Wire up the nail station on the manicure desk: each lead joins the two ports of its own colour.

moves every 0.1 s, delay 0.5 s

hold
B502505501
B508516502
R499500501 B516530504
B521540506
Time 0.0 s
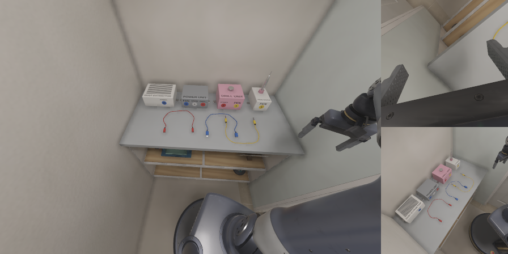C552 R620604311500600500412500547110e562528253

B521542506
B517536505
B511524503
hold
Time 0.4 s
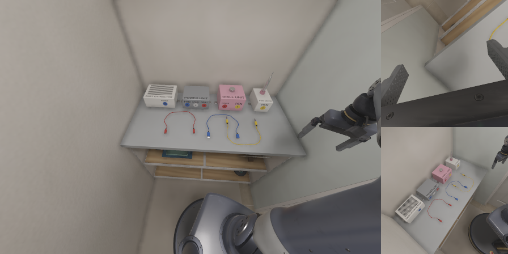C552 R620604311500600500412500547110e562528254

hold
hold
hold
hold
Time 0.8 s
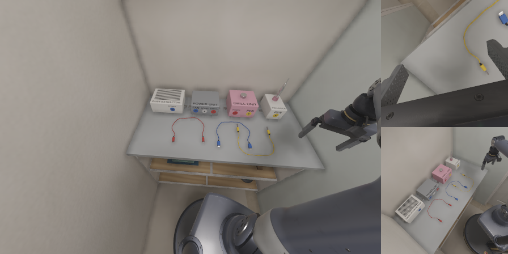C553 R620604310500600499412500547110e563527252

hold
hold
R501510510502497499490
R502521522505494498474
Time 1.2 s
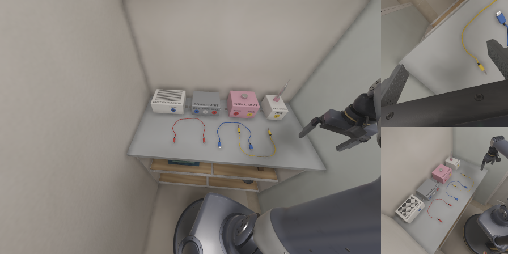C552 R620604311500600500412500547110e562528253

R503530531507492497500
R503534534508491496468
R503537537509491496500
R503537538509491497471
R503536537509490498500
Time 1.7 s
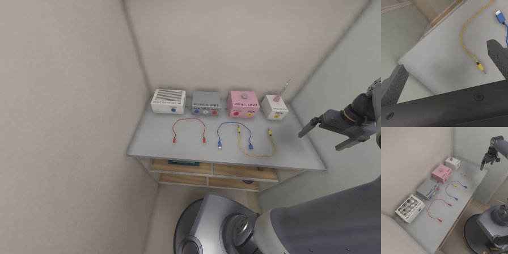C552 R620607314501600502410500544105e564528255

R502536538509490498473
R503536537509490497500
R502533535509491498484
R502528529508493499500
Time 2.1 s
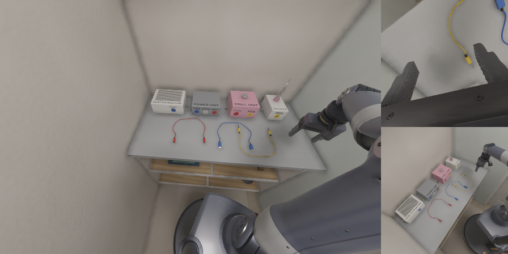C552 R622622329505599514405500532069e570532264

R502520521506495499500
R501509511504497499500
R500502503
hold
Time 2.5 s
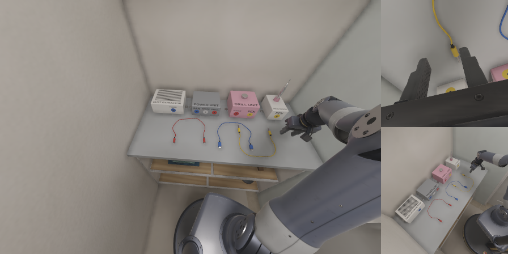C552 R623638345505596526402500518033e577538275

hold
hold
hold
hold
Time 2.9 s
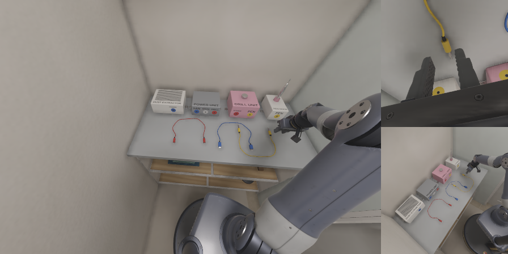C553 R623645353504594534401500511030e580541279

hold
R500499498
hold
R500499499
hold
R500505503
R500515508
R501524514
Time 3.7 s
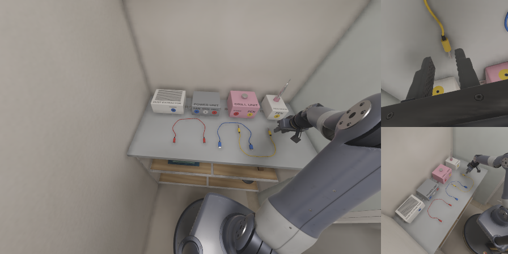C552 R623645353504594534401500511030e580541279

R502529517
R502530516
R502527512
R501521508
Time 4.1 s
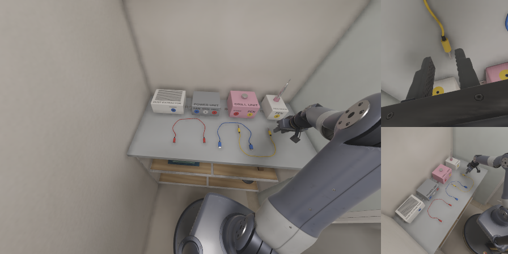C552 R623648355504594534401500511030e581542281

R500513505
R500506502
R500502500
hold
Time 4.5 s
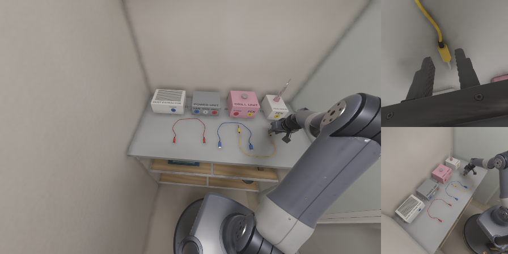C553 R624662362504594534401500511030e585550290

R500500500500500500470
hold
hold
hold
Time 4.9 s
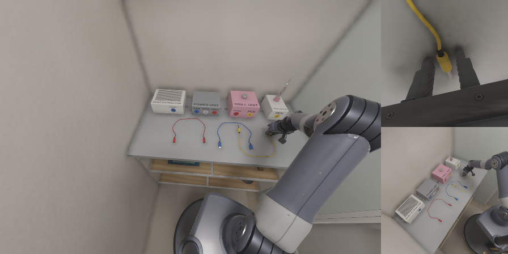C552 R624665363504594534401500511030e586553292

hold
hold
hold
hold
R499487500
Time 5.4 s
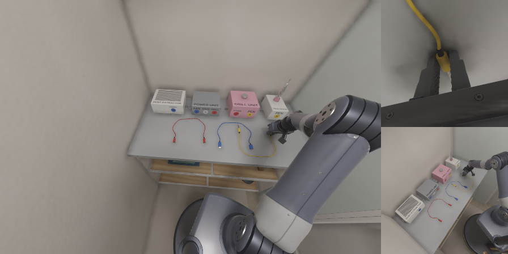C552 R624665363504594534401500511013e586553292

R496473501
R490465503
R483467506500499500500
R472477511
R461489514500498500500
R455497516
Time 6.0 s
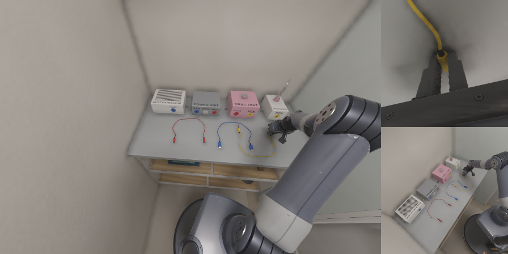C553 R624661363504594534401500511012e584550290

R456501516500498501500
R464507519
R475512521
R487514520
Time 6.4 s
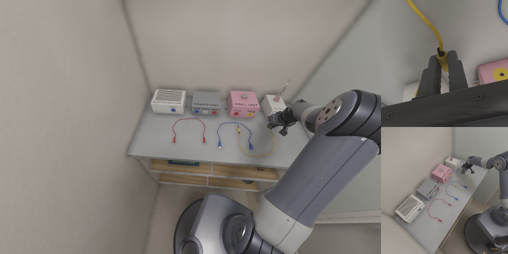C552 R615650367503594534401500510012e577546289

R497514516
R501508509
hold
hold
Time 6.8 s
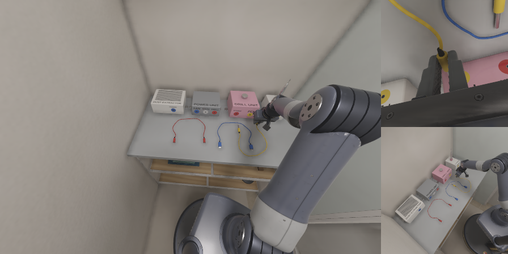C553 R598652375502594533400500508012e571547294

R500499498
hold
hold
R505499501
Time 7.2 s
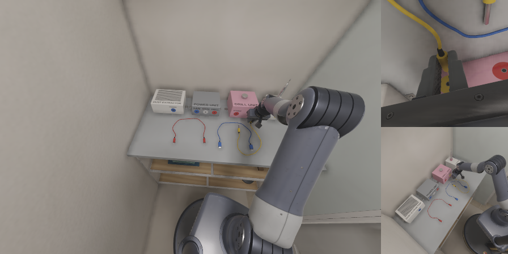C553 R596657381502594533400499508012e571551298

R509499503
R507499505
R503499507501500499500
R501499511
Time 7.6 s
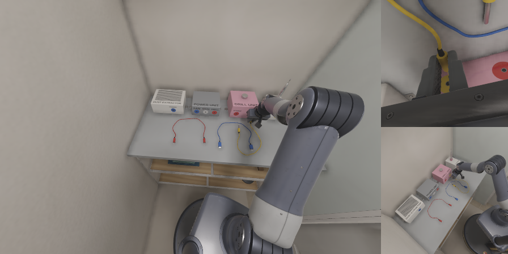C553 R596656381502594534400499508012e571551298

R501499516501500500500
R502500519501500500500
R502500520502500500500
R502500518
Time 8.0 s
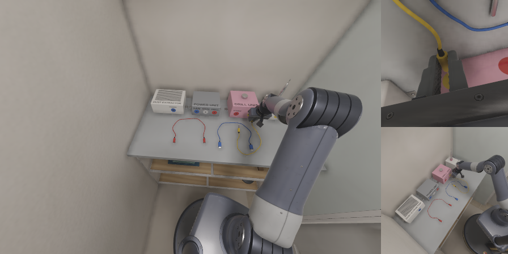C553 R599656384502594534400500508012e572553299

R501500514503500499500
R501500505502500499500
R500499498501500500500
R500499497500500500500
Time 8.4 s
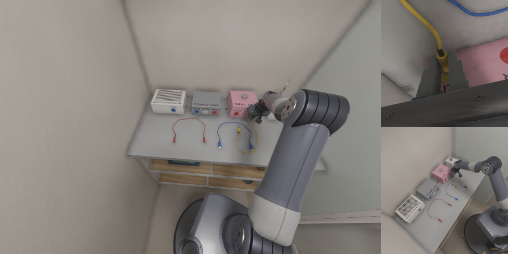C552 R599656391502594534400500508012e573557304

hold
hold
R500499498500500500518
hold
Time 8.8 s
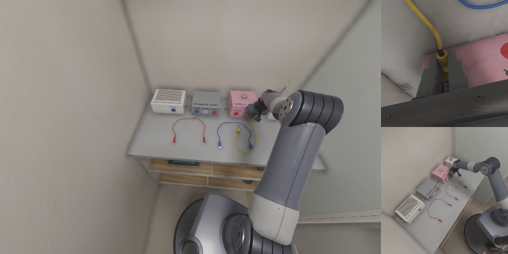C553 R599656391503594534400500508012e573557304

hold
hold
hold
hold
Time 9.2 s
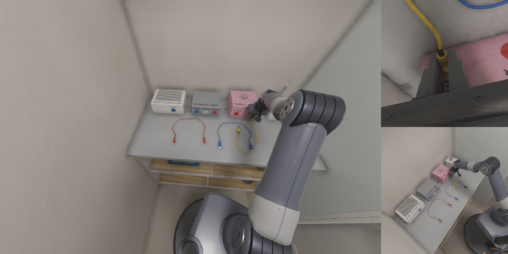C553 R599656391503594534400500508013e573557304

R499486492
R497474484
R491471474
R483477468
R475486463500501500500
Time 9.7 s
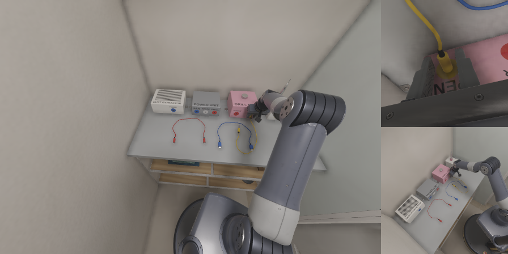C553 R599656391503594534400500508030e573557303

R469495460
R467500459500501500500
R468500461500501500500
R474500468
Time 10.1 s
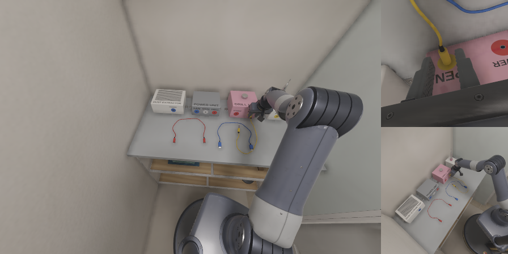C553 R595646381503594534400500508030e569547294

R481500476499501501500
R490500487
hold
R500500499500500500500
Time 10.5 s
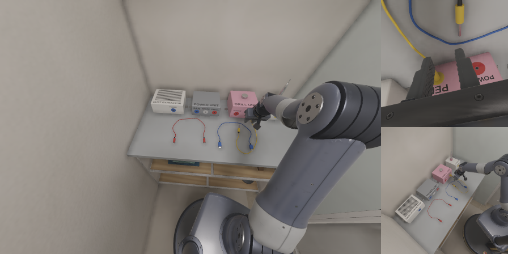C553 R583645366504594534400500510030e561537281

hold
R501499499
R501501500
R500509507500505500500
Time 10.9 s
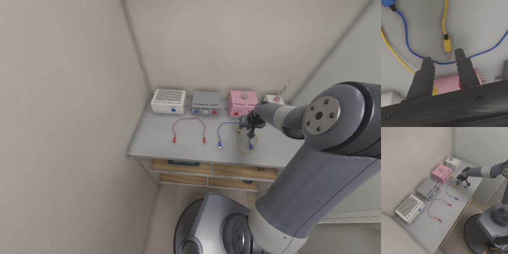C552 R576645358504594534401500511030e559534277

R500519513500510500500
R500526516500511500500
R501529516500510500500
R502528514501506500500
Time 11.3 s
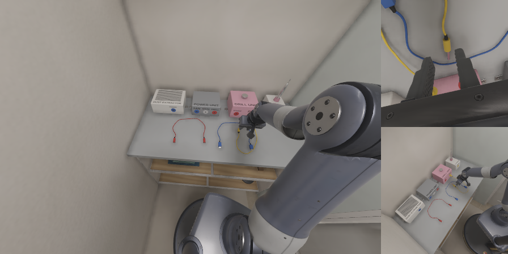C552 R577646358504594534401500512030e559535277

R502524510501502500500
R502517505
R501510503
R501504501
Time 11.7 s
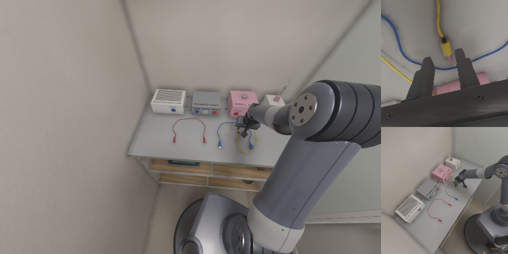C553 R577656364509594532403500526030e559541288

hold
hold
R500500498500500500469
hold
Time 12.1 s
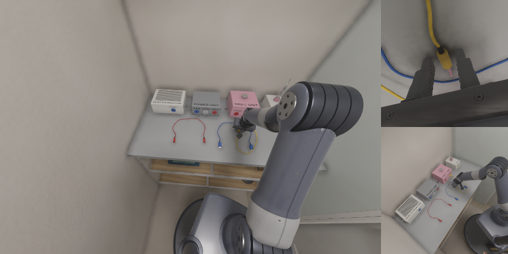C553 R577664368509594533404500527030e561545295

R500499499
hold
hold
hold
hold
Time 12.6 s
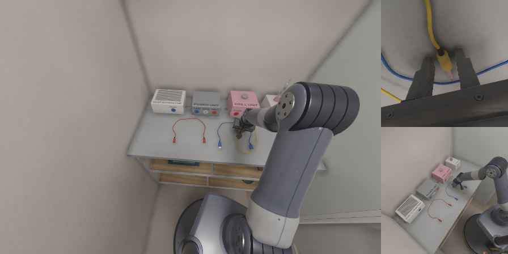C553 R577665368509594533404500527024e561546295

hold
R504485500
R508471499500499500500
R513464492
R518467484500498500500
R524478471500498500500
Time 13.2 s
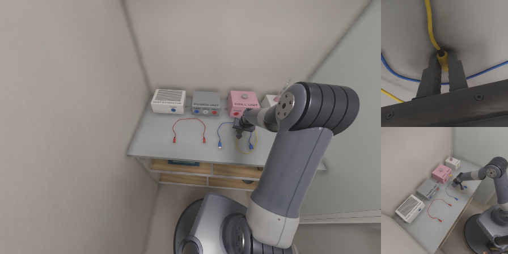C553 R577664368509594533404500527012e561546295

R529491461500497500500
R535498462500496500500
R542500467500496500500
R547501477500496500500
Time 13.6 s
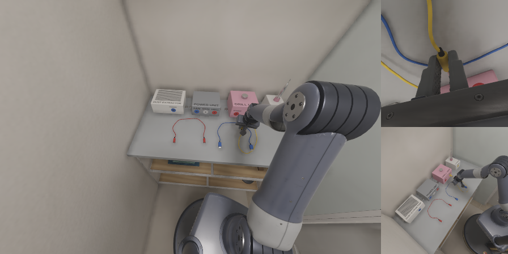C553 R583651365509594533403500525014e562539286

R550501486499496500500
R552501496499495500500
R551500505500495499500
R547500517500496499500
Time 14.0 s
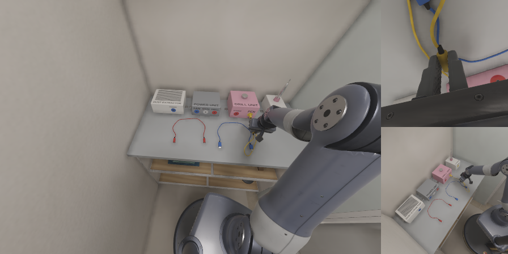C552 R597649350507594534402499520012e567535276

R542500529500497500500
R536500538500497500500
R529501542
R522505541501499499500
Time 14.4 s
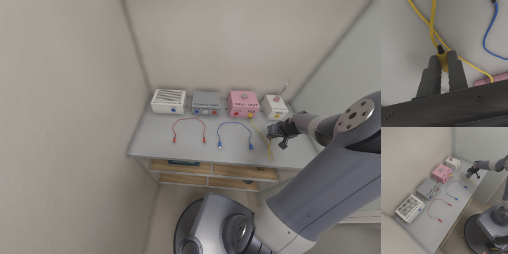C552 R619649348504594534401499513012e578540277

R516509538501499499500
R509513530
R504514521
R501509510
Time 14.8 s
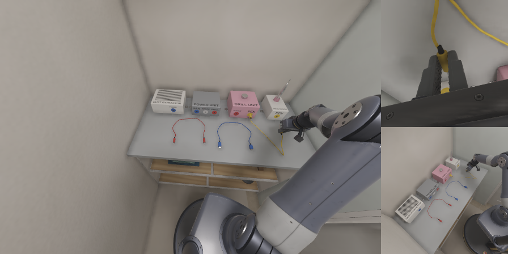C553 R635650363502594533400499509012e588551288

hold
hold
R499499499
R500499500498499500500
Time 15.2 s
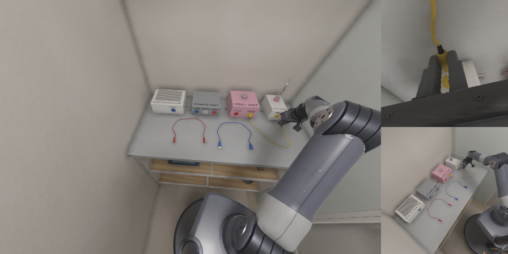C553 R640655376502594533400499508012e593562297

R501499501490499501500
R502499501483500502500
R502499500487500501500
hold
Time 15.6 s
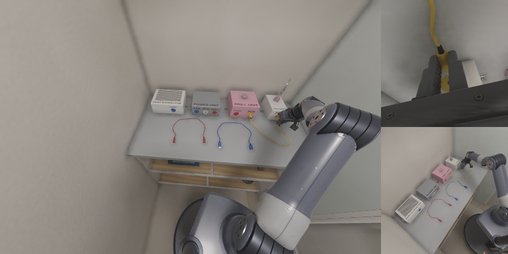C553 R640656378503594534400500508012e593563298

hold
hold
R502499501
R504499503
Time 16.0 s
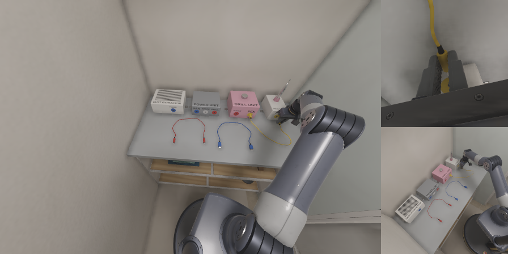C553 R641656378501599516400499507012e594571303

R503499504500501500500
R501499506
R500500512501500499500
R501500517
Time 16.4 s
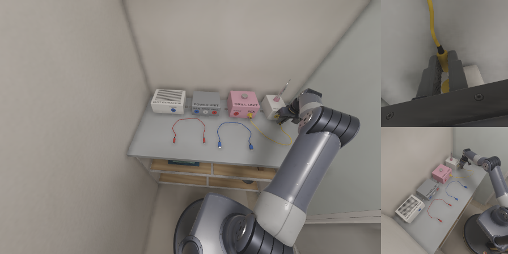C553 R641656378501599517400499507012e595571303

R502499520502500500500
R502499520502500500500
R501499519503500499500
R501499515504500499500
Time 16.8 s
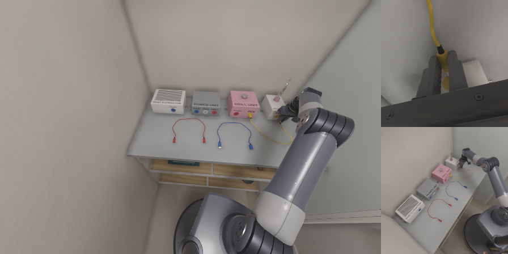C553 R642656382501599516400500508012e595575305

R501499506503500499500
R500499499502500499500
R500498498
R500498498501500500500
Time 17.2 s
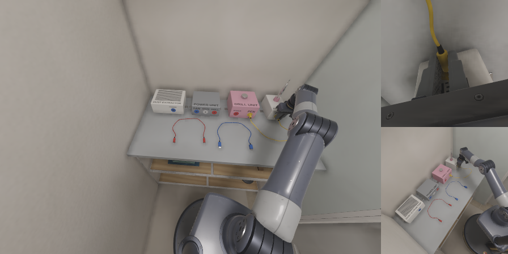C552 R643656388501599515400500508012e596584310

hold
hold
hold
R499498499501500500518
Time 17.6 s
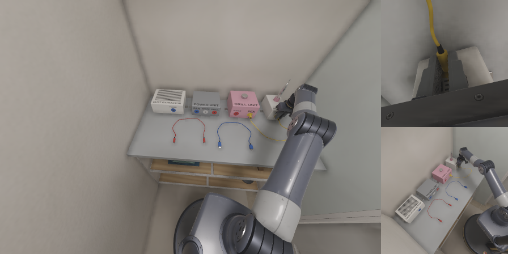C553 R643656387502599516400500508012e596582309

hold
hold
hold
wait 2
R499486491
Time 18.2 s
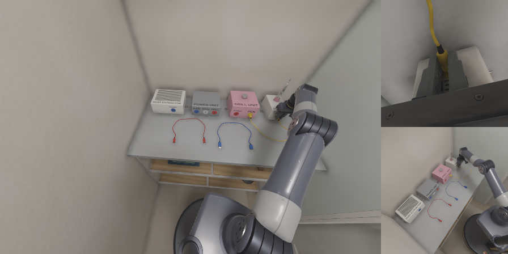C553 R642656387501599516400500508018e596582309

R496473484500498500500
R485472481501488500500
R473481482501478500500
R466488485502472500500
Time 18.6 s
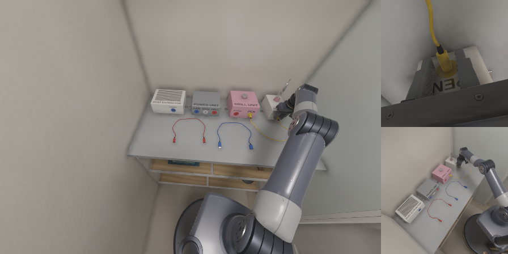C553 R642655387501599517400500508030e596582308

R463495488502469501500
R462500489501468501500
R463500490501468501500
R463499489501468501500
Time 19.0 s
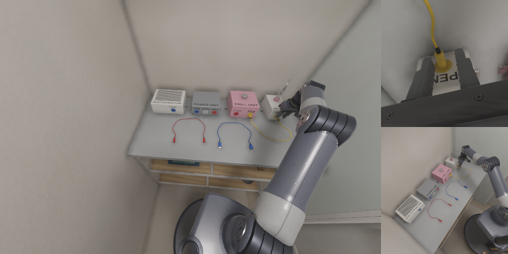C553 R636646380498598518400500491030e592567302

R463499489501468501500
R463499489501468502500
R463500488501468502503
R463499488501468502500
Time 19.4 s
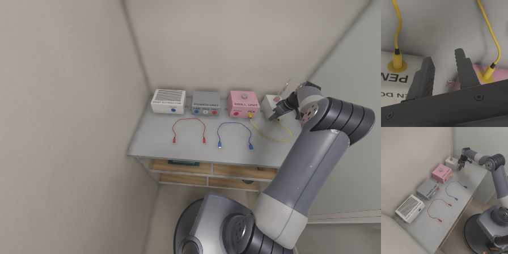C553 R620645376489598517415500447030e586558298

R463499488501468502500
R464499488500468502500
R464500487500468502500
R464500487500468502500
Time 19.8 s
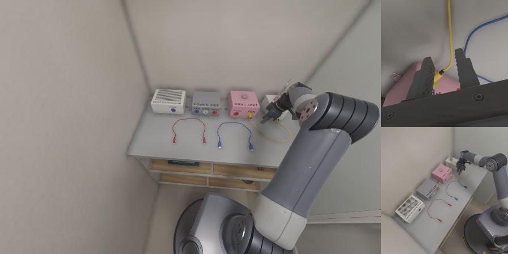C553 R604645371480597511450500414033e580554297

R464499488500468502500
R465499488499469502500
R465500487499469502500
R465500487499469502500
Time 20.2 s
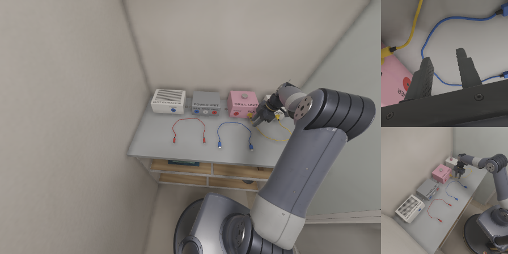C553 R587645366474596499502500400033e574551297

R466499487499468502503
R466499487499468502500
R466499488498469502500
R468499488498469501500
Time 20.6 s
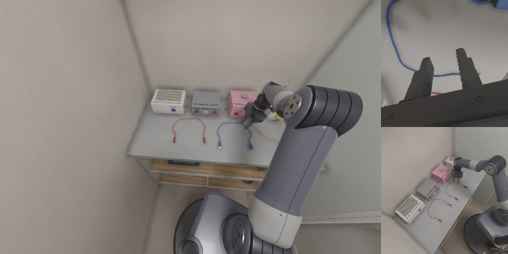C553 R573646361474596487542499409033e567550298

R469500489499470501500
R475499490499476501500
R482499492499482501500
R490499495499490500500
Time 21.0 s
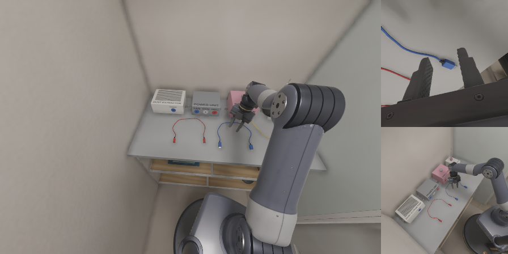C553 R556646356482595473583499444036e558549299

R497500498
hold
hold
hold
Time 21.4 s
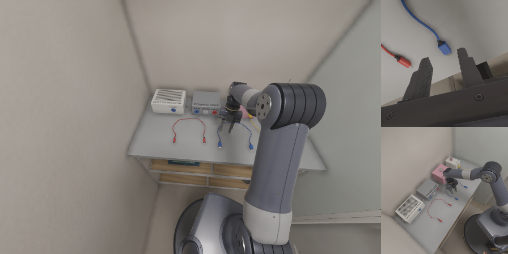C553 R547645352492594467597500475036e551548299

hold
hold
R501499499
hold
hold
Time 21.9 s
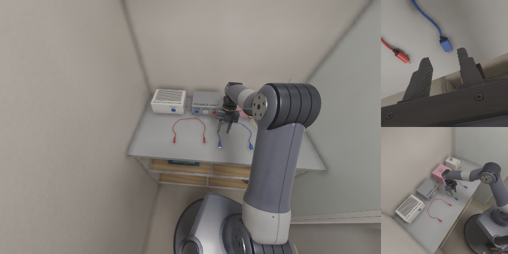C553 R546646352492594466597499475036e550548299

R501499498
hold
R500504496
R498514490
R497523485
R496528482500501501500
R496528484
R497525487
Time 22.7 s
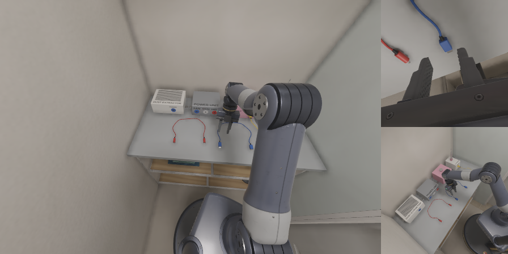C553 R547646352492594466597499475036e550548299

R498519491501500500500
R499513494
R500507496
hold
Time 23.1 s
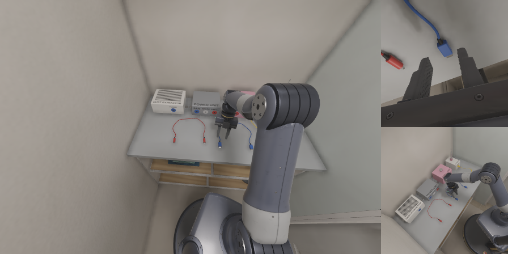C553 R545658345491594466597500474036e550549300

hold
R501499499500500500463
hold
hold
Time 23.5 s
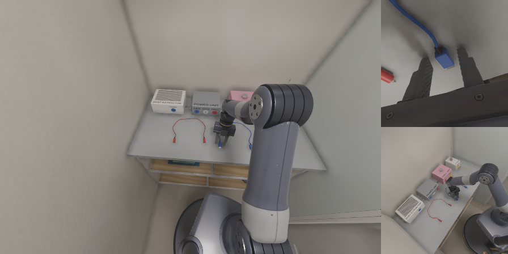C553 R544664343491594467597500474036e549551302

hold
hold
hold
R500499499
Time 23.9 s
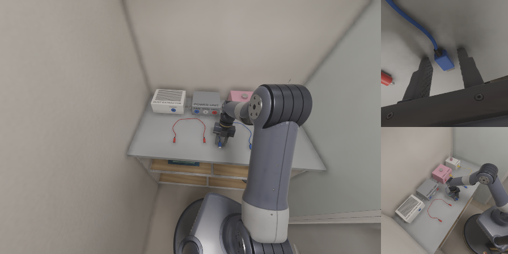C553 R544664343491594467597500474025e549551302

hold
hold
hold
R496485502500505500500
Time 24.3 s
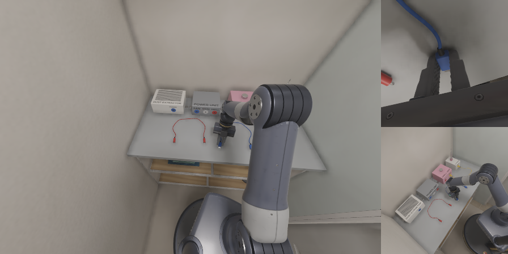C553 R544664343491594467597500474015e549551302

R491472505500510500500
R485466508500516500500
R480468511500521500500
R475478514500526500500
R472489515500529501500
R472496516501530501500
R472499516501530500500
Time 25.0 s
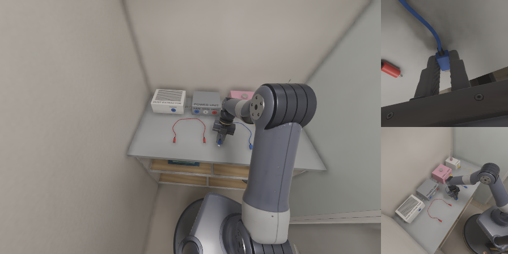C553 R540655345487594468592500461015e549547298

R472500515500531500500
R473500516500530501500
R473499516501530501500
R473499516501531500500
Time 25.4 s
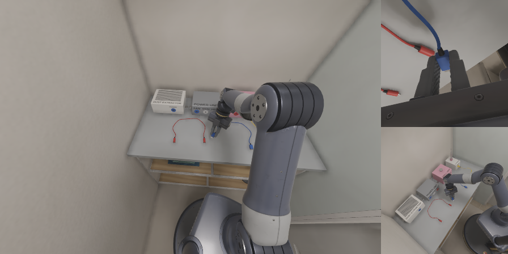C553 R530649351477594475572500431015e546546296

R474499516500531500500
R474499517500531500500
R474499516500530500500
R474499516501530501500
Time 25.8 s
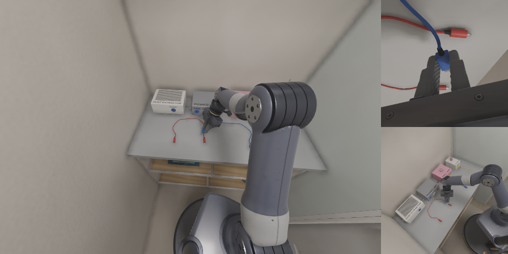C553 R516649359467594490529500404015e543546296

R475499516501530501500
R475499516500530500500
R475499516500530500500
R475499516500531500500
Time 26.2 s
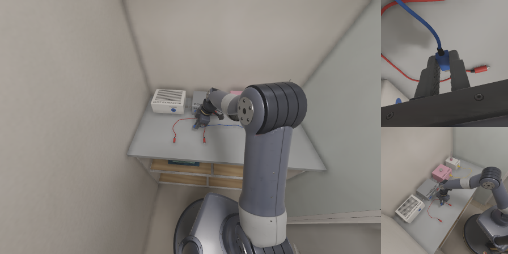C553 R506649366467594503489500401015e538546296

R476499516501531500500
R476499515501531501500
R476499515500531501500
R476499515500531500500
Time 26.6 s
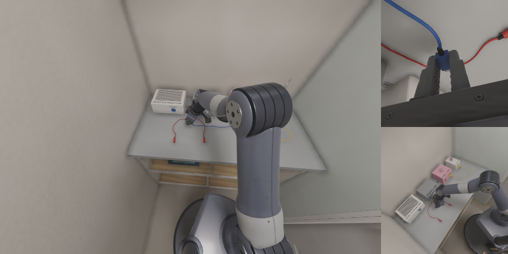C553 R495649373472594518447500415015e531548296

R476499515500530500500
R477500515500530501500
R480505518500529501500
R483510521501524500500
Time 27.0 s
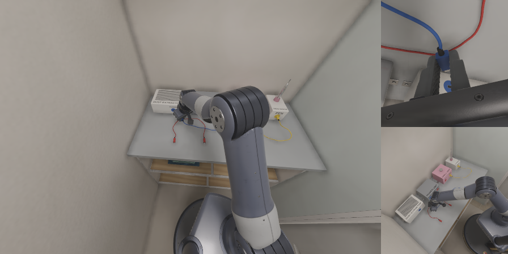C553 R483649381484594530412500453015e523552297

R490514521501514500500
R498515518500505500500
R503508510500501501500
R502502503
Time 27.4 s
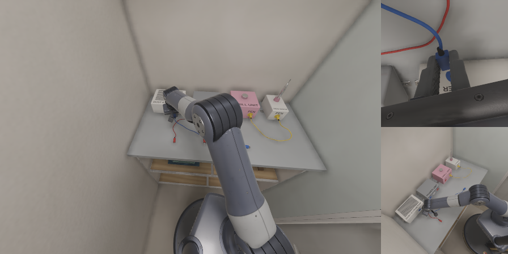C553 R474649388497594533400500490015e513562302

hold
hold
R502500501
R504500504
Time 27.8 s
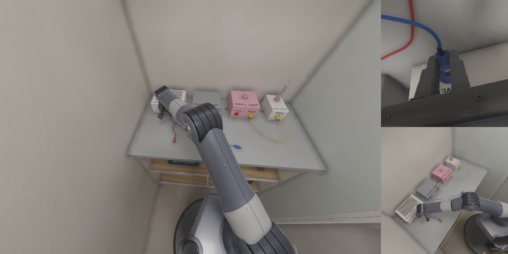C553 R470656396504594533400501508015e509573308

R504499506
R502499507
R501499511501500500500
R501499514503500499500
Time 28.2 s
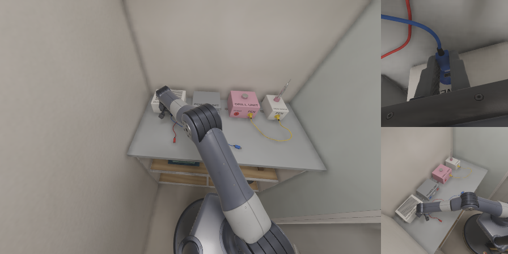C553 R471656397503594534400500508015e509573308

R501500514
R501499512
R500499504502500501500
R500499498501500501500
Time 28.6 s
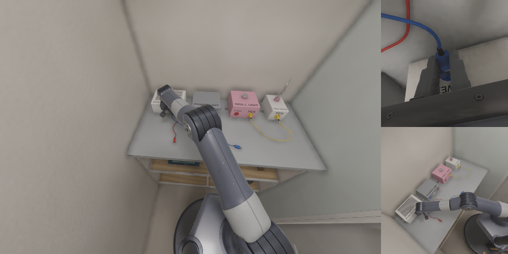C552 R472656401503594534400500508015e510576311

R500499496
R500499497500500501500
hold
hold
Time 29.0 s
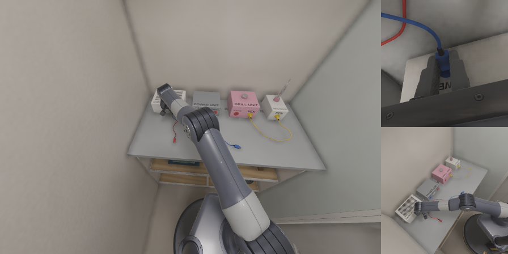C552 R472656402504594534400501508015e509578312

R501499497500500500514
hold
R500498498
hold
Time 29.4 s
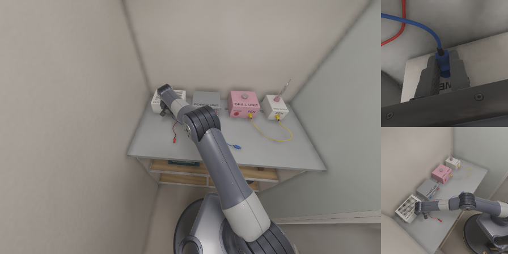C553 R472656401503594534400500508015e509577310

hold
hold
R500486492
R502473484500502500500
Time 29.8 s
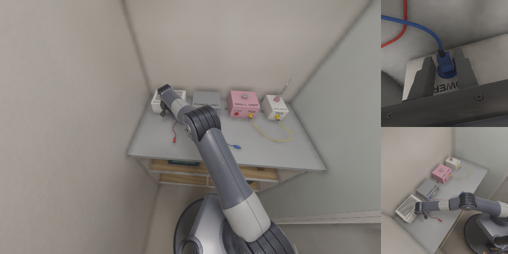C553 R472656401503594534400500508029e510576310

R514470476500509500500
R529479471500517500500
R542488470500523500500
R549495470500527500503
R551500470499528500500
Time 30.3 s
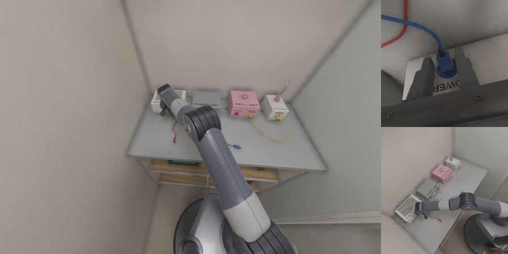C553 R472652399503594534400500509029e510571307

R552500470499529500500
R551500470500530499500
R551500469500530499500
R550500469499529500500
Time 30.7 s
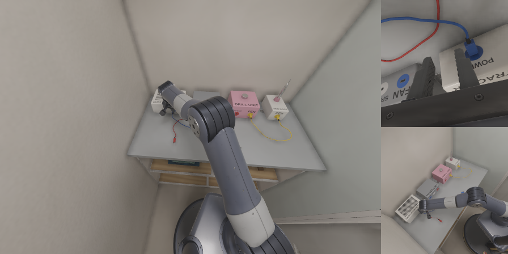C553 R488645386514594532408500540032e517556299

R551500470499528500500
R550500469500528500500
R550500468500529500503
R549499469500529500500
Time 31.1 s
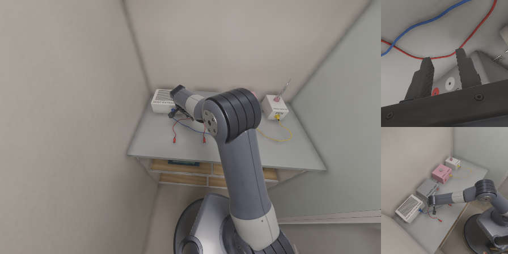C553 R507645374525594524430500572032e525548293

R548500470500529499500
R549500469499529499500
R546500470499527500500
R538499475500523500500
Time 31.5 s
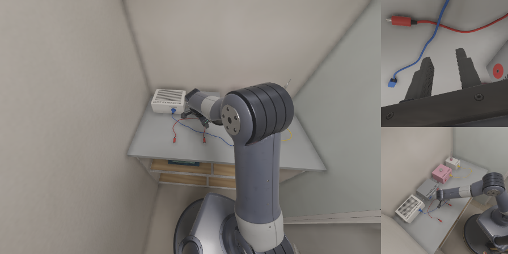C553 R531645359533594510472500596034e533542288

R528499482500517500500
R515500490500509500500
R505500496
hold
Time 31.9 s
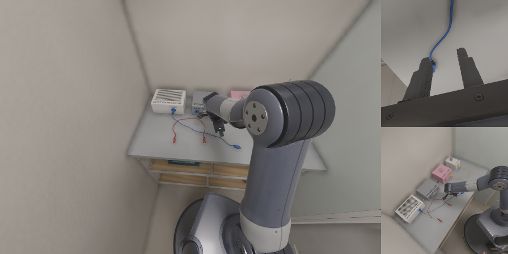C553 R552646347534594495514500599035e542538285

hold
hold
R506509498500502500500
R512519496500504500500
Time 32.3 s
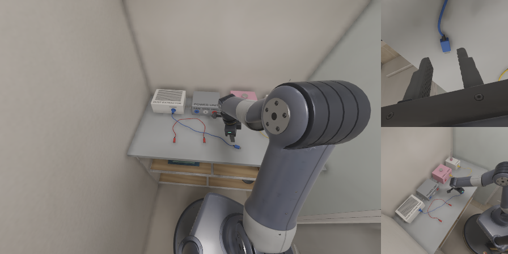C553 R559646342532594489530500595035e546537283

R516527494500505499500
R516529494500505499500
R513527495500504500500
R510523496
R507516497
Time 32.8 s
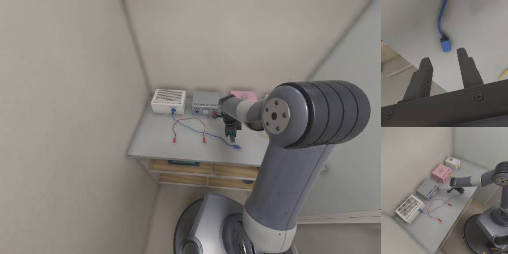C553 R562650341532594488533501594035e546538286

R504509497
R502504498
hold
hold
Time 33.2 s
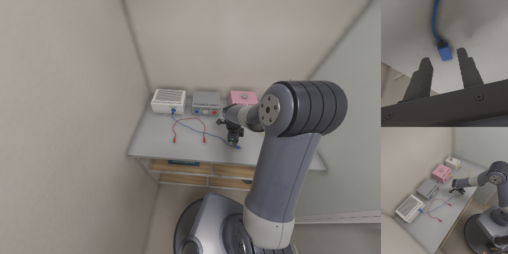C553 R567662339532594486538501592035e549543292

R501499499501500500464
hold
hold
hold
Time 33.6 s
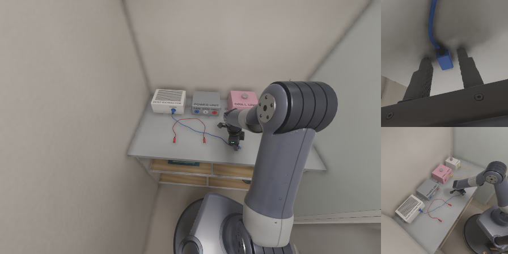C553 R568664339532594486538500592035e549544294

hold
hold
hold
hold
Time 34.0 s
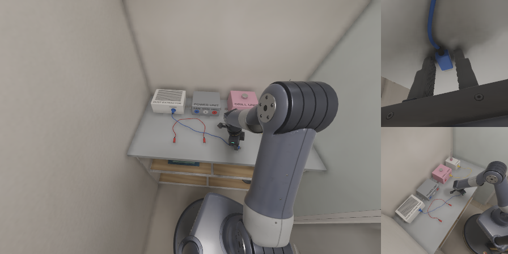C553 R568664339532594487538500592019e549544294

R497484502500497500500
R493469507500493500500
R486464513500486500500
R479468518500479500500
R473479524500473500500
R469492526500470500500
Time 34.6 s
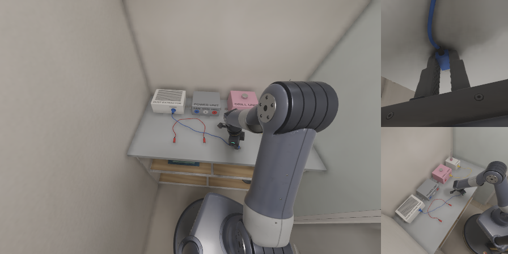C553 R568662339532594487536500593015e549543292

R467499528500469500500
R466500528500468500500
R466500528500468500500
R466500528500468501500
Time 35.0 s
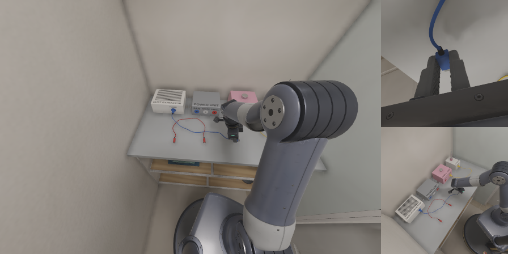C552 R559649347535594497508500600015e545539286

R465500528500468501500
R465500527500467500500
R465499527501468500500
R465500527501468501500
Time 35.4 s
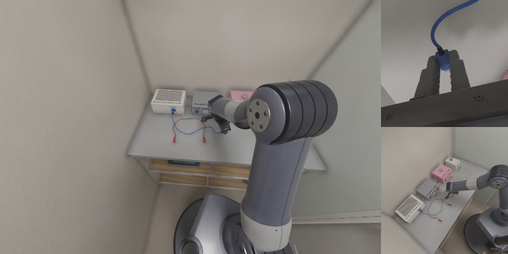C553 R546649358533594511467501594015e539541288

R465499526500468501500
R466500526500468500500
R468504528500470500500
R474509529500475500500
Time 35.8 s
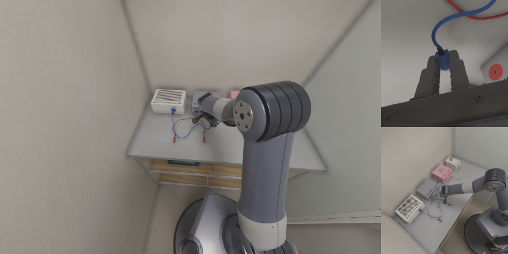C553 R531649371524594525426501568015e534544292

R485514527501485500500
R497515521
R502510511
R501502503500500501500
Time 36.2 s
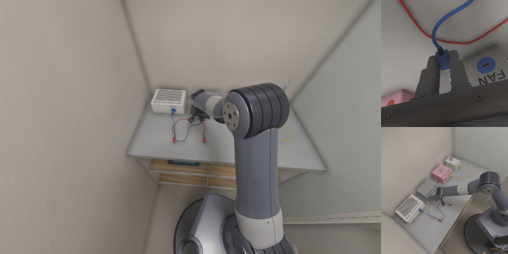C553 R516650382510594533404501527015e531549297

hold
hold
R503499501
R504499503
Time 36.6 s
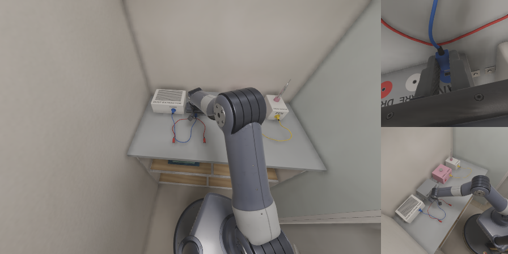C553 R510656393504594534400501508015e529557304

R503499505
R502499507
R502500511501500499500
R502499515502500499500
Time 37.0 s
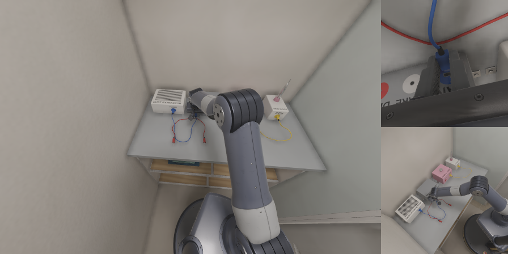C553 R511656394503594534400500508015e530557305

R502500514503500500500
R502500511
R501499505502500501500
R500499498501500501500
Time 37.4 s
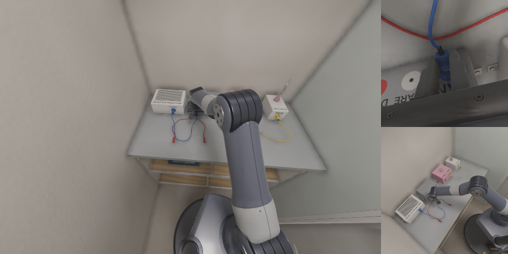C552 R511656397503594534400501508015e530559307

R500499497
R501499497500500500500
hold
hold
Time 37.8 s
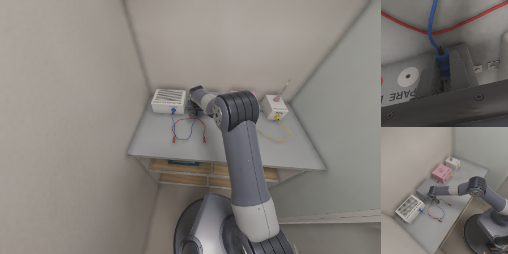C552 R512656399503594534400501508015e530560309

R501499498500500500514
hold
hold
hold
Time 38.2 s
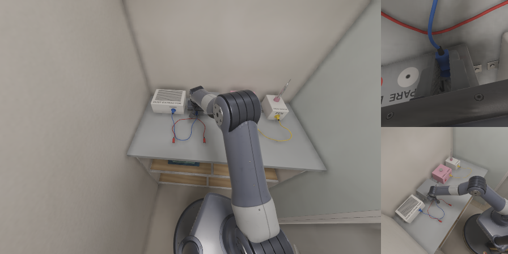C553 R511656398503594534400500508015e530559307

hold
hold
R500486491
R498473484500497500500
R493473481500486500500
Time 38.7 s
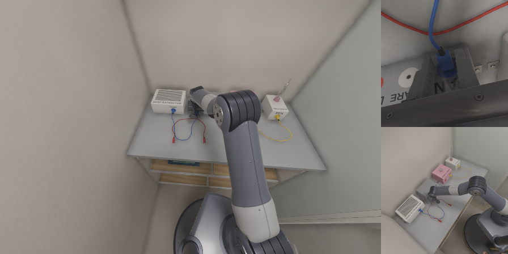C553 R512656398503594534400500508029e530559307

R488481482500476500500
R486489484500470500500
R486494486500469500500
R487498488500469500500
R487499488500469500500
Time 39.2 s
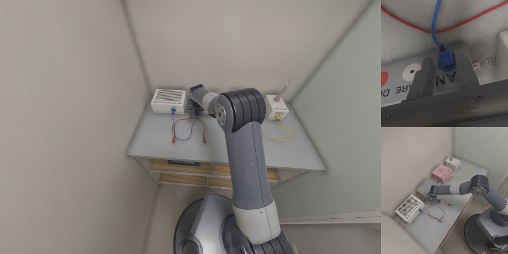C553 R511649394501594535400500503029e531553301

R487499488500468500500
R487499487500468500500
R487500488500468500500
R487500487500468500500
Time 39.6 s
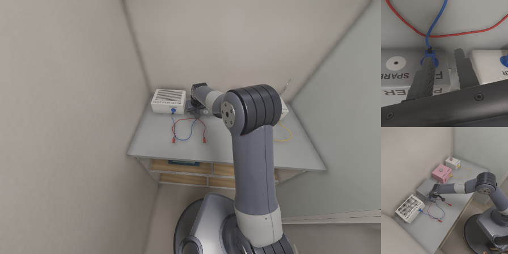C553 R505645387487594532408500460029e533549298

R487500487500468500500
R488500487500468500500
R488500487500468500500
R488499487500469500500
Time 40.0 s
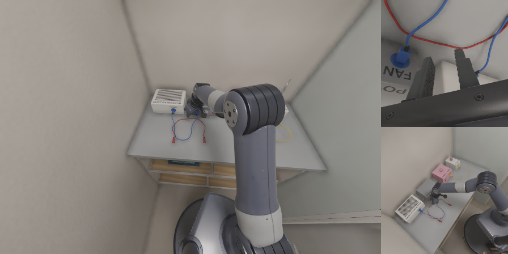C553 R499645383474594522436500423029e533549298

R489500486500468500500
R489500486500468500500
R490500487500469500500
R490499487500468500500
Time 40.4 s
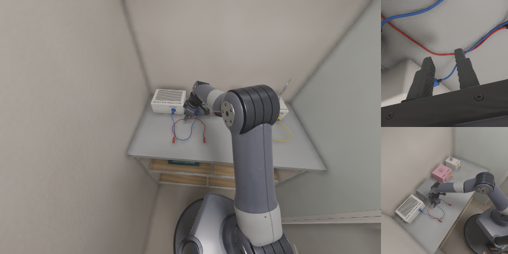C553 R492645377466594505485500401029e532552301

R490499487500469500500
R490500487500469500500
R491500487500469500500
R491500487500468500500
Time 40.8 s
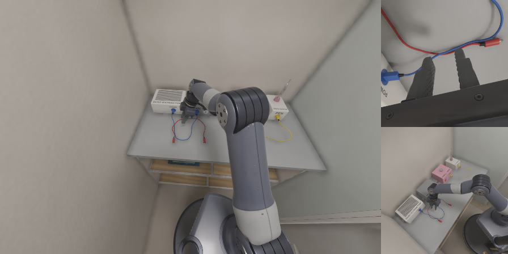C553 R488645372467594491527500404029e529556304

R491500487500468500500
R491499488500469500500
R491499488500469500500
R492500489500471500500
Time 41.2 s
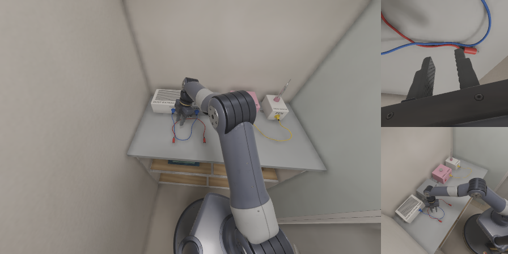C553 R483645366476594475572500431029e524561306

R494500491500476500500
R496499494500482500500
R498499496500490500500
hold
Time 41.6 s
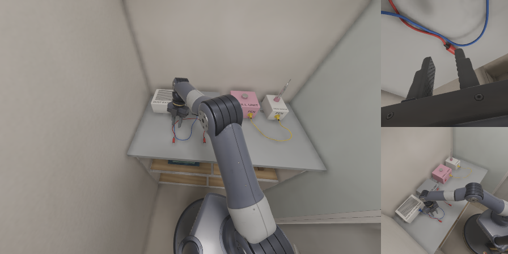C553 R479645362488594468594500466029e518565307

hold
R500499499
R500500498500500500497
R500507490501498500500
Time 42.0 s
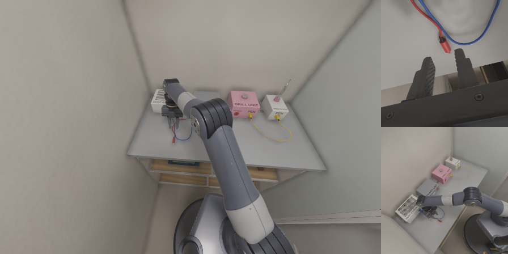C553 R477645359499594465600500498029e514567307

R499516480501497500500
R499522474500496500500
R499526473500496500500
R500525479
R500523486500499500497
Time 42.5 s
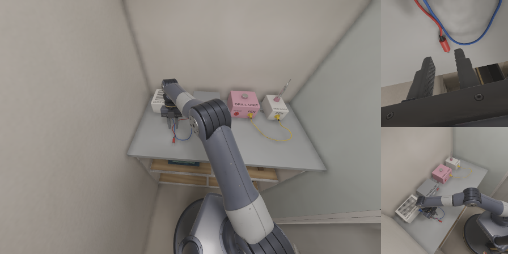C553 R477646358500594465600500499026e514566306

R501518493
R501512497
R501506502
R500502507
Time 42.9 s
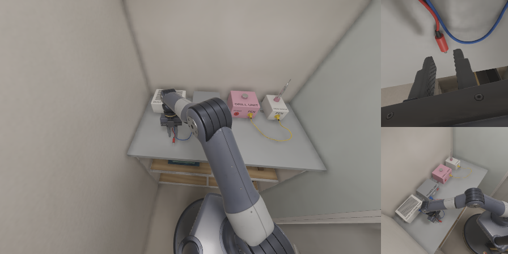C553 R476658347502594466600500505026e512563303

R500500509
R500500508
R501500505
hold
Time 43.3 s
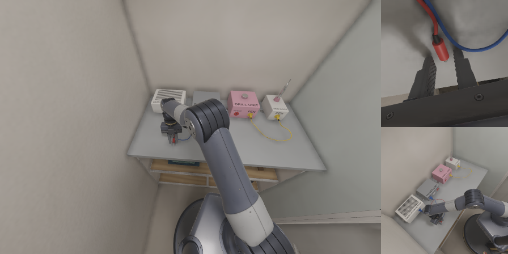C553 R476664345502594466600499506026e511565304

hold
R500499499500500500476
hold
hold
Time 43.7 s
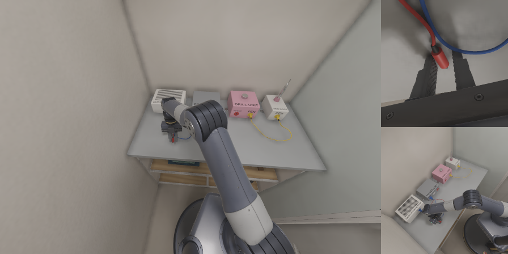C553 R476664349502594466600500505023e511568306

hold
hold
hold
R501499499500500501511
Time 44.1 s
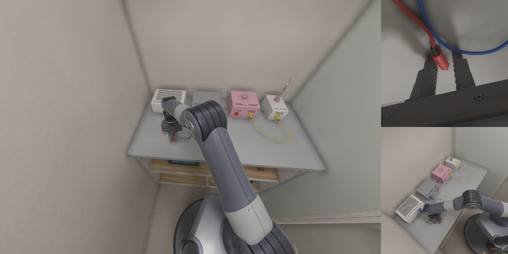C553 R476664349502594466600499505015e511568306

hold
hold
hold
hold
hold
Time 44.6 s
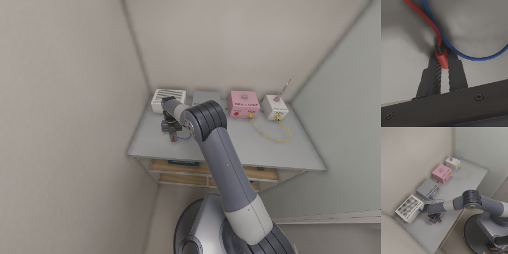C553 R476664349502594465600500505018e511568306

R500500502
R500500505501500500476
hold
R501499501
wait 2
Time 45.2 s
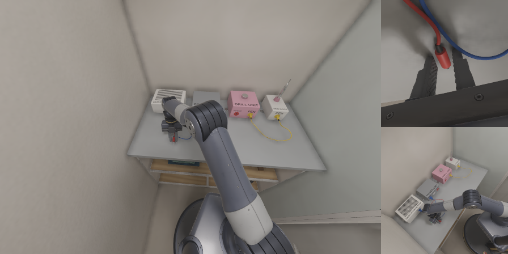C553 R476664349502594465600500505023e511568306

hold
R501497484500509500500
R502495469500519500500
R506493461500525500500
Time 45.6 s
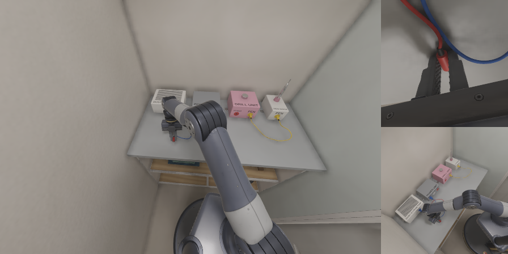C553 R476664351502594466600500505012e511568306

R512493462500529500500
R525493471500531500500
R537493482500532500500
R547494492499532500500
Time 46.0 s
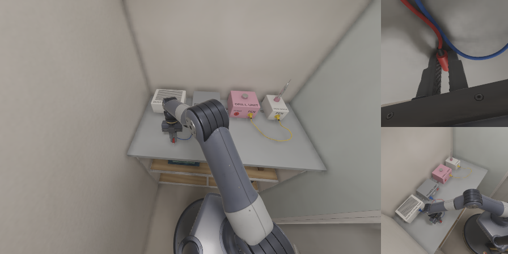C553 R476664344497594466600500492012e513562303

R552494501499532500500
R548495516500529500500
R542495530500526499500
R531496543500519499500
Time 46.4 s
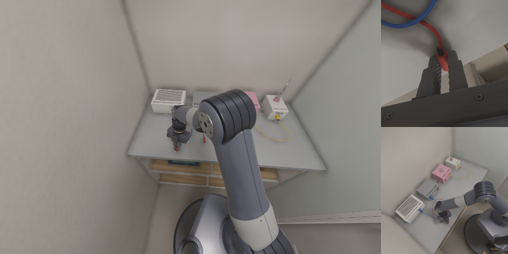C553 R489661332481594473582500443012e523548293

R522496551500514500500
R519497553500516500500
R523496550501521500500
R528495541501527500500
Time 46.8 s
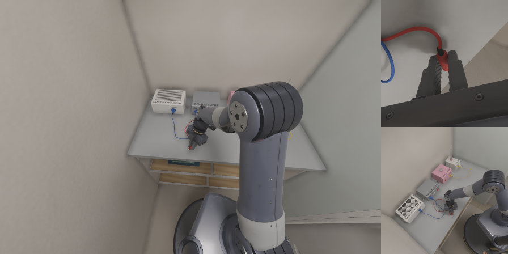C552 R508659341471594482552500415012e536544292

R531495532501530500500
R532495524501532500500
R533495518500532499500
R533495513500532499500
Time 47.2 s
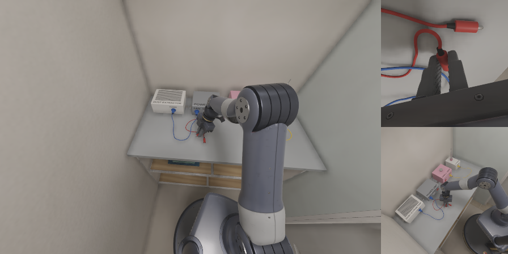C553 R517657363467594490527499404012e542551301

R532496510501532500500
R534496508501533500500
R534495506500532500500
R533495505500531500500
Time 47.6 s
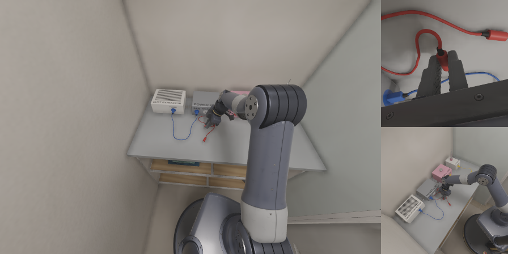C553 R529656372467594504485499401012e549551302

R534496505500532500500
R534496504500532499500
R534496504500532499500
R534496504500532500500
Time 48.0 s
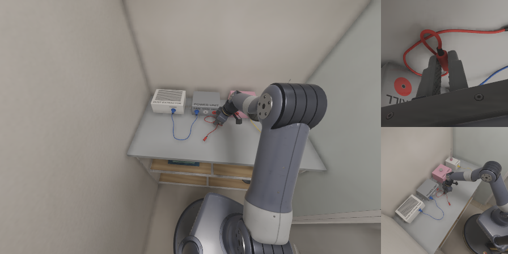C553 R545654377474594521436500423012e554548298

R534496505500532500500
R534498508500532500500
R532502511501529500500
R521508516501518500500
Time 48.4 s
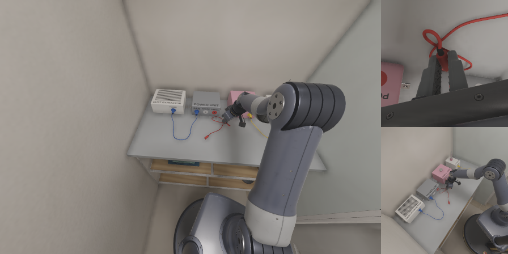C553 R560653379487594531408500462012e557546296

R509512518500507499500
R502509512
hold
R500499499
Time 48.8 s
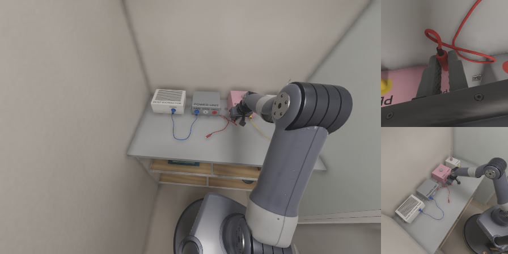C553 R572653383500594533400500501012e560547297

hold
R501499499
R504499501500501501500
R508499504
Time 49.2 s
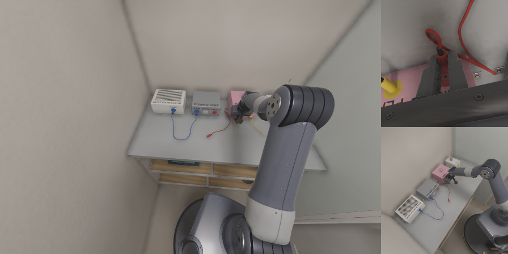C553 R575656388503594533400501508012e561552302

R507499506
R503499507
R501499511502500500500
R502500514503500500500
R502500515
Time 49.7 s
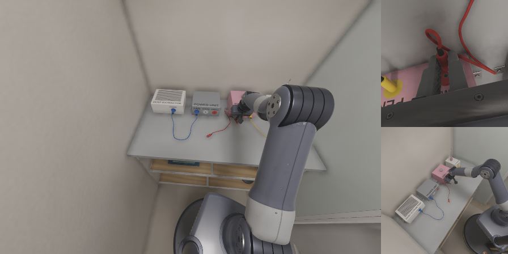C553 R576656389503594533400500508012e562553302

R502500514503500499500
R501499505502500499500
R500499498501500500500
R500499497500500500500
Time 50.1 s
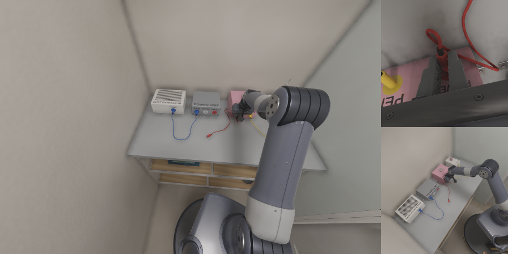C552 R577656393502594533400499508012e562555305

hold
hold
hold
hold
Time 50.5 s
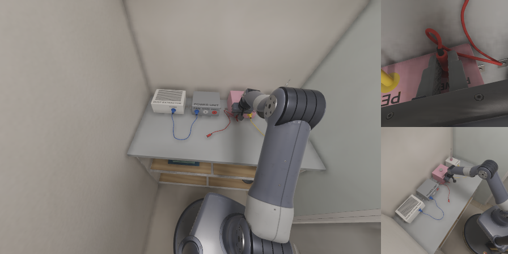C553 R577656393502594534400500508012e562555305

R500499498500500500517
hold
hold
hold
hold
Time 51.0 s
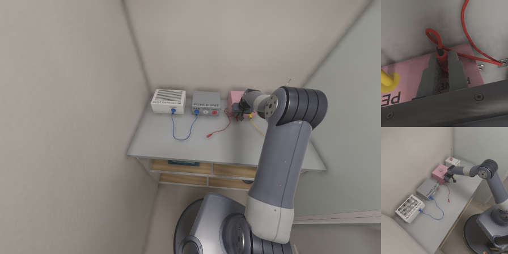C553 R577656393503594533400500508012e562555304

hold
R500485491
R498472484500497500500
R491471480500487500500
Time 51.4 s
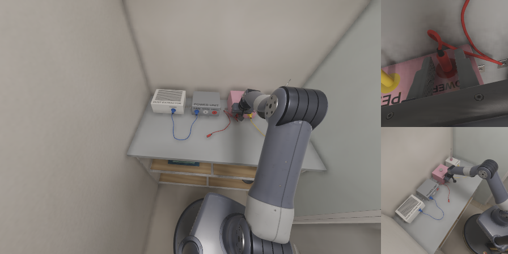C553 R577656393503594533400500508029e562555304

R484480481500477500500
R480488484500470500500
R479494487500468500500
R480499488500468500500
R480499489500468500500
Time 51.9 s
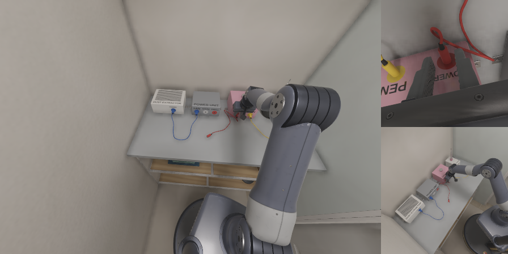C553 R575648388500594533400500500029e561548298

R480500489500468500500
R480500488500467500500
R481500488500467500500
R481500488500468501500
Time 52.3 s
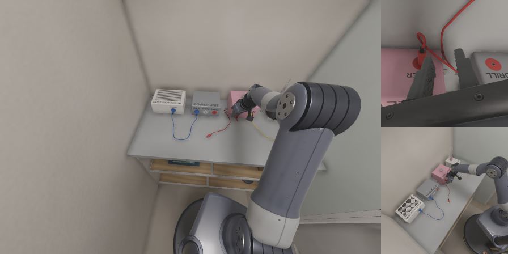C553 R565645381483594529413500450029e561545294

R482500487500468501500
R482500487500468500500
R481499487500468500500
R482500487500468500500
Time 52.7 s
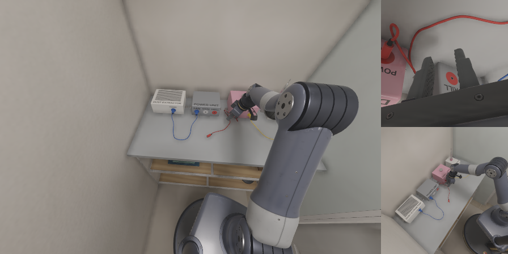C553 R558645377473594520442500418029e560546295

R483500487500468500500
R483500487500468500500
R484499488500469500500
R484499488500469500500
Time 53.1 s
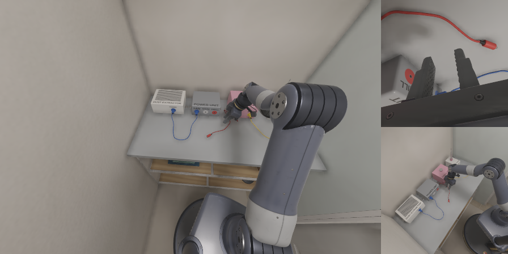C553 R549645372466594504486500401029e558548298

R487500490500474500500
R491500492500481500500
R496499495499490500500
hold
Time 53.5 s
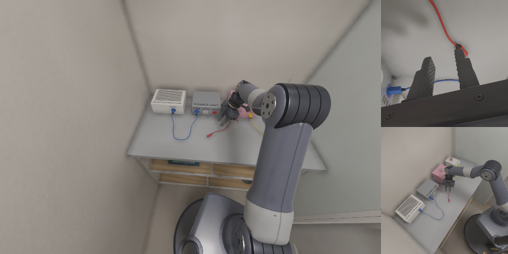C553 R542645367468594488534500406029e554550300

hold
hold
R495509495501502500500
R490520491501503500500
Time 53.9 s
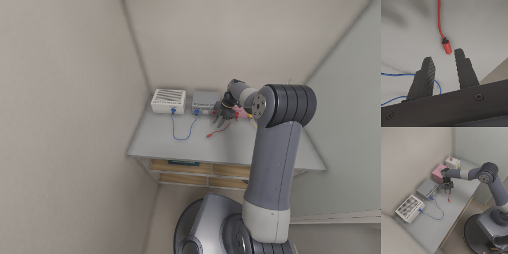C553 R538646364473594479560499420029e551551302

R486526488500503500500
R485528488500503501500
R487527490
R492524492501501500500
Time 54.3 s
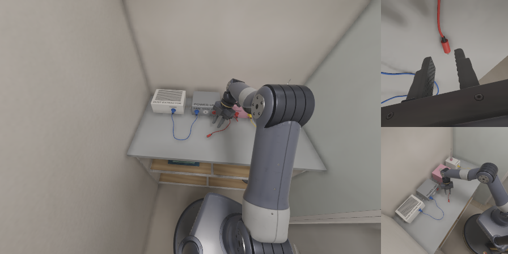C553 R537647364473594479559499419029e551551302

R495516495
R497510497
R499504498
hold
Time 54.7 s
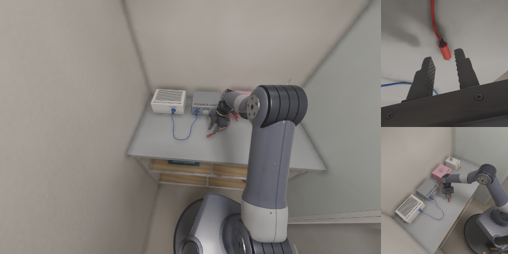C553 R531659359472594480556500417029e549553304

hold
R500499499500500500470
hold
hold
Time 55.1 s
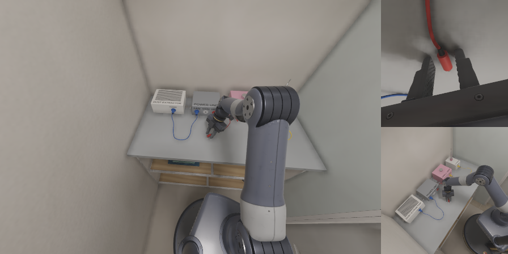C553 R529664358472594481556500417029e548554305

hold
hold
hold
hold
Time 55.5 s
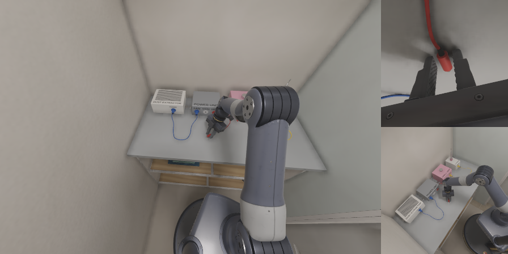C553 R529664358472594481556500417015e548554305

hold
R501484501500504500500
R502470504500510500500
R502467507500519500500
R502475510500526500500
R503483512500530500500
R503490513500532500500
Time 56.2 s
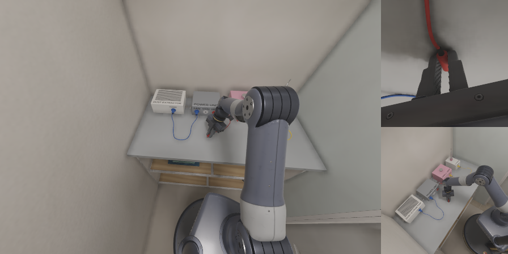C553 R529662358471594481554500416012e548553304

R504495513501532500500
R504496513501532500500
R504498512500531500500
R504499513500531500500
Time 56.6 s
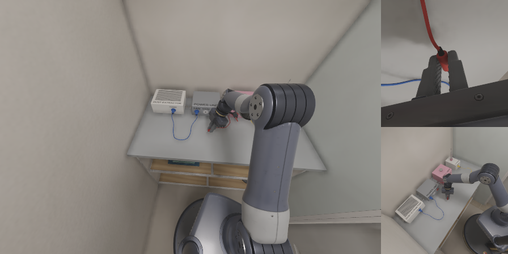C553 R530652362468594491527500404012e549548298

R505499513501532500500
R505499512501532500500
R506499511500532500500
R506500511500531500500
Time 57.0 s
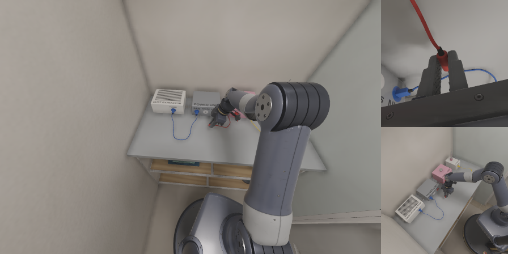C553 R531650368467594507479500402012e550545296

R506499512500531500500
R505499512500532500500
R506500512501533500500
R506501511501532500500
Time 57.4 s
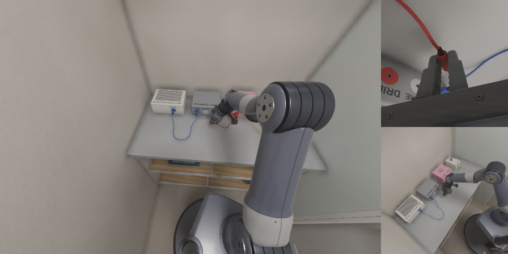C553 R533650374474594522436500423012e549544294

R507504514500532501500
R507507517500530501500
R505511519500520500500
R503514518500509500500
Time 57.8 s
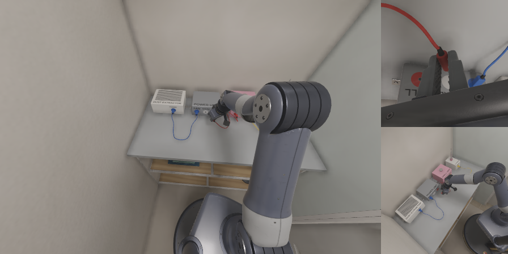C553 R536650380489594532406501466012e546544294

R502510511
hold
hold
R501499498
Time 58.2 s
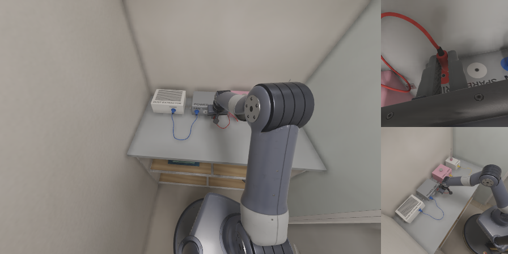C553 R538653387502594534400500504012e544549300

R501499499
R505499501
R508499504
R506500506
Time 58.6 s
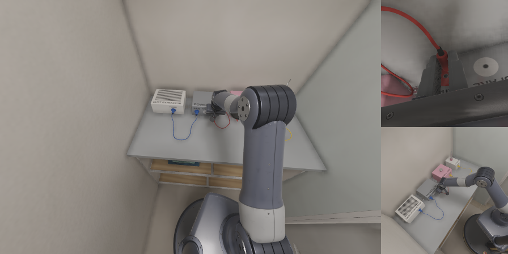C553 R539656391503594533400500508012e543552303

R502499507
R501499511502500500500
R502500514
R502500514503500500500
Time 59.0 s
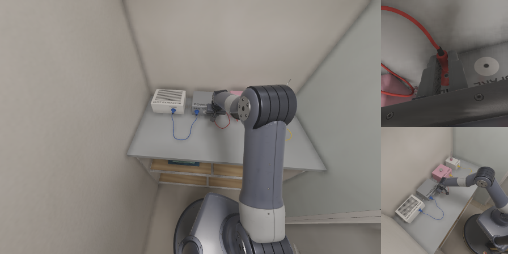C553 R540656392503594533400500508012e544553304

R502500512
R501499505502500500500
R501499499501500500500
R501499497
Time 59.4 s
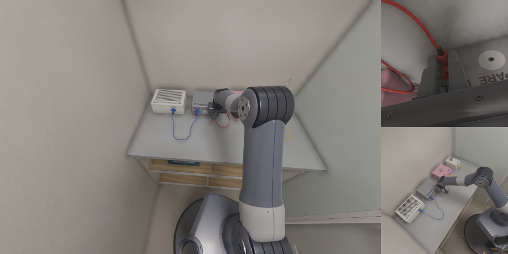C552 R541656396503594534400500508012e545555306

hold
hold
R501499498500500500518
hold
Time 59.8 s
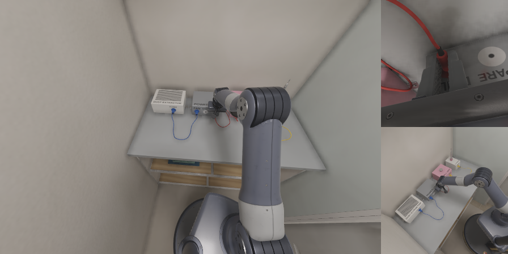C553 R541656396503594533400500508012e545555306

hold
hold
hold
hold
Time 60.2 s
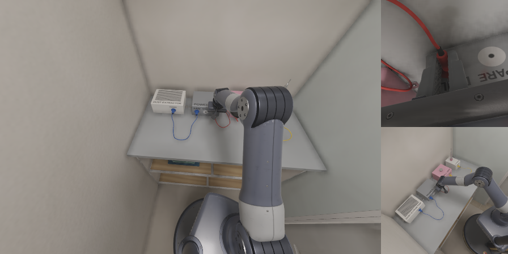C553 R541656396503594534400500508014e545555306

hold
R500487493500500500521
R500475485500500500540
R502467478500500500540
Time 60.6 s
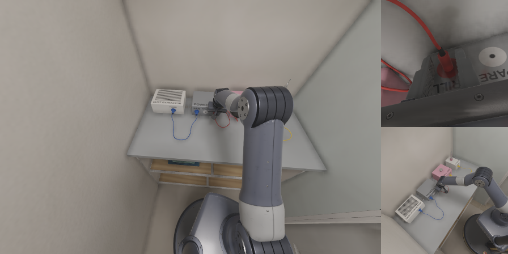C553 R541656396503594534400500508030e545555306

R506467474500500500540
R511468469500500500539
R515470465500500500540
R517471463500500500535
R517473465500500500533
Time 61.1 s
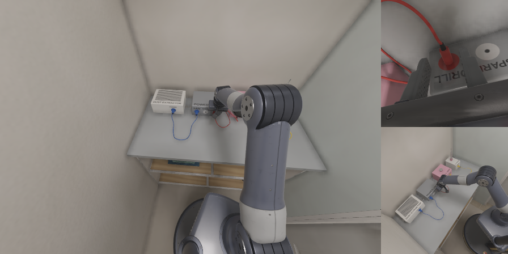C553 R542648390503594534400500508050e545548299

R514478471
R510484479
R506492489
R503497496
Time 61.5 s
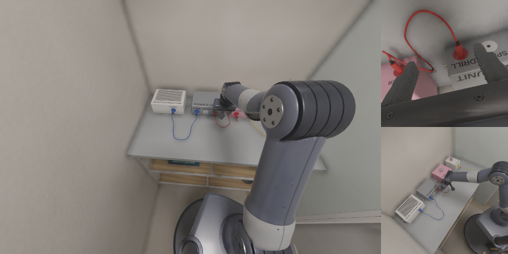C553 R548633374503594534400500508090e548537283

hold
hold
hold
hold
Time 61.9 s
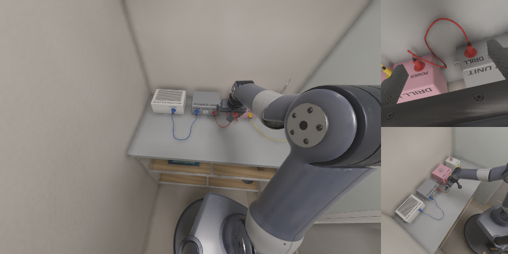C552 R552628367503594535400500508110e549532273

hold
hold
hold
hold
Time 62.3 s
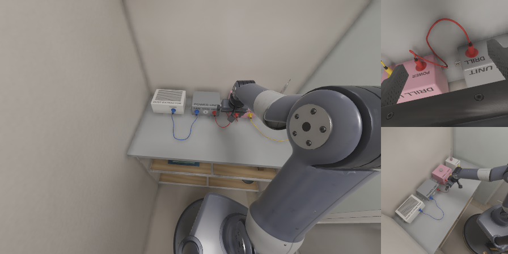C553 R552628367503594534400500508110e549532273

hold
hold
hold
hold
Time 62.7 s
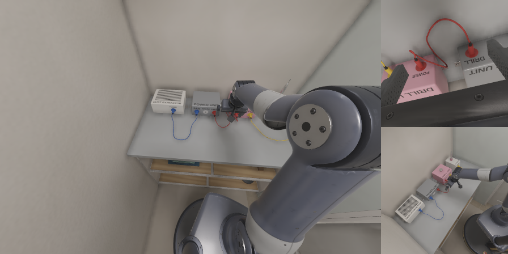C553 R552628367503594534400500508110e549532273

done
